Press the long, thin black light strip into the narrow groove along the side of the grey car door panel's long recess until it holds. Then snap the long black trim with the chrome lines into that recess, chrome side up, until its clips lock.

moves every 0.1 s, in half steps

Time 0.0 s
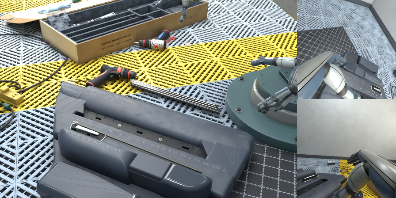C535 R528621581454564439414450512093t515490622i521603619m504605623r487605619l472601598e577522606 L572608424420549536498438579093t515510622i521397619m504395623r487394619l472398598e603503481

hold
Lm500501500
Li498500500m500515501r500508502l500502501
Li496500500m500539494r500536501l501519507
Li495500500m501557477r501558485l504543503
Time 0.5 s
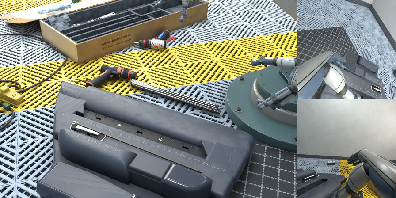C535 R528621581454564439414450512093t515490622i521603619m504605623r487605619l472601598e577522606 L572608424420549536498438579085t515510622i518397619m504423621r487418622l472410604e603503481

Lm502550466r503560464l508560482
Lm502529471r504537462l509548467
Lr503515473
Lm501503494l503506488
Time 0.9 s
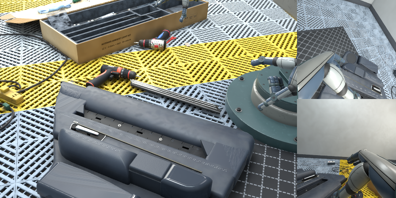C535 R528621581454564439414450512093t515490622i521603619m504605623r487605619l472601598e577522606 L572608424420549536498438579065t515510622i516397619m506463589r491468582l481467574e603503481

Lt500499500i500501500r500502494l502501494
R502488504 L494500503t500488500i499511503r500501497
R502472510 L485500505t500488500i499510503
R503458514 L485500505t500489500
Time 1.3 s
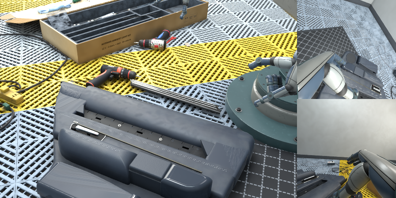C535 R528617583454564439414450512093t515490622i521603619m504605623r487605619l472601598e578519605 L570608425420549536498438579050t515499622i515406621m507464587r491469578l482467571e602504482

R503450517 Lt500488500i500510502
R502452515 Lt500489500i500511502
R500460511 Lt500491500i500512501
R500476508 Lt500494500i500513501
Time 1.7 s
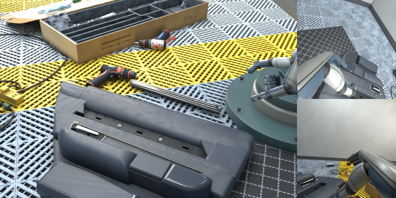C535 R528608586454564439414450512093t515490622i521603619m504605623r487605619l472602598e585511602 L570608425420549536498438579031t515488622i515419623m507464587r491469578l482467571e602504482

Lt500496500i500511500
Lt500496500i500509500
Lt500494500
Lt500492500
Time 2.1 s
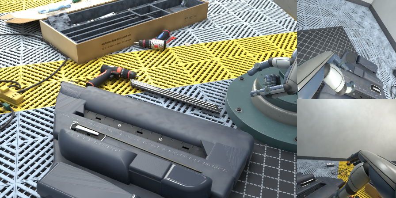C535 R528607586454564439414450512093t515490622i521603619m504605623r487605619l472602598e586510602 L570608425420549536498438579021t515483622i515429623m507464587r491469578l482467571e602504483

Lt500500499i500502500
Lt501489497i502514497m500501498r500500497l501501499
L499502501t500498500i500502500m500500499r500500499l501500500
L496504502500502500500t501488498i501510498m500501497r500501497l501500498
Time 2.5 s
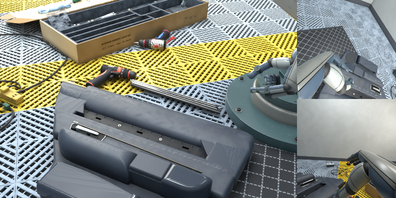C535 R528607586454564439414450512093t515490622i521603619m504605623r487605619l472602598e586510602 L569608425420549536498438579009t516475621i516436622m507464586r491469577l482468570e602504483

L490508505500504503500t501483495i502515496m500502496r500501496l501501496
L482512508499508504500t499501501i499493501m500500501r500500501l500500501e498502479
L475516512497510506500e499502472
L468520517496512510500t499511503l500499502e499506463
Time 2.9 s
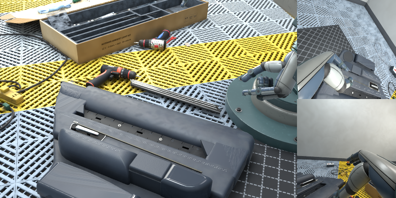C535 R528607586454564439414450512093t515490622i521603619m504605623r487605619l472602598e586510602 L565610428421546540505439579009t515472622i515432623m507464586r492469578l482468570e601504479

L460524520496514513500l500499501e495510455
L454526520494514516500e497512448
L447526525491514519500e499516442
L444526528489514520500e500520438
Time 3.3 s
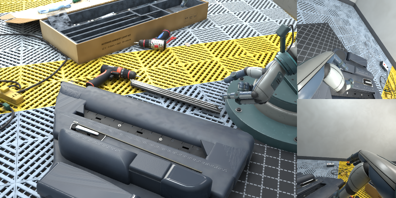C535 R528608586454564439414450512093t515490622i521603619m504605623r487605619l472602598e586510602 L554616433420539547521445581013t515475622i515430623m507464586r492469578l481467570e601507468

L440526529488510522500l501500501e500524432
L439522528487506520500e504528430
L437520526484502520500e508532426
L439518528482500519500e511538426
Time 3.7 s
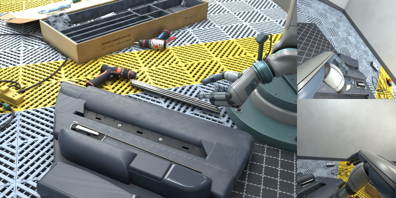C535 R528607586454564439414450512093t515490622i521603619m504605623r487605619l472602598e586510602 L541620439417531546532459585013t515475622i515430623m507464586r492469579l482468571e602513453

L442516531484498515500e516542427
L447514533483496509500e519544430
L453510539480498504500e521546433
L456506544482500499500e525548438
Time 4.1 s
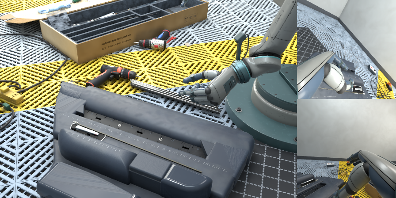C535 R528607586454564439414450512093t515490622i521603619m504605623r487605619l472602598e586510602 L530623446414532540532472591013t515475622i515430623m507464586r492469579l482468571e605523438

L458500545481502496500e529550442
L462494544483506492500e533550446
L466488540484508491500e535550451
L469484534485508489500e535550453
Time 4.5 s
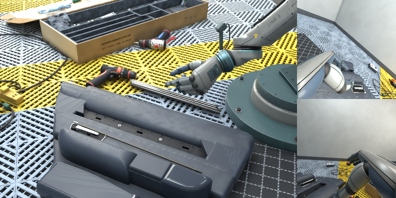C535 R528607586454564439414450512093t515490622i521603619m504605623r487605619l472602598e586510602 L523622454417540539534481592013t515475622i515430623m507464586r492469579l482468571e612533426

L474482522485508489500e534552460
L478478512487508488500e537546466
L483480506490508488500e540542469
L486478501491508489500e534542475
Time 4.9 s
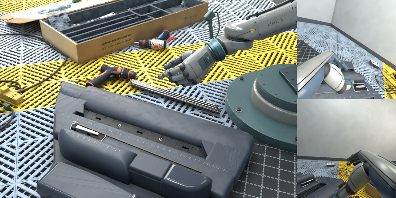C535 R528607586454564439414450512093t515490622i521603619m504605623r487605619l472602598e586510602 L518618458424553539538486592013t515475622i515430623m507464586r492469579l482468571e619543419

L490480493494508489500e533540479
L494482492495508490500e533532482
L497482489497508492500e533530485
L497484489497508494500e528528488
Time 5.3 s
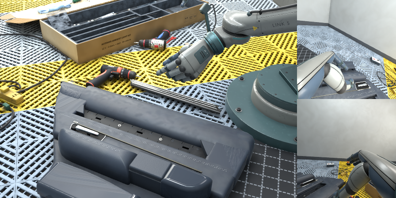C535 R528607586454564439414450512093t515490622i521603619m504605623r487605619l472602598e586510602 L516614456431559541542486590013t515475622i515430623m507464586r492469579l482468571e626551415

L498486490497506494500e522520491
L500488492498506496500e520514494
L501490493e514512497
L501494496499502499500e508508497
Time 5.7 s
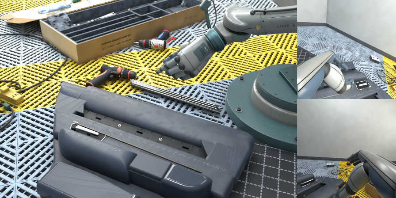C535 R528607586454564439414450512093t515490622i521603619m504605623r487605619l472602598e586510602 L517611454434561543545486588013t515475622i515430623m507464586r492469579l482468571e630554413

L501498499
hold
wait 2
R500502500 L500502500
R500508500e501510499 L500510500e500508500
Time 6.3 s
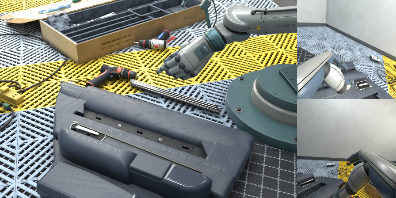C535 R528608586454564439414450512093t515490622i521603619m504605623r487605619l472602598e586510602 L517611454434562543545487588013t515475622i515430623m507464586r492469579l482468571e631555413

R500520500e501520499 L500520500e500520500
R500530500e501530499 L500530500e500532500
R500538500e500538500 L500538500e500536500
R500548500e497546503 L500548500e497542500
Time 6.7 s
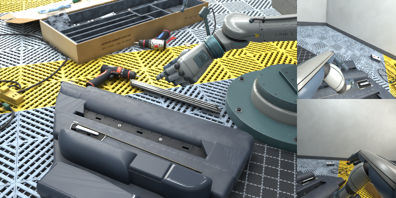C535 R528614586454564439414450512093t515490622i521603619m504605623r487605619l472602598e586516602 L517618454434562543545487588013t515475622i515430623m507464586r492469579l482468571e631561413

R500552500e495550506 L497552500e497544500
R500548500e496548504 L499548501e497542500
R500544500e499544501 L500544500e500542500
R500542500e500542500 L500540500e501542499
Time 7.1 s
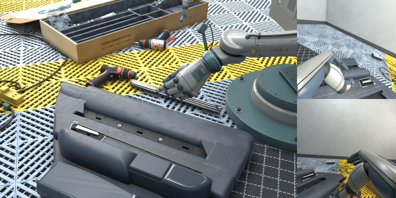C535 R528624586454564439414449512093t515490622i521603619m504605623r487605619l472602598e585527603 L516628454434562543545487588013t515475622i515430623m507464586r492469579l482468571e630570413

R500542500e500542500 L500542500e500542500
R500540500e501540499 L500540500e500542500
R500540500e501540499 L500540500e500540500
R500544500e500542500 L500544500e500542500
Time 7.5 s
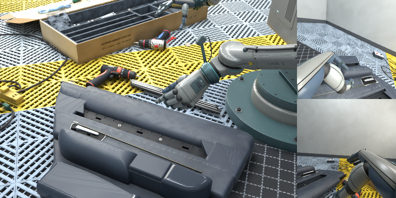C535 R528633586454564439415449512093t515490622i521603619m504605623r487605619l472602598e585536603 L516637454434562543545487588013t515475622i515430623m507464586r492469579l482468571e630579413

R500544500e499544501 L500544500e500544500
R500540500e500540500 L500540500e501542499
R500536500e501538499 L500536500e503538500
R500538500e501538499 L500538500e500538500
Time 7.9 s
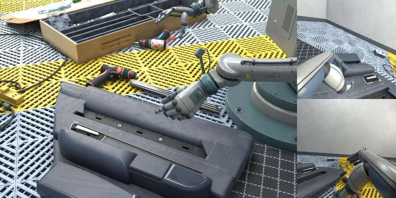C535 R528642586454564439414449512093t515490622i521603619m504605623r487605619l472602598e585545603 L516646454434562543545487588013t515475622i515430623m507464586r492469579l482468571e630588413

R500540500e500540500 L500540500e500540500
R500542500e500540500 L500542500e500540500
R500540500e500542500 L500542500e500540500
R500540500e500540500 L500540500e500540500
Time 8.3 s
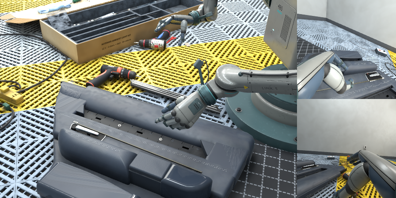C535 R528651586454564439414450512093t515490622i521603619m504605623r487605619l472602598e585553603 L516655454434562543545487588013t515475622i515430623m507464586r492469579l482468571e630597413

R501538501e501540499 L500538500e503540500
R500540500e500540500 L500540500e501542499
R500538500e500540500 L500540500e500540500
R500534500e504534496 L500534500e503538500
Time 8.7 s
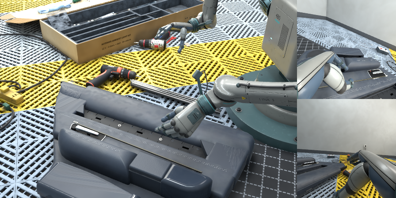C535 R528660586454564439414450512093t515490622i521603619m504605623r487605619l472602598e585562603 L517664454434562543545487588013t515475622i515430623m507464586r492469579l482468571e630606413

R500522500e510526493 L500520500e506534500
R500512500e507514495 L500510500e504520498
hold
L500500500
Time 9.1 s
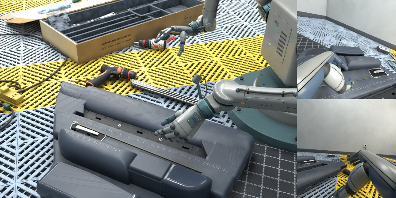C535 R528663586454564439414450512093t515490622i521603619m504605623r487605619l472602598e587565602 L516666454434562543545487588013t515475622i515430623m507464586r492469579l482468571e631610413

hold
hold
L500504500500500497500
L494512503495502487500
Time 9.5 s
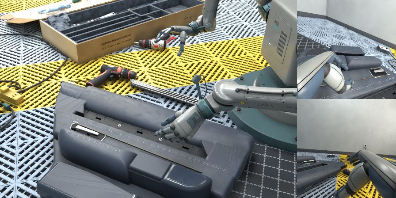C535 R528663586454564439414450512093t515490622i521603619m504605623r487605619l472602598e586565602 L516667454435563543545486588013t515475622i515430623m507464586r492469579l482468571e630610413

L489522506488504478500
L486528506483504471500
L487532505485504469500
L487534505486504471500
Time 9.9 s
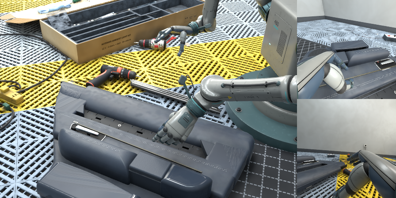C535 R528663586454564439414450512093t515490622i521603619m504605623r487605619l472602598e586565602 L514674455452579537545486588013t515475622i515430623m507464586r492469579l482468571e620602417

L485538505485504472500
L483538501485504475500
L486536498489502479500
L491522497495502487500
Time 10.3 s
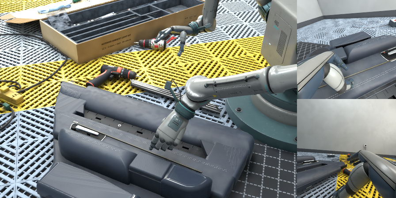C535 R528663586454564439414450512093t515490622i521603619m504605623r487605619l472602598e586565602 L512683455467589531545486588013t515475622i515430623m507464586r492469579l482468571e608597424

L497508500
hold
hold
hold
L500504500
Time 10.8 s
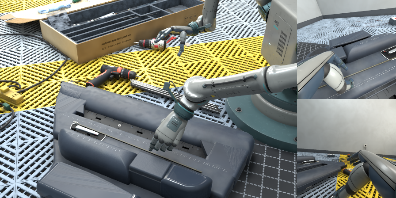C535 R528663586454564439414450512093t515490622i521603619m504605623r487605619l472602598e586566602 L512683455468590531545486588013t515475622i515430623m507464586r492469579l482468571e607597425

L500510500
L500512500499500499500
L500510500
L500510500
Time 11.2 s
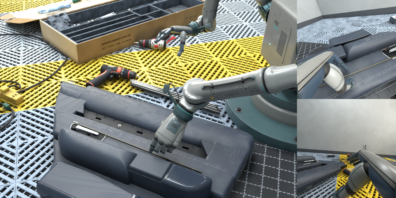C535 R528663586454564439414450512093t515490622i521603619m504605623r487605619l472602598e586566602 L512685455468590530545486588013t515475622i515430623m507464586r492469579l482468571e606598426

L501510499
L500510500
L500512500
L500512500
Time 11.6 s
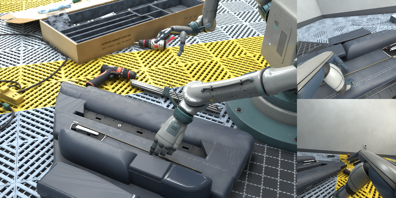C535 R528663586454564439414450512093t515490622i521603619m504605623r487605619l472602598e586566602 L512688455468590530545486588013t515475622i515430623m507464586r492469579l482468571e605599426

L500510500
L500510500
L500510500
L500510500
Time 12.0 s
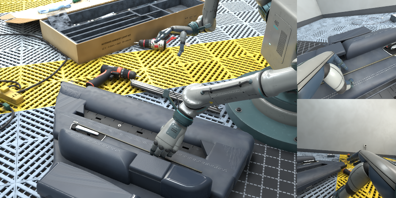C535 R528663586454564439414450512093t515490622i521603619m504605623r487605619l472602598e586566602 L512690455468590530545487588013t515475622i515430623m507464586r492469579l482468571e604600426

L500510500499500499500
L500500500500500500500
hold
hold
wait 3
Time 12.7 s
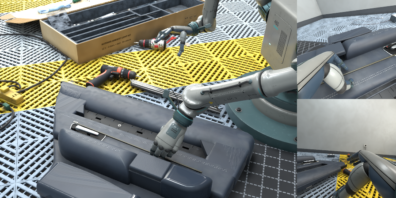C535 R528663586454564439414450512093t515490622i521603619m504605623r487605619l472602598e586566602 L512690455468590530545487588013t515475622i515430623m507464586r492469579l482468571e604600426

L503500506500498497500
L506500511498496496500
L508500515499494499500i500500499
L509500517500494500500
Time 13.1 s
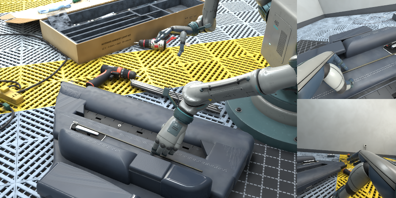C535 R528663586454564439414450512093t515490622i521603619m504605623r487605619l472602598e586566602 L513690457469591528542487590013t515475622i515430623m507464586r492469579l482468571e603599427

L509500519500492500500
L511500521500490500500
L511500524500490500500i500500501
L511500524500490500500
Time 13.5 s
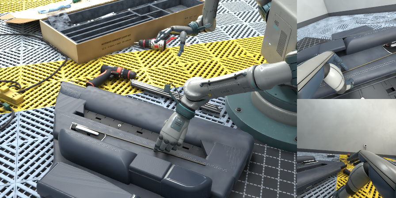C535 R528663586454564439414450512093t515490622i521603619m504605623r487605619l472602598e586566602 L516690462466591526536487593013t515475622i515430623m507464587r492469579l482468571e601597429

L512502525500490500500
L512502525500490500500
L512502525500490500500
L514500526500490500500
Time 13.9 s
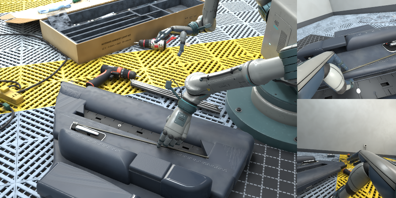C535 R528663586454564439414450512093t515490622i521603619m504605623r487605619l472602598e586566602 L518690467464591523528487595013t515475622i515430623m507464587r492469579l482468571e598596433

L512500525500488500500
L511500524500488500500
L511502524500490500500
L511502521500492500500
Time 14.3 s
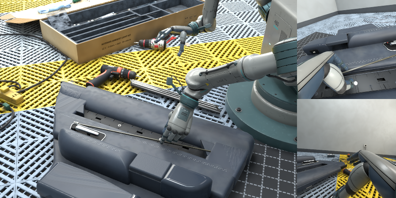C535 R528663586454564439414450512093t515490622i521603619m504605623r487605619l472602598e586566602 L521690472462590520521487597013t515475622i515430623m507464587r492469579l482468571e595595436

L511502521500492500500
L509500519500492500500
L506500517501494499500
L503502511500496500500
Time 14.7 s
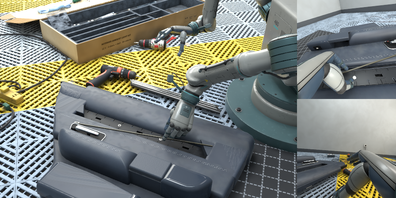C535 R528663586454564439414450512093t515490622i521603619m504605623r487605619l472602598e586566602 L523690476462591518516487598013t515475622i515430623m507464587r492469579l482468571e592595439

L500502500497496500500
L495504493494498500500
L494508489492500500500
L495512490490502502500
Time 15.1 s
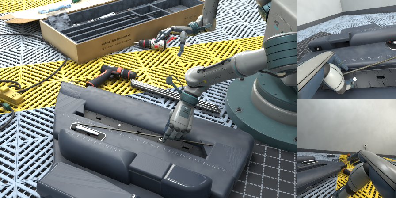C535 R528663586454564439414450512093t515490622i521603619m504605623r487605619l472602598e586566602 L522692475461591513515492599013t515475622i515430623m507464587r492469579l482468571e590595441

L497508494493500502500
hold
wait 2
Lt500495500i501508499
hold
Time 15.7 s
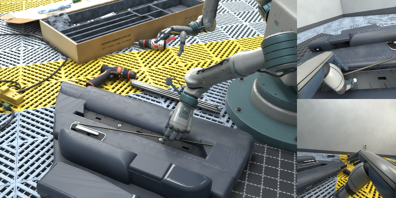C535 R528663586454564439414450512093t515490622i521603619m504605623r487605619l472602598e586566602 L522692474461591511514494599011t515474622i515432623m507464587r492469579l482468571e589595443

Li500506499
Lt500496500i500501500
Lt500496500i500499500
Lt500496500
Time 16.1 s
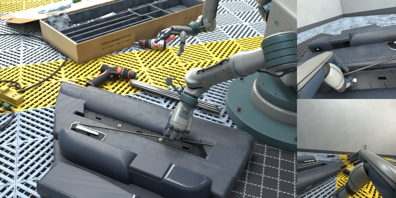C535 R528663586454564439414450512093t515490622i521603619m504605623r487605619l472602598e586566602 L522692474461591511514494599003t515469622i516437622m507464587r492469579l482468571e589595443

Lt500496500i500501500
Lt500496500i500499500
Lt500496500
Lt500496500i500502500
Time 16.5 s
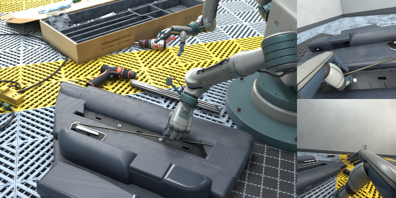C535 R528663586454564439414450512093t515490622i521603619m504605623r487605619l472602598e586566602 L522692474461591511514494599000t515464622i516436622m507464587r492469579l482468571e589595442

Lt500496500i501504499
Lt500496500i501504499
Lt499496500i500503500
Lt500496500i499496501
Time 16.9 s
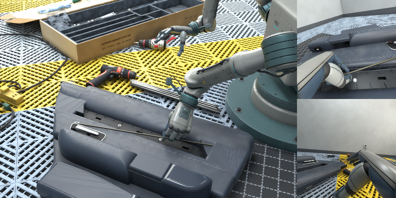C535 R528663586454564439414450512093t515490622i521603619m504605623r487605619l472602598e586566602 L522692474461591511514494599000t515461622i517441622m507464587r492469579l482468571e589595442

Lt500495500
Li500503499
Li500504499
hold
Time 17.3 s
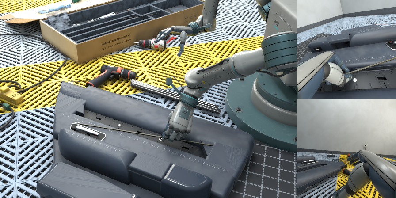C535 R528663586454564439414450512093t515490622i521603619m504605623r487605619l472602598e586566602 L522692474461591511514494599000t516460624i516440622m507463587r492469579l482468571e589595442

Li499496501
Li499495501
hold
Li500503499
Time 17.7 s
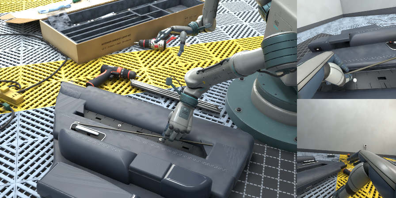C535 R528663586454564439414450512093t515490622i521603619m504605623r487605619l472602598e586566602 L522692474461591511514494599000t516460624i516439622m506463587r492469579l482468571e589595442

hold
Li500501500
Li499496501
hold
Li500503499
Lt499496498i501504499
Li500501500
Li499496501
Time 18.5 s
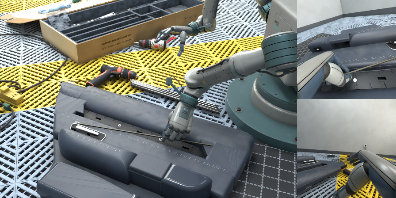C535 R528663586454564439414450512093t515490622i521603619m504605623r487605619l472601598e586566602 L522692474461591511514494599000t516460623i516439622m507463587r492469579l482468571e589595442

hold
Li500503499
hold
Li500501500
Li499496501
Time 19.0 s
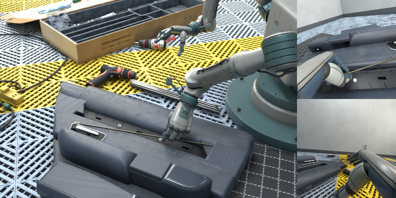C535 R528663586454564439414450512093t515490622i521603619m504605623r487605619l472602598e586566602 L522692474461591511514494599000t516460623i516439622m507463587r492469579l482468571e589595442

hold
Lt499499499i500503499
Li501504499
Li500501500
Lt499499500i499496501
Lt499500500
Li500503499
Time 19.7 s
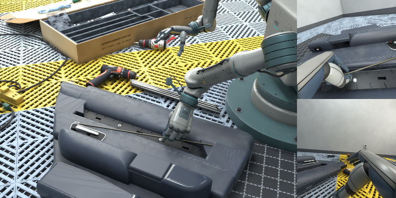C535 R528663586454564439414450512093t515490622i521603619m504605623r487605619l472602598e586566602 L522692474461591511514494599000t515461623i516437622m507463587r492469579l482468571e589595442

hold
Li500501500
Li500496501
hold
Li501503499
Li500504499
Li500501500
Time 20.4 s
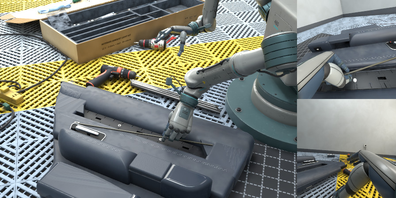C535 R528663586454564439414450512093t515490622i521603619m504605623r487605619l472602598e586566602 L522692474461591511514494599000t515462623i516439622m507464587r492469579l482468571e589595442

Li499496501
hold
Li500503499
hold
Li501503499
Li499495501
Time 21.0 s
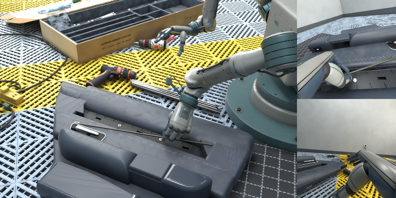C535 R528663586454564439414450512093t515490622i521603619m504605623r487605619l472602598e586566602 L522692474461591511514494599000t515462623i516441621m507464587r492469579l482468571e589595442

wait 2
Li500501500
Li501503499
Li501504499
Li499500500
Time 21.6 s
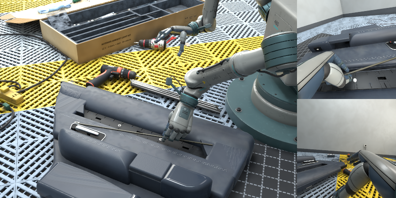C535 R528663586454564439414450512093t515490622i521603619m504605623r487605619l472602598e586566602 L522692474461591511514494599000t515462623i516439622m507464587r492469579l482468571e589595442

Li499496501
Li500497500
Li500502500
Li500501500
Li500499500
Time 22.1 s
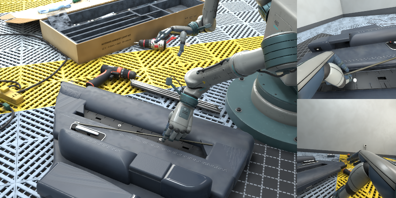C535 R528663586454564439414450512093t515490622i521603619m504605623r487605619l472602598e586566602 L522692474461591511514494599000t515462623i516438622m507464587r492469579l482468571e589595442

Li500502499
Li501504499
Li500501500
Li499496501
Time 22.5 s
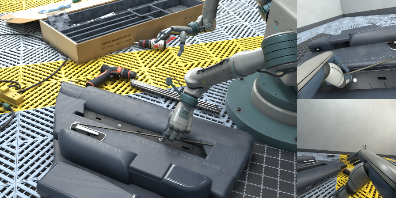C535 R528663586454564439414450512093t515490622i521603619m504605623r487605619l472602598e586566602 L522692474461591511514494599000t515462623i516440622m507464587r492469579l482468571e589595442

Li499496501
Li501503499
Li501504499
Li500501500
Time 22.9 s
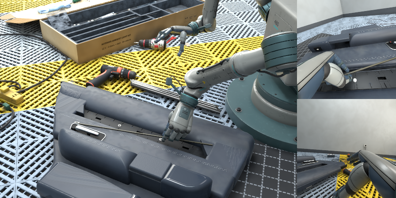C535 R528663586454564439414450512093t515490622i521603619m504605623r487605619l472602598e586566602 L522692474461591511514494599000t515462623i516439622m507464587r492469579l482468571e589595442

Li499496501
hold
Li501503499
Li501504499
Li500501500
Li499496501
hold
Li500503499
hold
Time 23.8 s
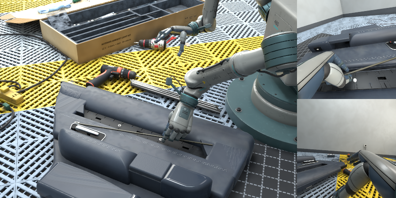C535 R528663586454564439414450512093t515490622i521603619m504605623r487605619l472602598e586566602 L522692474461591511514494599000t515462623i516437622m507464587r492469579l482468571e589595442

Li500501500
Li500496501
hold
Li501503499
Li500504499
Li500501500
Li499496501
hold
Li500503499
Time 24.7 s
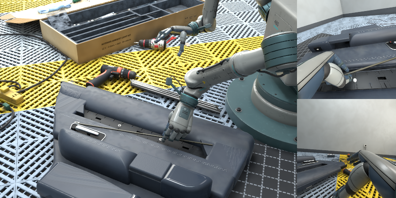C535 R528663586454564439414450512093t515490622i521603619m504605623r487605619l472602598e586566602 L522692474461591511514494599000t515462623i516437622m507464587r492469579l482468571e589595442

hold
Li501503499
Li499495501
hold
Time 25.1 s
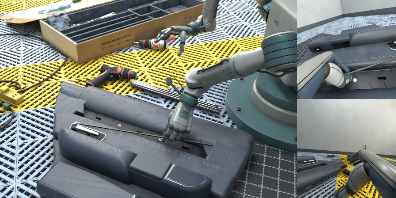C535 R528663586454564439414450512093t515490622i521603619m504605623r487605619l472602598e586566602 L522692474461591511514494599000t515462623i516440622m507464587r492469579l482468571e589595442

hold
Li500501500
Li501503499
Li501504499
Li500501500
Li499496501
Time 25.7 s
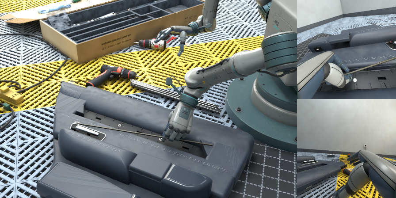C535 R528663586454564439414450512093t515490622i521603619m504605623r487605619l472602598e586566602 L522692474461591511514494599000t515462623i516439622m507464587r492469579l482468571e589595442

Li499497500
Li500503499
Li500501500
Li500497501
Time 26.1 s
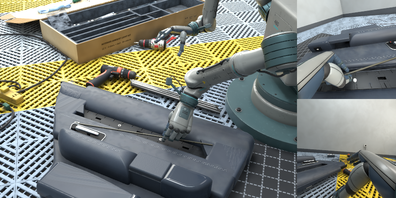C535 R528663586454564439414450512093t515490622i521603619m504605623r487605619l472602598e586566602 L522692474461591511514494599000t515462623i516438622m507464587r492469579l482468571e589595442

Li500497500
Li500502500
Li500501500
Li500499500
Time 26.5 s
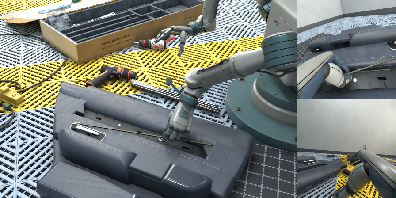C535 R528663586454564439414450512093t515490622i521603619m504605623r487605619l472602598e586566602 L522692474461591511514494599000t515462623i516437622m507464587r492469579l482468571e589595442

Li500502500
hold
Li500501500
Li501504499
Li501504499
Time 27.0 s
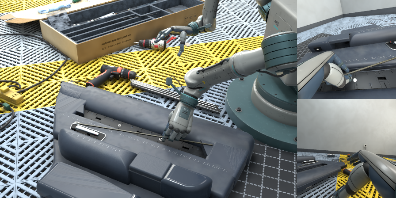C535 R528663586454564439414450512093t515490622i521603619m504605623r487605619l472602598e586566602 L522692474461591511514494599000t515462623i516440622m507464587r492469579l482468571e589595442

hold
Li499495501
hold
hold
Li500503499
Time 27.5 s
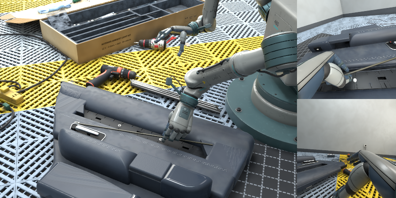C535 R528663586454564439414450512093t515490622i521603619m504605623r487605619l472602598e586566602 L522692474461591511514494599000t515462623i516439622m507464587r492469579l482468571e589595442

hold
Li500501500
Li499496501
hold
Li501503499
Li501504499
Li500501500
Li499495501
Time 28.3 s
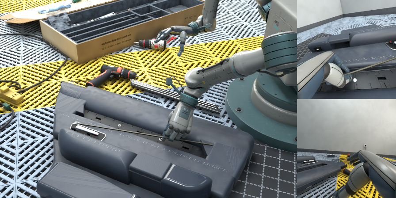C535 R528663586454564439414450512093t515490622i521603619m504605623r487605619l472602598e586566602 L522692474461591511514494599000t515462623i516440622m507464587r492469579l482468571e589595442

Li499496501
Li501503499
Li501504499
Li500501500
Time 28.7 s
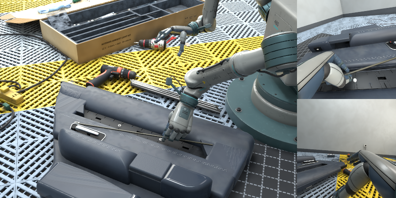C535 R528663586454564439414450512093t515490622i521603619m504605623r487605619l472602598e586566602 L522692474461591511514494599000t515462623i516440622m507464587r492469579l482468571e589595442

Li499495501
Li499496501
Li500503499
hold
Li500501500
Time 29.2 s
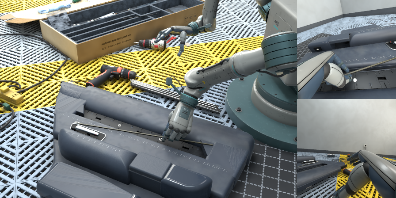C535 R528663586454564439414450512093t515490622i521603619m504605623r487605619l472602598e586566602 L522692474461591511514494599000t515462623i516440621m507464587r492469579l482468571e589595442

Li500496501
hold
Li501503499
Li500504499
Li500501500
Li499496501
hold
Li500503499
hold
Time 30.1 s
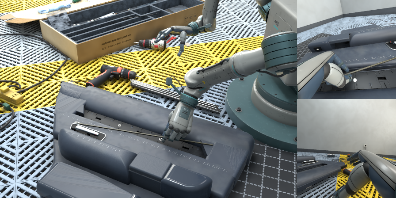C535 R528663586454564439414450512093t515490622i521603619m504605623r487605619l472602598e586566602 L522692474461591511514494599000t515462623i516438622m507464587r492469579l482468571e589595442

Li500501500
Li499496501
hold
Li501503499
Li501504499
Li500501500
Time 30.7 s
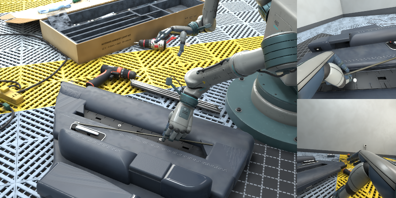C535 R528663586454564439414450512093t515490622i521603619m504605623r487605619l472602598e586566602 L522692474461591511514494599000t515462623i517441621m507464587r492469579l482468571e589595442

Li499495501
Li499496501
Li501503499
Li501504499
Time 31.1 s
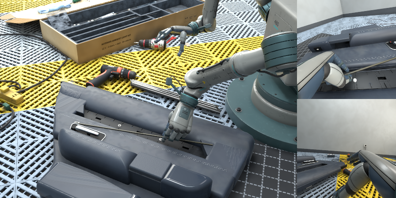C535 R528663586454564439414450512093t515490622i521603619m504605623r487605619l472602598e586566602 L522692474461591511514494599000t515462623i516439622m507464587r492469579l482468571e589595442

Lt500506499i500499500
hold
hold
hold
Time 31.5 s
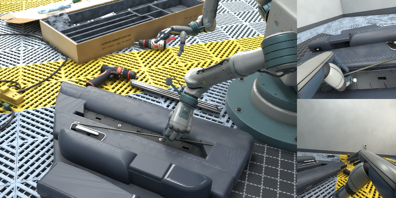C535 R528663586454564439414450512093t515490622i521603619m504605623r487605619l472602598e586566602 L522692474461591511514494599002t515467622i516437622m507464587r492469579l482468571e589595442

Lt500501500
hold
hold
Lt500495500i500499500
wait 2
Lt500496500i499498500
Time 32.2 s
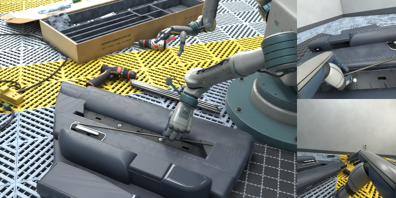C535 R528663586454564439414450512093t515490622i521603619m504605623r487605619l472601598e586566602 L522692474461591511514494599000t515463622i516436622m507464587r492469579l482468571e589595442

hold
Lt500496500i499494501
Lt500496500i500494501
Lt500496500
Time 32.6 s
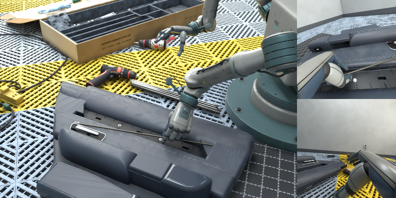C535 R528663586454564439414450512093t515490622i521603619m504605623r487605619l472601598e586566602 L522692474461591511514494599000t515461623i515429623m507463587r492469579l482468571e589595442

Li500501500
Lt500495498i500508499m500501498r500500498l500500499
Lt499495499m500500499r500500499l500500501
Ll500500501
Lm500501500l500500501
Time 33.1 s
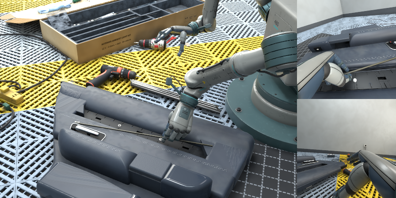C535 R528663586454564439414450512093t515490622i521603619m504605623r487605619l472602598e586566602 L522692474461591511514494599000t516459623i516437622m506463587r492469578l481468571e589595442

Lt500497499m500501500
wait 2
Lt500496498i500498500m500501499l501500500
Lt500494497i500499500m500502497r500501497l501500497
Li500501500m500502496r500501496l502501496
Li500501500m500502496r500501496
Lm500502496r500501496l501500497
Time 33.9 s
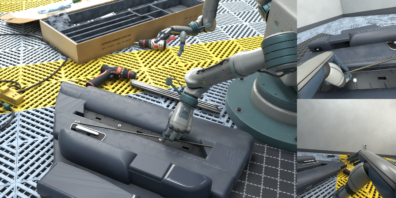C535 R528663586454564439414450512093t515490622i521603619m504605623r487605619l472602598e586566602 L522692474461591511514494599000t516457621i516437622m506463585r492470575l482469568e589595442

Lt500493497i501505499m500502496r500501496
Lt502482492i503516496m500502496r500501496l501500498
Lt503474486i504526491m500502496r500501496l501500497
Li504524491m501502496r500501496l501500496
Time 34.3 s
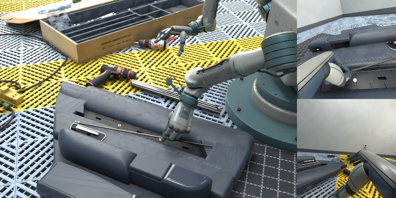C535 R528663586454564439414450512093t515490622i521603619m504605623r487605619l472602598e586566602 L522692474461591511514494599000t517454620i518439622m506463583r492471571l483469564e589595442

Lt503474486i503526490m501502496r500501496l501500496
Lm501501496r500501496l501500496
Lt503473485r500500496l501500497
Lm500501496
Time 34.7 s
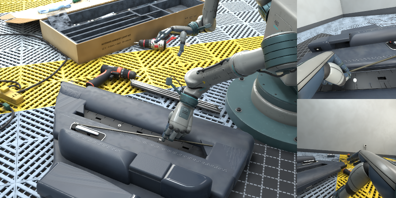C535 R528663586454564439414450512093t515490622i521603619m504605623r487605619l472602598e586566602 L522692474461591511514494599000t517453620i516440622m506463582r492472566l483469558e589595442

L500500500499502501500
L501498499496502507500r500500497l500500499
L501498499493502510500
L501498499493504510500
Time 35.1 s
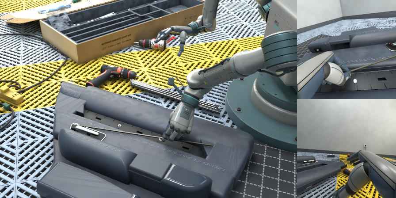C535 R528663586454564439414450512093t515490622i521603619m504605623r487605619l472602598e586566602 L522692474457590509516497599000t516453620i516439622m506463581r492472564l483469557e589594443

L501496499493506510500t503475486m501501496r499499499l501500500
L503496497493506510500
L503498497492508509500
L501500496493508507500
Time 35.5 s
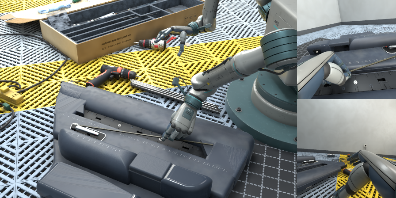C535 R528663586454564439414450512093t515490622i521603619m504605623r487605619l472602598e586566602 L522691473451587507521504598000t517453621i516439622m507462580r492471564l483469556e589593444

L501500496495510506500m500501496
L501500496495510506500
L500500494495510506500
L501500496495510506500
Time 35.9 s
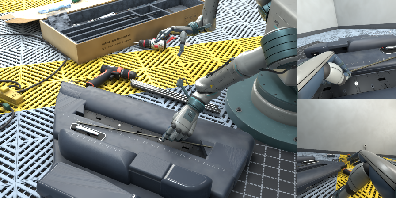C535 R528663586454564439414450512093t515490622i521603619m504605623r487605619l472602598e586566602 L522691472447585508528509596000t517453621i516439622m506463577r492471564l483469556e589593444

L501500496494512503500t503475485i505527489m500502497
L500500494494512503500
L498500496496508504500
hold
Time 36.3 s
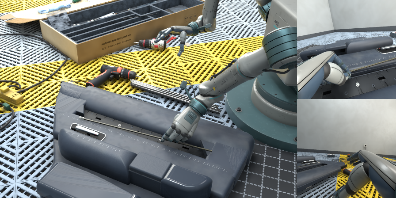C535 R528663586454564439414450512093t515490622i521603619m504605623r487605619l472602598e586566602 L522691471446583509535513593000t517453621i516439622m506464576r492471564l483469556e590592443

Lm501501497
hold
hold
L501500499501502501500
L501500499502504504500
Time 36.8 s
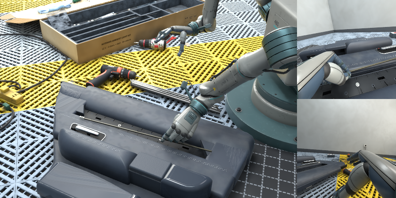C535 R528663586454564439414450512093t515490622i521603619m504605623r487605619l472602598e586566602 L522691471445583509535513593000t517453621i516439622m507464574r492471564l483469556e590592443

L501498499502504507500
L501498499503502506500
L503500497503502506500
L504500498503502506500
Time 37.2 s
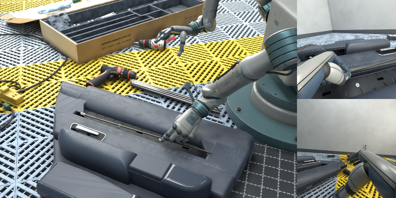C535 R528663586454564439414450512093t515490622i521603619m504605623r487605619l472602598e586566602 L522691471442580512537513592000t517453621i516439622m507464574r492471564l483469556e591593441

hold
L500500500
hold
hold
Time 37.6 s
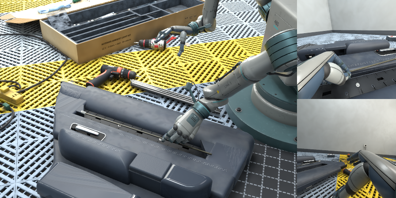C535 R528663586454564439414450512093t515490622i521603619m504605623r487605619l472602598e586566602 L522691471441579513537513592000t517453621i516439622m507464574r492471564l483469556e592593441

L501500499499502499500
L503500497497504497500
L504500498497506497500
L503502500498506496500
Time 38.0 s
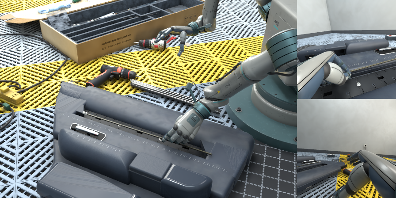C535 R528663586454564439414450512093t515490622i521603619m504605623r487605619l472602598e586566602 L523691470442581513540514591000t517453621i516439622m507464574r492471564l483469556e592592440

L501500499498504496500
L500500497498502496500
L500500500497500494500
L500500500497500494500
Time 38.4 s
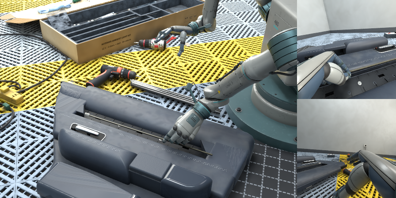C535 R528663586454564439414450512093t515490622i521603619m504605623r487605619l472602598e586566602 L523691470445583513542513590000t517453621i516439622m507464574r492471564l483469556e593592440

L499498501497500494500
L499498499497500494500
L499498501497500494500
L499500501497500494500
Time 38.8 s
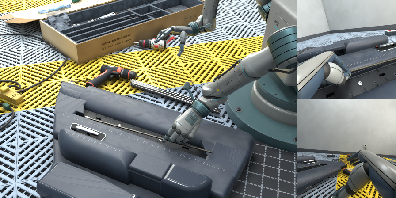C535 R528663586454564439414450512093t515490622i521603619m504605623r487605619l472602598e586566602 L523691470449585511542514589000t517453621i516439622m507464574r492471564l483469556e592591441

L499500501497500494500
L497500500498498496500
L496498502498498496500
L497498503498498496500
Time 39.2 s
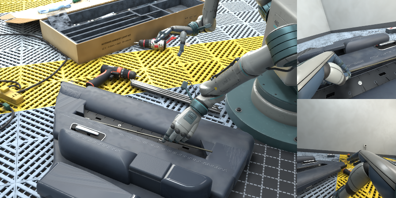C535 R528663586454564439414450512093t515490622i521603619m504605623r487605619l472602598e586566602 L523691470452587509542514590000t517453621i516439622m507464574r492471564l483469556e592590442

L497500503498496496500
L496500502498494496500
hold
hold
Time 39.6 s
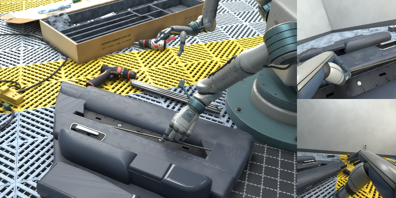C535 R528663586454564439414450512093t515490622i521603619m504605623r487605619l472602598e586566602 L522691471454589507540513591000t517453621i516439622m507464574r492471564l483469556e591590444

hold
L499500501
L496500502
L494500503
L493500505
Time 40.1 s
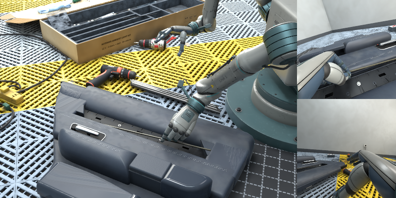C535 R528663586454564439414450512093t515490622i521603619m504605623r487605619l472602598e586566602 L522691471454589507540513591000t517453621i516439622m507464574r492471564l483469556e590590444

L490500505
L490500505
L492500503
L492500503500502500500e499506499
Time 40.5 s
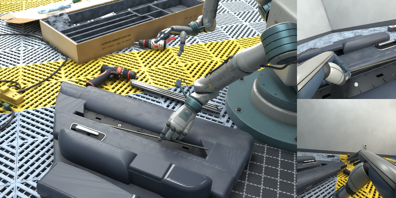C535 R528663586454564439414450512093t515490622i521603619m504605623r487605619l472602598e586566602 L520691472454589507540513591000t517453621i516439622m507464574r492471564l483469556e589591445

L492500503e500506497
L493500505e497504500
L493500505
L492500503
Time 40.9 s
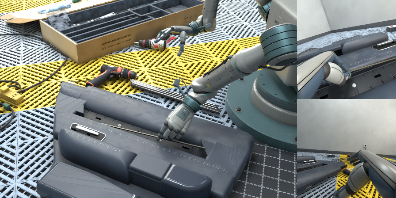C535 R528663586454564439414450512093t515490622i521603619m504605623r487605619l472602598e586565602 L518691473454589507541513590000t517453621i516439622m507464574r492471564l483469556e589592445

L492500503500502500500
L493498505
L493500505
L490500505
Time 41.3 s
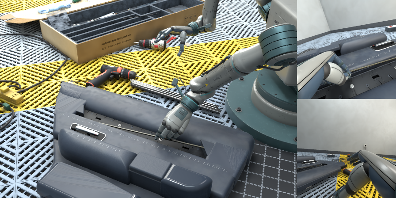C535 R528663586454564439414450512093t515490622i521603619m504605623r487605619l472602598e586566602 L516691474454589508542513590000t517453621i516439622m507464574r492471564l483469556e588592446

L490500505
L492500503
L500500500
hold
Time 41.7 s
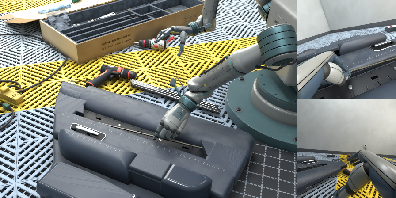C535 R528663586454564439414450512093t515490622i521603619m504605623r487605619l472602598e586566602 L515691474455589508541513590000t516453621i516439622m507464574r492471564l483469556e588592446

hold
L500500500
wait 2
L501506501
L503510503
L503514503
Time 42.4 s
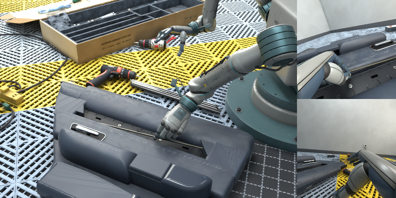C535 R528663586454564439414450512093t515490622i521603619m504605623r487605619l472602598e586566602 L516692474454589508541513590000t516453621i516439622m507464574r492471564l483469556e587593447

L503514500
L503512500
L501508501
L501506501
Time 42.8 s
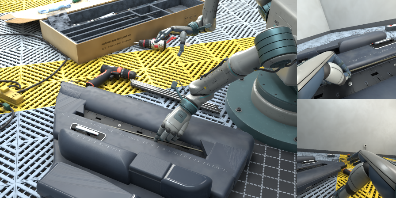C535 R528663586454564439414450512093t515490622i521603619m504605623r487605619l472602598e586566602 L516695475454589508541513590000t517452621i516439622m507464574r492471564l483469556e586594447

hold
hold
hold
Lt501487493i502514496m500501499
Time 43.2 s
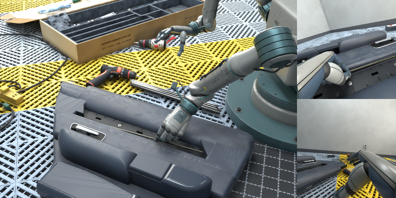C535 R528663586454564439414450512093t515490622i521603619m504605623r487605619l472602598e586566602 L516695475454589508541513590000t517452620i516438622m507464574r492471564l483469556e586594447

L502500504t500501500i500501500m500500501r500500499l501500500
L503500506t500502500i500498500m501500500r500500499l500500499
Lt500503500i500498500m500500499r499500500l500500501
L503498503m500500499r500500501l500500501
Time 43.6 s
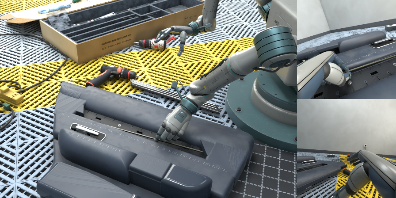C535 R528663586454564439414450512093t515490622i521603619m504605623r487605619l472602598e586566602 L516695475454589508541513590000t517454620i516435623m507464574r492471564l482469556e586594448

L501494501r500500501
L500492500l501500500
L499488499r500500499
L499484499i501503499
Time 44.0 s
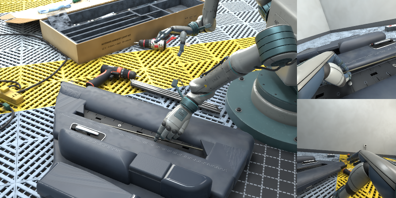C535 R528663586454564439414450512093t515490622i521603619m504605623r487605619l472602598e586566602 L517693475454589508542513590000t517455620i516434623m507464574r492471564l483469557e587593447

L497482500
L497480503t499509501m500500504r500500503l500500504
L499480504t499511501i499500500m500500505r500501505l500500505
L500488503t499510501i499502500m500500508r499499509l500499509
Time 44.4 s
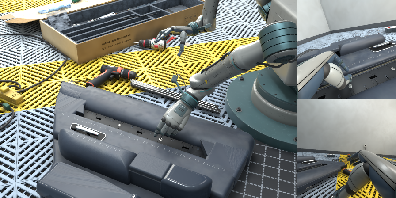C535 R528663586454564439414449512093t515490622i521603619m504605623r487605619l472602598e586566602 L516689476454589508542513590000t516463621i516436622m507465578r492472568l482469560e588590447

Lt499506501i499501501m500499505l500500505
Ll500500506
Lm499499505r500499503l500499506
Lt507502500i503506499r500499503l500499502
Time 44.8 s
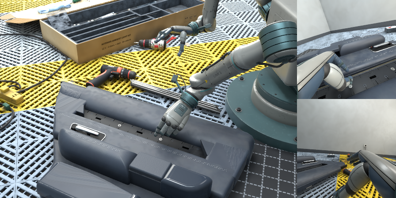C535 R528663586454564439414450512093t515490622i521603619m504605623r487605619l472602598e586566602 L516689476454589508542513590002t515467622i516437622m507464583r491470575l482469567e588590447

Lt511502500i503511498
Lt511502500i503510498m500500501
Lt510501500i502506499
Lt509501500
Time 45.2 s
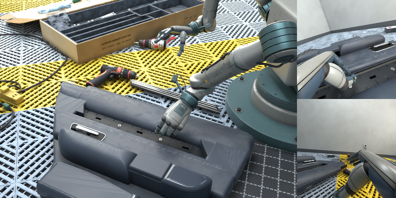C535 R528663586454564439414450512093t515490622i521603619m504605623r487605619l472602598e586566602 L516689476454589508542513590000t529470622i520448620m506463587r491469577l482468567e588590447

Lt509500499i502500500
Lt508500499
Lt507500499
Lt507500499
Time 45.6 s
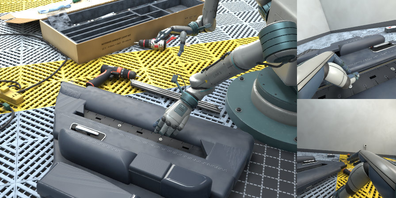C535 R528663586454564439414450512093t515490622i521603619m504605623r487605619l472602598e586566602 L516689476454589508542513590000t538470621i521448620m506463587r491469577l482468567e588590447

Lt507500498
Lt507500498
Lt507500498
Lt507500498
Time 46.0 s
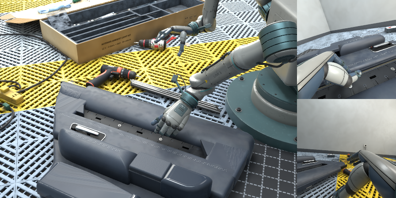C535 R528663586454564439414450512093t515490622i521603619m504605623r487605619l472602598e586566602 L516689476454589508542513590000t548470619i521448620m506463587r491469577l482468567e588590447

L497500500497500500500t507500498
L483506506489500498500t507500498
L468514511479502494500t507499498
L465520511477502492500t507499497
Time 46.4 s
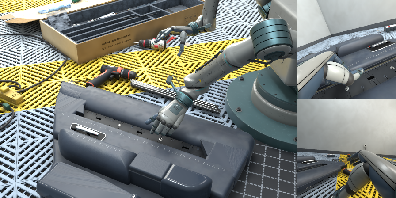C535 R528663586454564439414450512093t515490622i521603619m504605623r487605619l472602598e586566602 L512691477457590499543522588000t557469616i521448620m506463587r491469577l482468567e584591453

L468524508480502495500t506499497
L478524507489502498500t506499497
L487522502t506499497
L494518500499500499500t506499497
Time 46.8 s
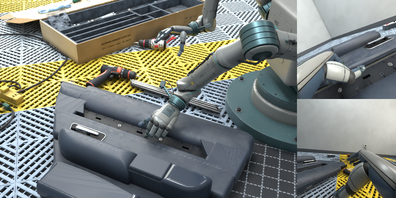C535 R528663586454564439414450512093t515490622i521603619m504605623r487605619l472602598e586565602 L508696478459591493544527586000t565468612i521448620m506463587r491469577l482468567e579595460

L497516500t506499497
Lt506499497
L499502499t505499497
hold
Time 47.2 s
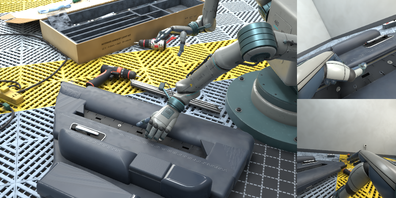C535 R528663586454564439414450512093t515490622i521603619m504605623r487605619l472602598e586566602 L507697478459591492544527585000t572467608i521448620m506463587r491469577l482468567e578597461

L500500500t502499498
L500502500i500497501
L500506500
L500512500
L501514499i500495501
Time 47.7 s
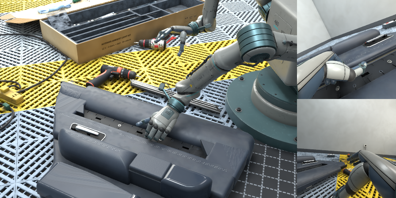C535 R528663586454564439414450512093t515490622i521603619m504605623r487605619l472602598e586566602 L507699478459591492544527585000t574466607i521448620m506463587r491469577l482468567e578598461

L500514497i499495501
L500518497500500500500t501500499
L501522499t501500500i500497501
L503526497t501500500
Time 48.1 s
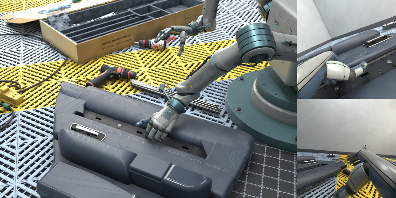C535 R528663586454564439415449512093t515490622i521603619m504605623r487605619l472602598e586566602 L507699478458590492544528585000t574466606i520448620m506463587r491469577l482468567e578598462

Lt501500500
L503526497
L503526497t501500499
L503528497i500498501
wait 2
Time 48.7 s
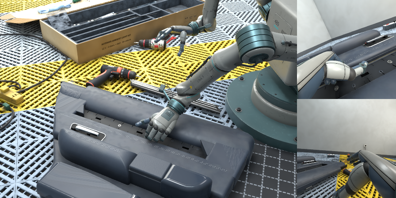C535 R528663586454564439415449512093t515490622i521603619m504605623r487605619l472602598e586566602 L507699478457590492543528585000t576466606i521449620m506463587r491469577l482468567e578599462

L504510501
L509490503t501499499
L516466504506500497500
L522444509514500499500i500499500
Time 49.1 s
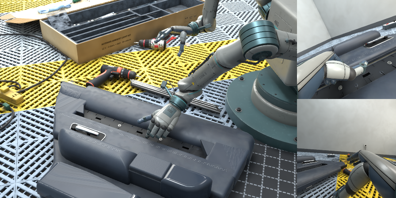C535 R528663586454564439414450512093t515490622i521603619m504605623r487605619l472602598e586566602 L510694479459591495544525586000t577466605i521447621m506463587r491469577l482468567e579595460

L529442513518502501500
L532454513520502499500t501500499
L522474509514502499500
hold
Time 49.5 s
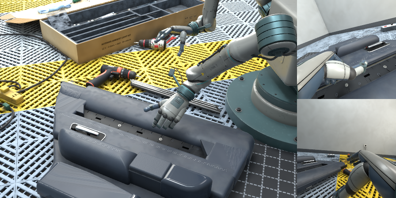C535 R528663586454564439415449512093t515490622i521603619m504605623r487605619l472602598e586566602 L515686481458591506545515588000t578466604i521446621m506463587r491469577l482468567e586588452

L500500500t501500499
Lt501499499
Lt501499499
Lt502499499
L512496508503500503500t479509513i496475503r500499501l500499504
L531486523509500508500t449524520i495465502
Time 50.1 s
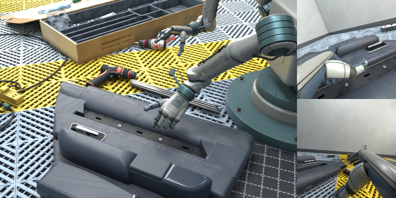C535 R528663586454564439414450512093t515490622i521603619m504605623r487605619l472602598e586565602 L516686482458590507545515588000t575467606i520441622m506463587r491469577l482468568e587588452

L550478541516500515500t440527516l500500502
L566472553521500519500i497486499l500500501
L573470559523500522500
L576468562523500522500e508488500
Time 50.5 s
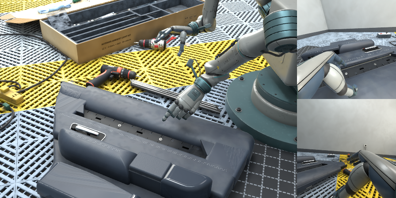C535 R528663586454564439414449512093t515490622i521603619m504605623r487605619l472602598e586566602 L528679492446582519544508590041t517493622i515412622m506463587r491468578l482468570e590584450

L573476568521500519500e495492517
L568488574516500512500e479496540
L563502583e464504562
L553514587503500497500e459512577
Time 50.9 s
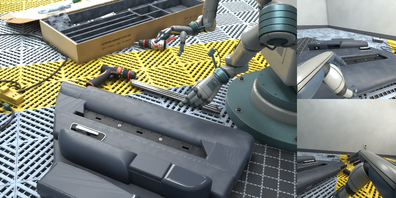C535 R528663586454564439414450512093t515490622i521603619m504605623r487605619l472602598e586565602 L543676508438574527543502590041t515494622i515411622m506463587r491468578l482468570e586583458

L545524590498500490500
L540528592495502487500
L539534590495502485500
L539540588494500483500
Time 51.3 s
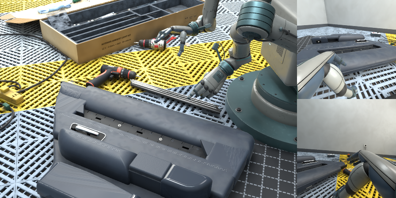C535 R528663586454564439414450512093t515490622i521603619m504605623r487605619l472602598e586566602 L552681525444579526543501590041t515494622i515411622m506463587r491468578l482468570e578588477

L534550575494500483500
L526564560492502482500
L517564540492502482500
L509552525492500485500
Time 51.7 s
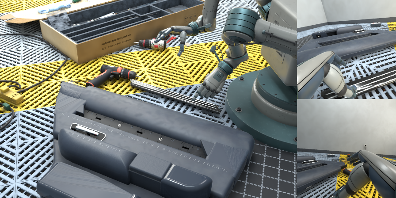C535 R528663586454564439414450512093t515490622i521603619m504605623r487605619l472602598e586566602 L559694541456587521543501590041t515494622i515411622m506463587r491468578l482468570e575599492

L505540515497500489500
L505530510498500493500
L502518507498500496500
L500508503
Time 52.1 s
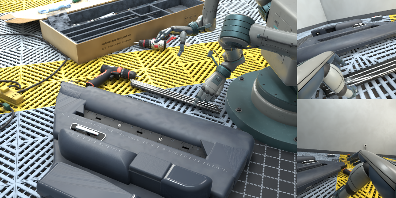C535 R528663586454564439414450512093t515490622i521603619m504605623r487605619l472602598e586566602 L561701543461590518543500590041t515494622i515411622m506463587r491468578l482468570e574604495

L500502500
hold
hold
L500502500500502500500
L500506500
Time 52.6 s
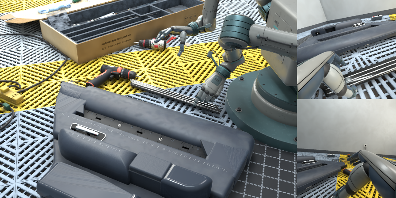C535 R528663586454564439414450512093t515490622i521603619m504605623r487605619l472601598e586566602 L561702543461590518544500590041t515494622i515411622m506463587r491468578l482468570e574604495

L500510500
L500512500
L500512500
L500510500
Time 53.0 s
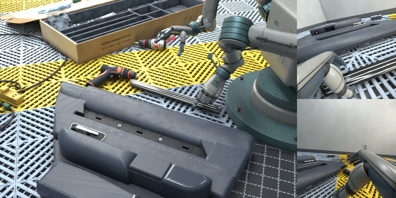C535 R528663586454564439414450512093t515490622i521603619m504605623r487605619l472602598e586566602 L561704543461590518544500590041t515494622i515411622m506463587r491468578l482468570e573606496

L500510500500502500500
L500512500
L500512500
L500510500
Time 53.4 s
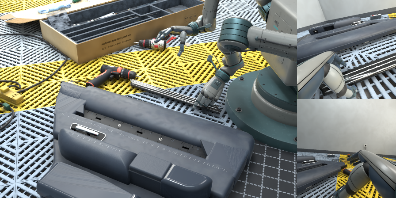C535 R528663586454564439414450512093t515490622i521603619m504605623r487605619l472602598e586566602 L561706543462590519545500589041t515494622i515411622m506463587r491468578l482468570e573607497

L500510500
L500512500
L500512500
L500510500
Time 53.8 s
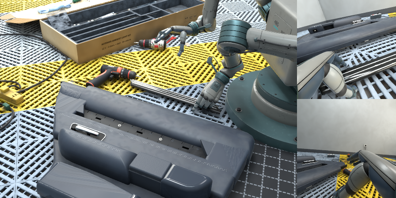C535 R528663586454564439414450512093t515490622i521603619m504605623r487605619l472602598e586566602 L561709543462590519545500589041t515494622i515411622m506463587r491468578l482468570e573609497

L500510500
L500500500
Lt499501500
hold
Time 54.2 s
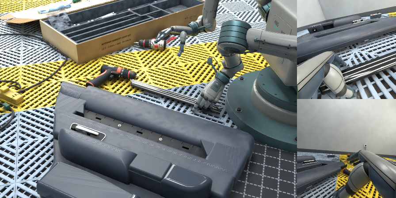C535 R528663586454564439414450512093t515490622i521603619m504605623r487605619l472602598e586566602 L561709544462590519545500589042t515494622i515411622m506463587r491468578l482468570e573609497

hold
hold
hold
L500496500
L500494500
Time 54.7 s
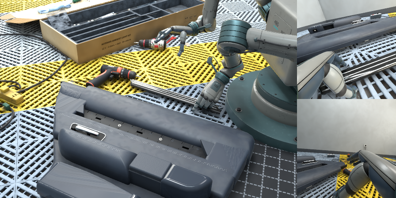C535 R528663586454564439414450512093t515490622i521603619m504605623r487605619l472602598e586566602 L561708544462590519545500589042t515494622i515411622m506463587r491468578l482468570e573609497

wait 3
Lt500496500i500505500
hold
Lt500496500i500505500
Li500510500
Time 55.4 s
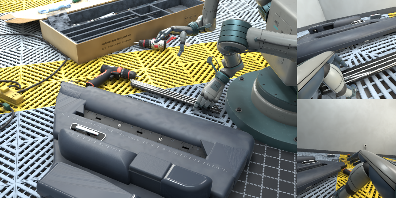C535 R528663586454564439414450512093t515490622i521603619m504605623r487605619l472602598e586566602 L561708544462590519545500589036t515491622i515417622m506463587r491468578l482468570e573609497

hold
Lt500499500
Lt500497500i500505500
Lt500497500
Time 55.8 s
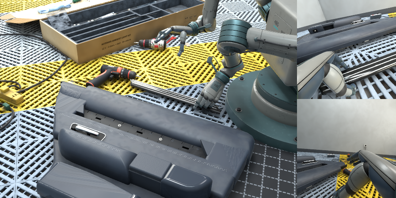C535 R528663586454564439414450512093t515490622i521603619m504605623r487605619l472602598e586566602 L561708544462590519545500589029t515489622i515426623m506464586r491468578l482468570e573609497

Lt500495500
Lt500495500i500502500
Lt500501500
Lt501485497i501514498m500501499r500501498l501500499
Lt503468491i504530492m500502496r500501496l501501496
Lt505455482i507542483m500502496
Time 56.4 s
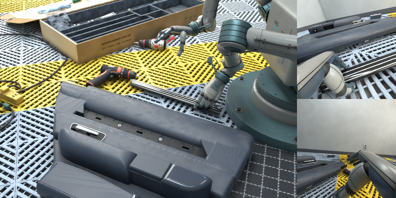C535 R528663586454564439414450512093t515490622i521603619m504605623r487605619l472601598e586566602 L561708544462590519545500589022t515484622i515429623m506465585r492469577l482468568e573609497

Lt505457483m500502496r500501496l502501496
Lt505457482i507543482m500502496r500501496l502500496
Lm500501496r500501496l501500496
Lm500501496r500501496l501501496
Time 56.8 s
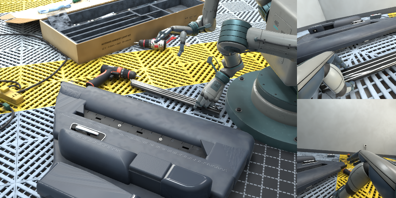C535 R528663586454564439414450512093t515490622i521603619m504605623r487605619l472602598e586566602 L561708544462590519545500589020t515482622i515429623m506467581r492470573l484469564e573609497

Lm501501496r500501496l500501496
L501496499502500504500m501501496r500501496
L507488495506500511500m500501496r500501496l500500498
L510478493509500517500m500501496r500500496l500499498
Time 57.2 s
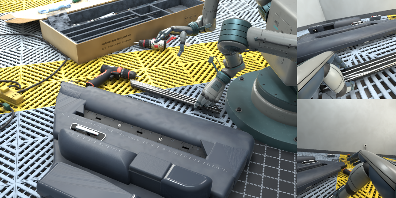C535 R528663586454564439414450512093t515490622i521603619m504605623r487605619l472602598e586566602 L561707543458589521545500589019t515482622i515428623m507468575r492471568l483470559e573608497

L508468491509500517500
L505450488508500512500m500500497r500500497
L504428484506498511500r500500497
L496416475506498511500
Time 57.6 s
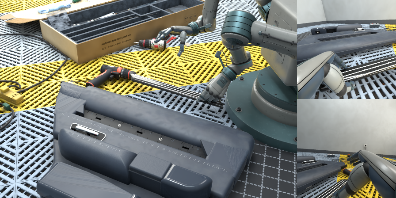C535 R528663586454564439414450512093t515490622i521603619m504605623r487605619l472601598e586566602 L562696541450583526545500589019t515482622i515428623m507468571r492471565l483469557e575599494

L489420459503500508500
L478436441503500506500
L467458426
L461478418
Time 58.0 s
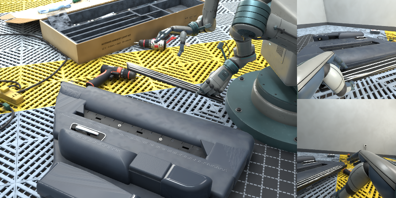C535 R528663586454564439415449512093t515490622i521603619m504605623r487605619l472602598e586566602 L557682528447580527545499589019t515482622i515428623m507468571r492471565l483469556e579587478

L460488414499498501500
L458494412
L458494412
L460494411
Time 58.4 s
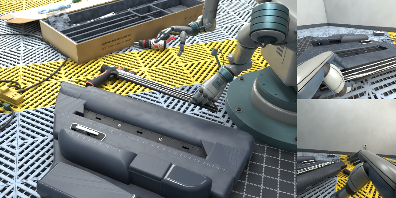C535 R528663586454564439414450512093t515490622i521603619m504605623r487605619l472602598e586566602 L548680510446580527544500590019t515482622i515428623m507468571r492471565l483469556e585583460

L458494412497498500500e544498418
L458496412e547502423
L458498412
L458506412500498500500t504458482i508544481m500499499
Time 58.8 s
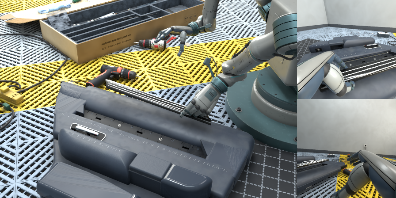C535 R528663586454564439414449512093t515490622i521603619m504605623r487605619l472602598e586566602 L539680491446580525544500590019t515482622i515428623m507468571r492471565l483469556e596584443

L460520419499498499500
L463530428499498499500
L471536443499498499500
L479532458499498499500
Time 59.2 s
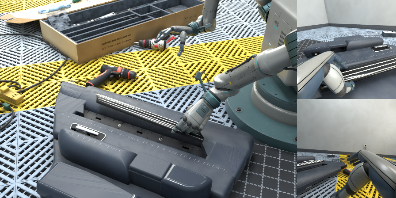C535 R528663586454564439414450512093t515490622i521603619m504605623r487605619l472602598e586566602 L532685477447581525543500590019t514482622i515428623m507467570r492471565l483469556e600588435

L485524472
L492512485
L497506494500500500500
hold
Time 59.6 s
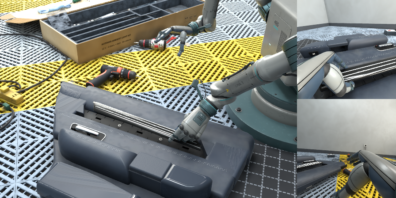C535 R528663586454564439414450512093t515490622i521603619m504605623r487605619l472602598e586566602 L529689472448582524542500591019t514482622i515428623m507467570r492471565l483469556e600590434

hold
hold
hold
L500502500500498500500
L499504501499496499500
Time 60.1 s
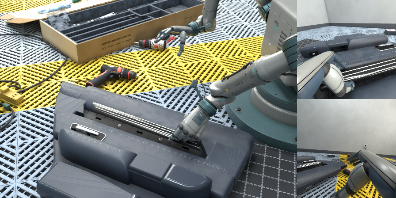C535 R528663586454564439414450512093t515490622i521603619m504605623r487605619l472602598e586566602 L529690472448583523541501591019t514482622i515428623m507467570r492471565l483469556e599590434

L499506501497494497500
L500506503496496496500
L500506503497498494500
L499506501497498494500
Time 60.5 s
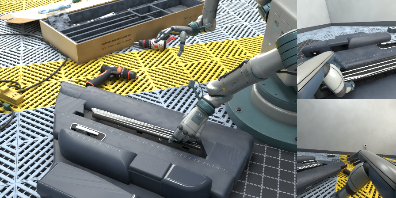C535 R528663586454564439414450512093t515490622i521603619m504605623r487605619l472601598e586566602 L529691472451585519539502592019t513482622i515428623m507467570r492471565l483469556e597590437

L497506500497498494500t507458482
L497504500498498496500
L500502500500500497500
L500500500
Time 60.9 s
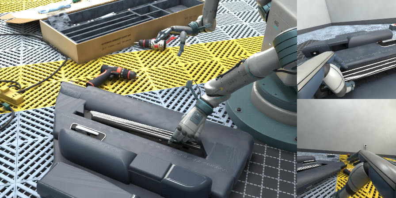C535 R528663586454564439414450512093t515490622i521603619m504605623r487605619l472602598e586566602 L529692472454587518538502592020t515482622i515428623m507467570r492471565l483469556e595590438

hold
hold
L499498501
L497498503500502500500
L496500504499504499500
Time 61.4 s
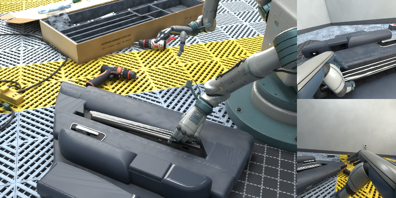C535 R528663586454564439414450512093t515490622i521603619m504605623r487605619l472602598e586566602 L528692473454587518539502592020t515482622i515428623m507467570r492471565l483469556e595590438

L494500503500504500500
L494500503500504500500
L494500503
L494500503
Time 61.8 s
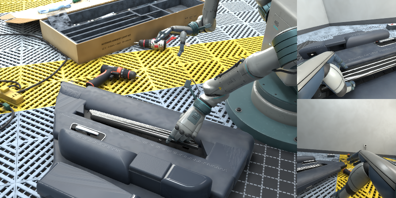C535 R528663586454564439414450512093t515490622i521603619m504605623r487605619l472602598e586566602 L527692473455587519541502591020t515482622i515428623m507467570r492471565l483469556e595590439

L494500503
L494500503
L494500503
L494500503500498500500
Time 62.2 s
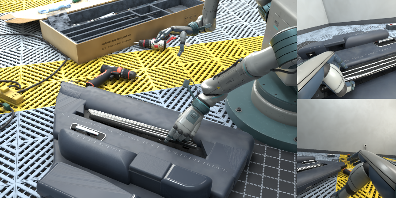C535 R528663586454564439414450512093t515490622i521603619m504605623r487605619l472602598e586566602 L526692474455587519541502591020t515482622i515428623m507467570r492471565l483469556e594590440

L493498502
L493498502
L493500505
L493500505t504458482
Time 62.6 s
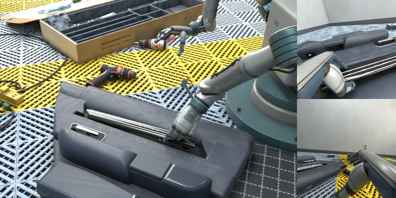C535 R528663586454564439414450512093t515490622i521603619m504605623r487605619l472602598e586566602 L524692475455587518541502591020t515482622i515428623m507467570r492471565l483469556e593591441

L494498503
L494498503
L494500503
L493500502
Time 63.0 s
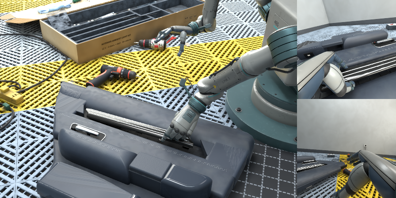C535 R528663586454564439414450512093t515490622i521603619m504605623r487605619l472602598e586566602 L523692475455587518541502591020t515482622i515428623m507467570r492471565l483469556e592591441

L493500502
L494500503
L494500503
L494500503
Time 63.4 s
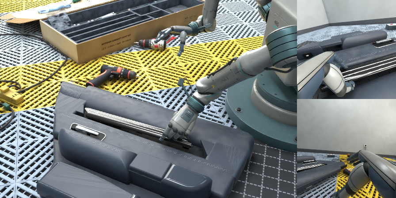C535 R528663586454564439414450512093t515490622i521603619m504605623r487605619l472602598e586566602 L522692476455587518541502591020t515482622i515428623m507467570r492471565l483469556e592591442

hold
hold
hold
L503498500
L506498497
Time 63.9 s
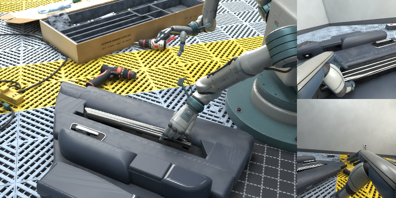C535 R528663586454564439414450512093t515490622i521603619m504605623r487605619l472602598e586566602 L522692476455587518541502591020t515482622i515428623m507467570r492471565l483469556e591591442

L507500495
L508500497
L508500497
L507500495
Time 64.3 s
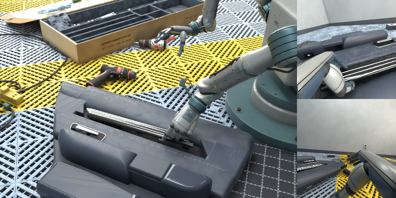C535 R528663586454564439414450512093t515490622i521603619m504605623r487605619l472602598e586566602 L523692475455587518541502591020t514482622i515428623m507467570r492471565l483469556e592591441

L506500497
L504498498
L504498498
L504500498
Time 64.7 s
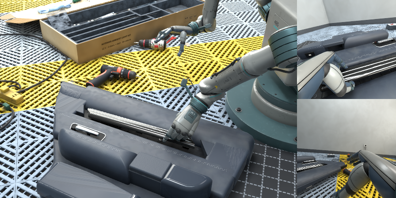C535 R528663586454564439414450512093t515490622i521603619m504605623r487605619l472602598e586566602 L524692475455587518541502591019t514482622i515428623m507467570r492471565l483469556e593590441

L503500497
L503500497
hold
L503500500
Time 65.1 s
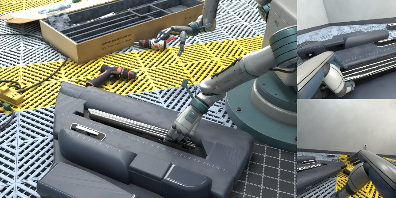C535 R528663586454564439414450512093t515490622i521603619m504605623r487605619l472602598e586566602 L525692474455587518541502591019t514482622i515428623m507467570r492471565l483469556e593590440

L504498498
L504498498
L504500498
hold
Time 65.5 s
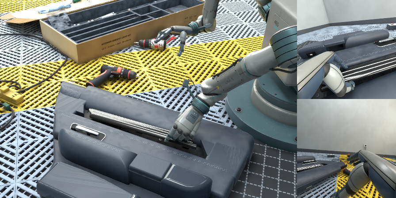C535 R528663586454564439414450512093t515490622i521603619m504605623r487605619l472602598e586566602 L526692474455587518541502591019t514482622i515428623m507467570r492471565l483469556e594590440

L503500497
L503500497
L504500498
hold
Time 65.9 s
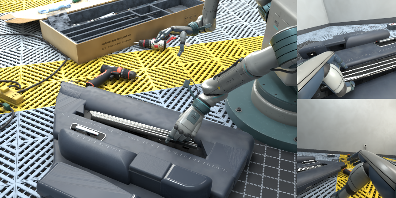C535 R528663586454564439414450512093t515490622i521603619m504605623r487605619l472602598e586566602 L526692474455587518541502591019t514482622i515428623m507467570r492471565l483469556e594590440

L501498499
L503498497
L504500498
L500500500
hold
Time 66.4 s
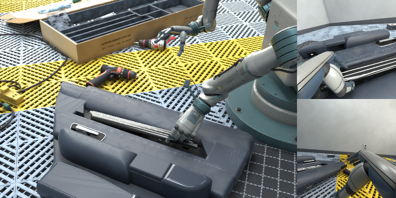C535 R528663586454564439414450512093t515490622i521603619m504605623r487605619l472602598e586566602 L526692473455587518541502591020t515482622i515428623m507467570r492471565l483469556e594590440

hold
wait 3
L500500500
L500504500
L499508501
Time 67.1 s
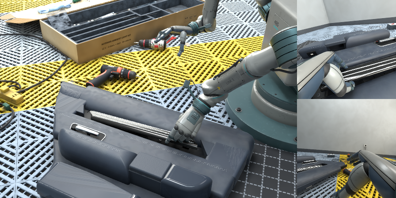C535 R528663586454564439414450512093t515490622i521603619m504605623r487605619l472602598e586566602 L526693473455587518541502591019t514482622i515428623m507467570r492471565l483469556e594590440

L499510501
L500510500
L500508500
L500510500
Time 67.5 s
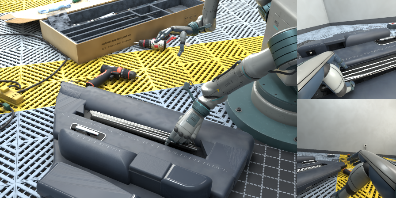C535 R528663586454564439414450512093t515490622i521603619m504605623r487605619l472602598e586566602 L526695474455587518540502591019t514482622i515428623m507467570r492471565l483469556e593591440

L500510500
L500510500
L500510500
L500498500
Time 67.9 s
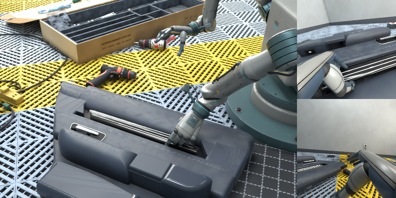C535 R528663586454564439414449512093t515490622i521603619m504605623r487605619l472602598e586566602 L526696473455587519541501591019t515482622i515428623m507467570r492471565l483469556e592593440

Lt505459483i507544482
Li507545481
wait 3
L500500500t503476493i503527493r500500499
Lt500498500i500503500r500500499l501500500
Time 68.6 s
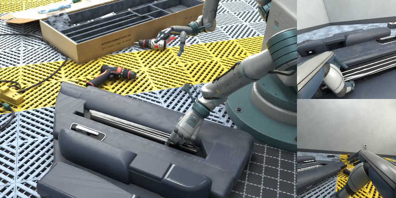C535 R528663586454564439414450512093t515490622i521603619m504605623r487605619l472602598e586566602 L526696473455587518540502591020t515482622i516428623m507467570r492471565l483469556e592592440

Lt500502500i500498500r499500500l500500499
Lt500504500i500496500r499500500l499500500
Lt500509499i500491500m500500503r500500503l500500502
Lt500508500i500488500m500499510l500500508
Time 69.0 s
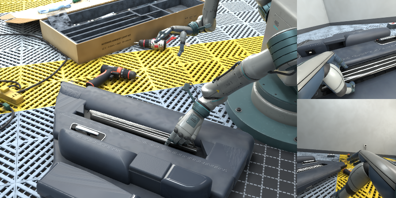C535 R528663586454564439414449512093t515490622i521603619m504605623r487605619l472602598e586566602 L526696473455587519541502591022t515484621i516427623m507467571r492471565l482469556e593592440

Li500485500m499499511r500498509l501501508
Lt500508501i500483499m499500508l500500506
L500502500i499481498m500499505r500499505l500500505
L500500500t499509501i499479498m500499503r500499503l500500504
Lt499510500i499478497m500499503r500499503l500499503
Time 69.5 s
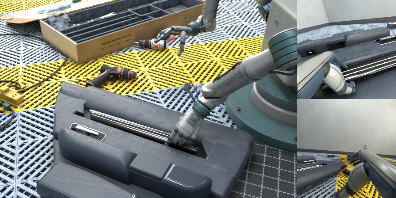C535 R528663586454564439414450512093t515490622i521603619m504605623r487605619l472602598e586566602 L527695474455587519541501591022t516483622i516425623m507466582r492470575l483469565e593592440

L499496499t499512500i499477497m500499503r499499503l500499503
L499492499i499476496m500499502
L499488499t498513500i499475495m500499502l500499502
L498486496i499486498m500498501l500499502
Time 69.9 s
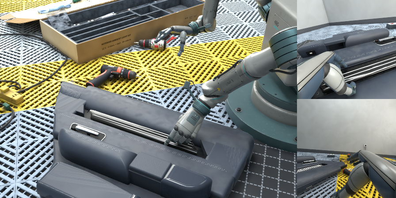C535 R528663586454564439414450512093t515490622i521603619m504605623r487605619l472602598e586566602 L527694474455587519541501591029t516486622i515419623m507465586r491469578l482469569e593591440

L498484496t499505500i500497500
L498486496i500501501
hold
Lt500497500i500504501
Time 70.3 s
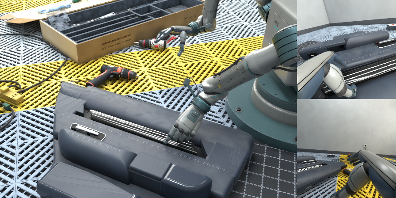C535 R528663586454564439414450512093t515490622i521603619m504605623r487605619l472602598e586566602 L526691474455587518541502591037t515491622i515416623m507463586r491469579l482468570e595589440

Lt500497500
hold
Lt500498500
L493496505t500498500i500502500
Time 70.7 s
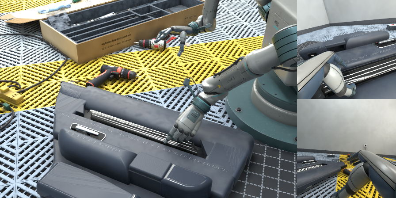C535 R528663586454564439414450512093t515490622i521603619m504605623r487605619l472602598e586566602 L526691474455587518541502591032t515488622i515418623m507463586r491469579l482468570e595589440

L482488511t500497500
L471486514499500499500t500497500i500502500
L467488515498502496500t500497500i500503500
L467492515497504494500t500497500i500503500
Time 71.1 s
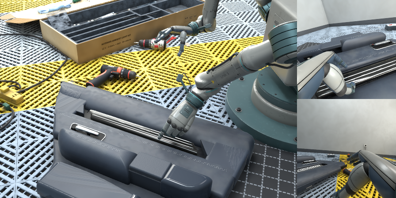C535 R528663586454564439414450512093t515490622i521603619m504605623r487605619l472602598e586566602 L520688477457588518541502591027t515485622i515421623m507463586r491469579l482468570e593588443

L465494517497504494500
L465496517497502492500t500498500i499503500
L465498517497504492500t500503500
L465500517497504492500i500508500
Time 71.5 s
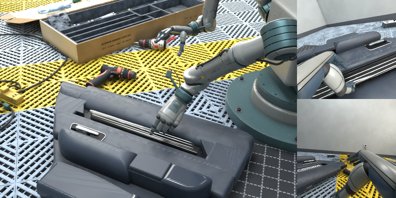C535 R528663586454564439414450512093t515490622i521603619m504605623r487605619l472602598e586566602 L513688480462591517544502590025t515484622i515425623m507463586r491469579l482468570e589589447

L467504515495504490500i500509499
L471506514i500509499
L483512506498502496500i500506499
L494516503i500501500
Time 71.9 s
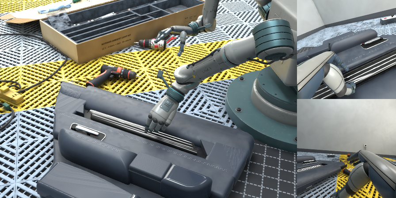C535 R528663586454564439414450512093t515490622i521603619m504605623r487605619l472602598e586566602 L508690483467593516546501589022t515486622i515435622m507463586r491469579l482468570e585591452

L499514501
L500510500
Li500501500
Li500499500
Lt501489499i501508499m500501499r500501498l501500500
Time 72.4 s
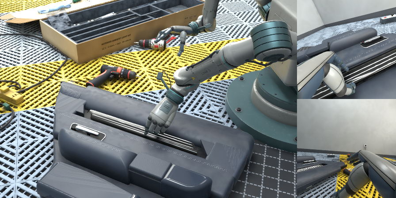C535 R528663586454564439414450512093t515490622i521603619m504605623r487605619l472602598e586566602 L508692483467593516546501589023t515486622i515434623m507463586r491469579l482468570e584592452

Lt500496500i500501500m500500501r500500499l500500501
Lt500497500m500500501
Lt500497500i501503499
Lt500495500i501504499l500499501
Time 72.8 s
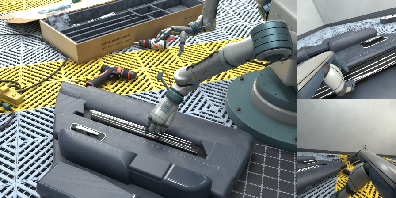C535 R528663586454564439414450512093t515490622i521603619m504605623r487605619l472602598e586566602 L508692483467593516546501589016t515481622i516436622m507464587r491468578l482468570e584592452

Lt500495500i500501500
Lt500495500i499496501
Lt500495501
Lt500495500i501503499
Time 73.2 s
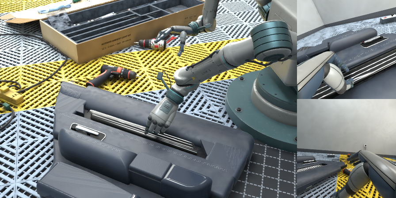C535 R528663586454564439414450512093t515490622i521603619m504605623r487605619l472602598e586566602 L508692483467593516546501589009t515474622i516437622m507464587r491468578l482468570e584592452

Lt500495500i501504499
Lt500494500i500501500
Li499496501
L500504500t499495500
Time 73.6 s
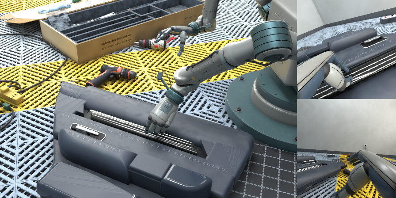C535 R528663586454564439414450512093t515490622i521603619m504605623r487605619l472602598e586566602 L508692483467593516546501589002t515468622i516439622m507464587r491468578l482468570e584592452

L500508500t499495500i500503500
L500512500t500495500
L500514500i501505499
L500520500t501490497i501509498m500500499l501500500
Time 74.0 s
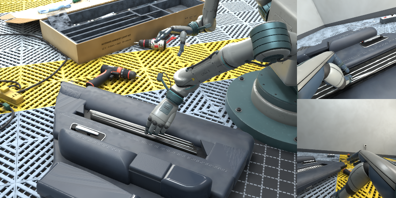C535 R528663586454564439415449512093t515490622i521603619m504605623r487605619l472602598e586566602 L508693483467593516546501589000t515463622i516441622m507464587r491468578l482468570e584593452

L501522499t503477489i504523491m500502496r500501496l501501497
L501524499t503469482i506532484l502501496
L501522496t496505502i499496501m500500501r500500501l500500502
L503524497t495508503i499495501r500500502l500499502
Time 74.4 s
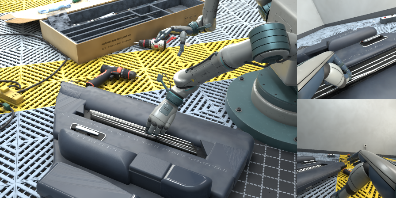C535 R528663586454564439415449512093t515490622i521603619m504605623r487605619l472602598e586566602 L508694483466593516546501589000t519456619i517446621m506464585r491469576l482469567e583594453

L503526497t495510504
L503528497t494510504l500499502
L504528498t493511504
Lt492511505l500500501
L504530498t491512505
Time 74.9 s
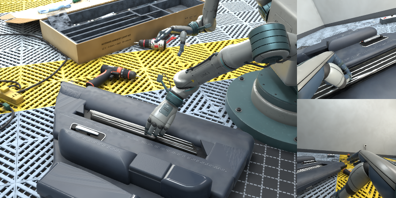C535 R528663586454564439415449512093t515490622i521603619m504605623r487605619l472602598e586566602 L507694483466593516546501589000t519457619i517442621m507464586r491469579l482468570e583594453

Li500501500
Lt490514505
Lt489515505
Lt488515505
Lt488516505
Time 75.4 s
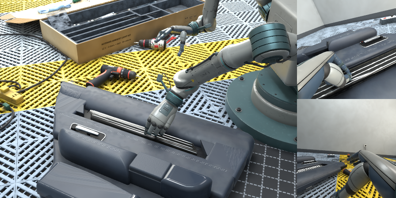C535 R528663586453564439415449512093t515490622i521603619m504605623r487605619l472602598e586566602 L507694483465592516546501589000t518457620i517443621m507463587r491469579l482468570e583594453

L507526498t488532504i499487502
L507512498500500497500t488549500i499475502
L511488500501500501500t487564494i499470500
L514460499503500506500t490557490
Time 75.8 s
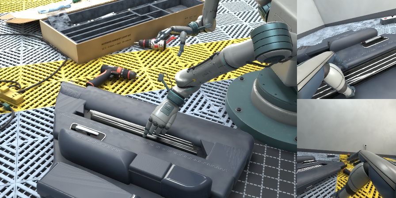C535 R528663586454564439414450512093t515490622i521603619m504605623r487605619l472602598e586566602 L508691482464592517545501589043t508499623i515418623m507464587r491469579l482468570e584593452

L511422488506500514500t503519496i500493499
L515408475511500521500t507477503i501520500m500501497r500501497l501500498
L516402465514502526500t507450504i503538496m500502496r500501496l502501496
L517404461515502531500t504491501i499491499m499500500r500499500l500500501
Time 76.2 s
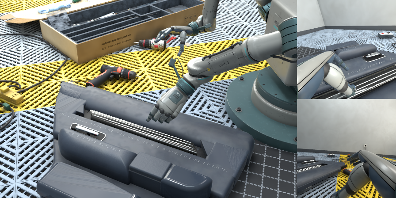C535 R528663586454564439414449512093t515490622i521603619m504605623r487605619l472602598e587566602 L510673478452585523546501589027t512490623i516433623m507464585r491470577l482468568e597584441

L517410458517500532500t503505499m500499502r500499501
L515412460517500532500t501513499l500499502e588512429
L514424464514500529500l500499501
L512442473512500522500i500498500
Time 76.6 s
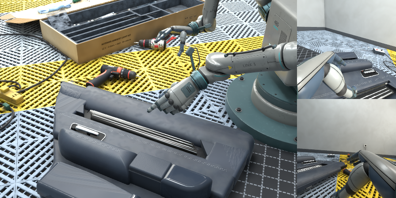C535 R528663586454564439415449512093t515490622i521603619m504605623r487605619l472602598e587566602 L513652469433566533545501589043t515495622i515410622m507464587r491468578l482468570e616585427

L506464484508500515500
L503484491
hold
hold
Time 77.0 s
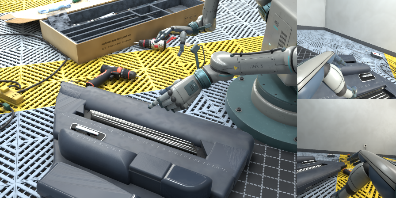C535 R528663586454564439414450512093t515490622i521603619m504605623r487605619l472602598e587566602 L514649467430562535545501589043t515495622i515410622m507464587r491468578l481468570e621587423

Ll501500501
hold
hold
hold
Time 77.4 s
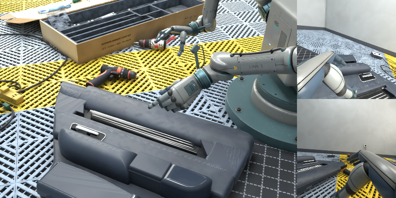C535 R528663586454564439414450512093t515490622i521603619m504605623r487605619l472602598e587566602 L514649467430562535545501589043t515495622i515410622m507464587r491468578l482468570e620587423

hold
hold
hold
hold
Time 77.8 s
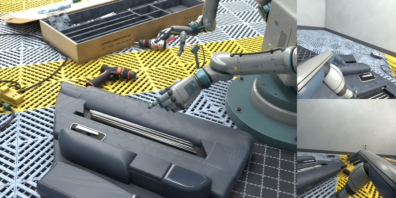C535 R528663586454564439414450512093t515490622i521603619m504605623r487605619l472602598e587566602 L514649467430562535545501589043t515495622i515410622m507464587r491468578l482468570e620587423

done
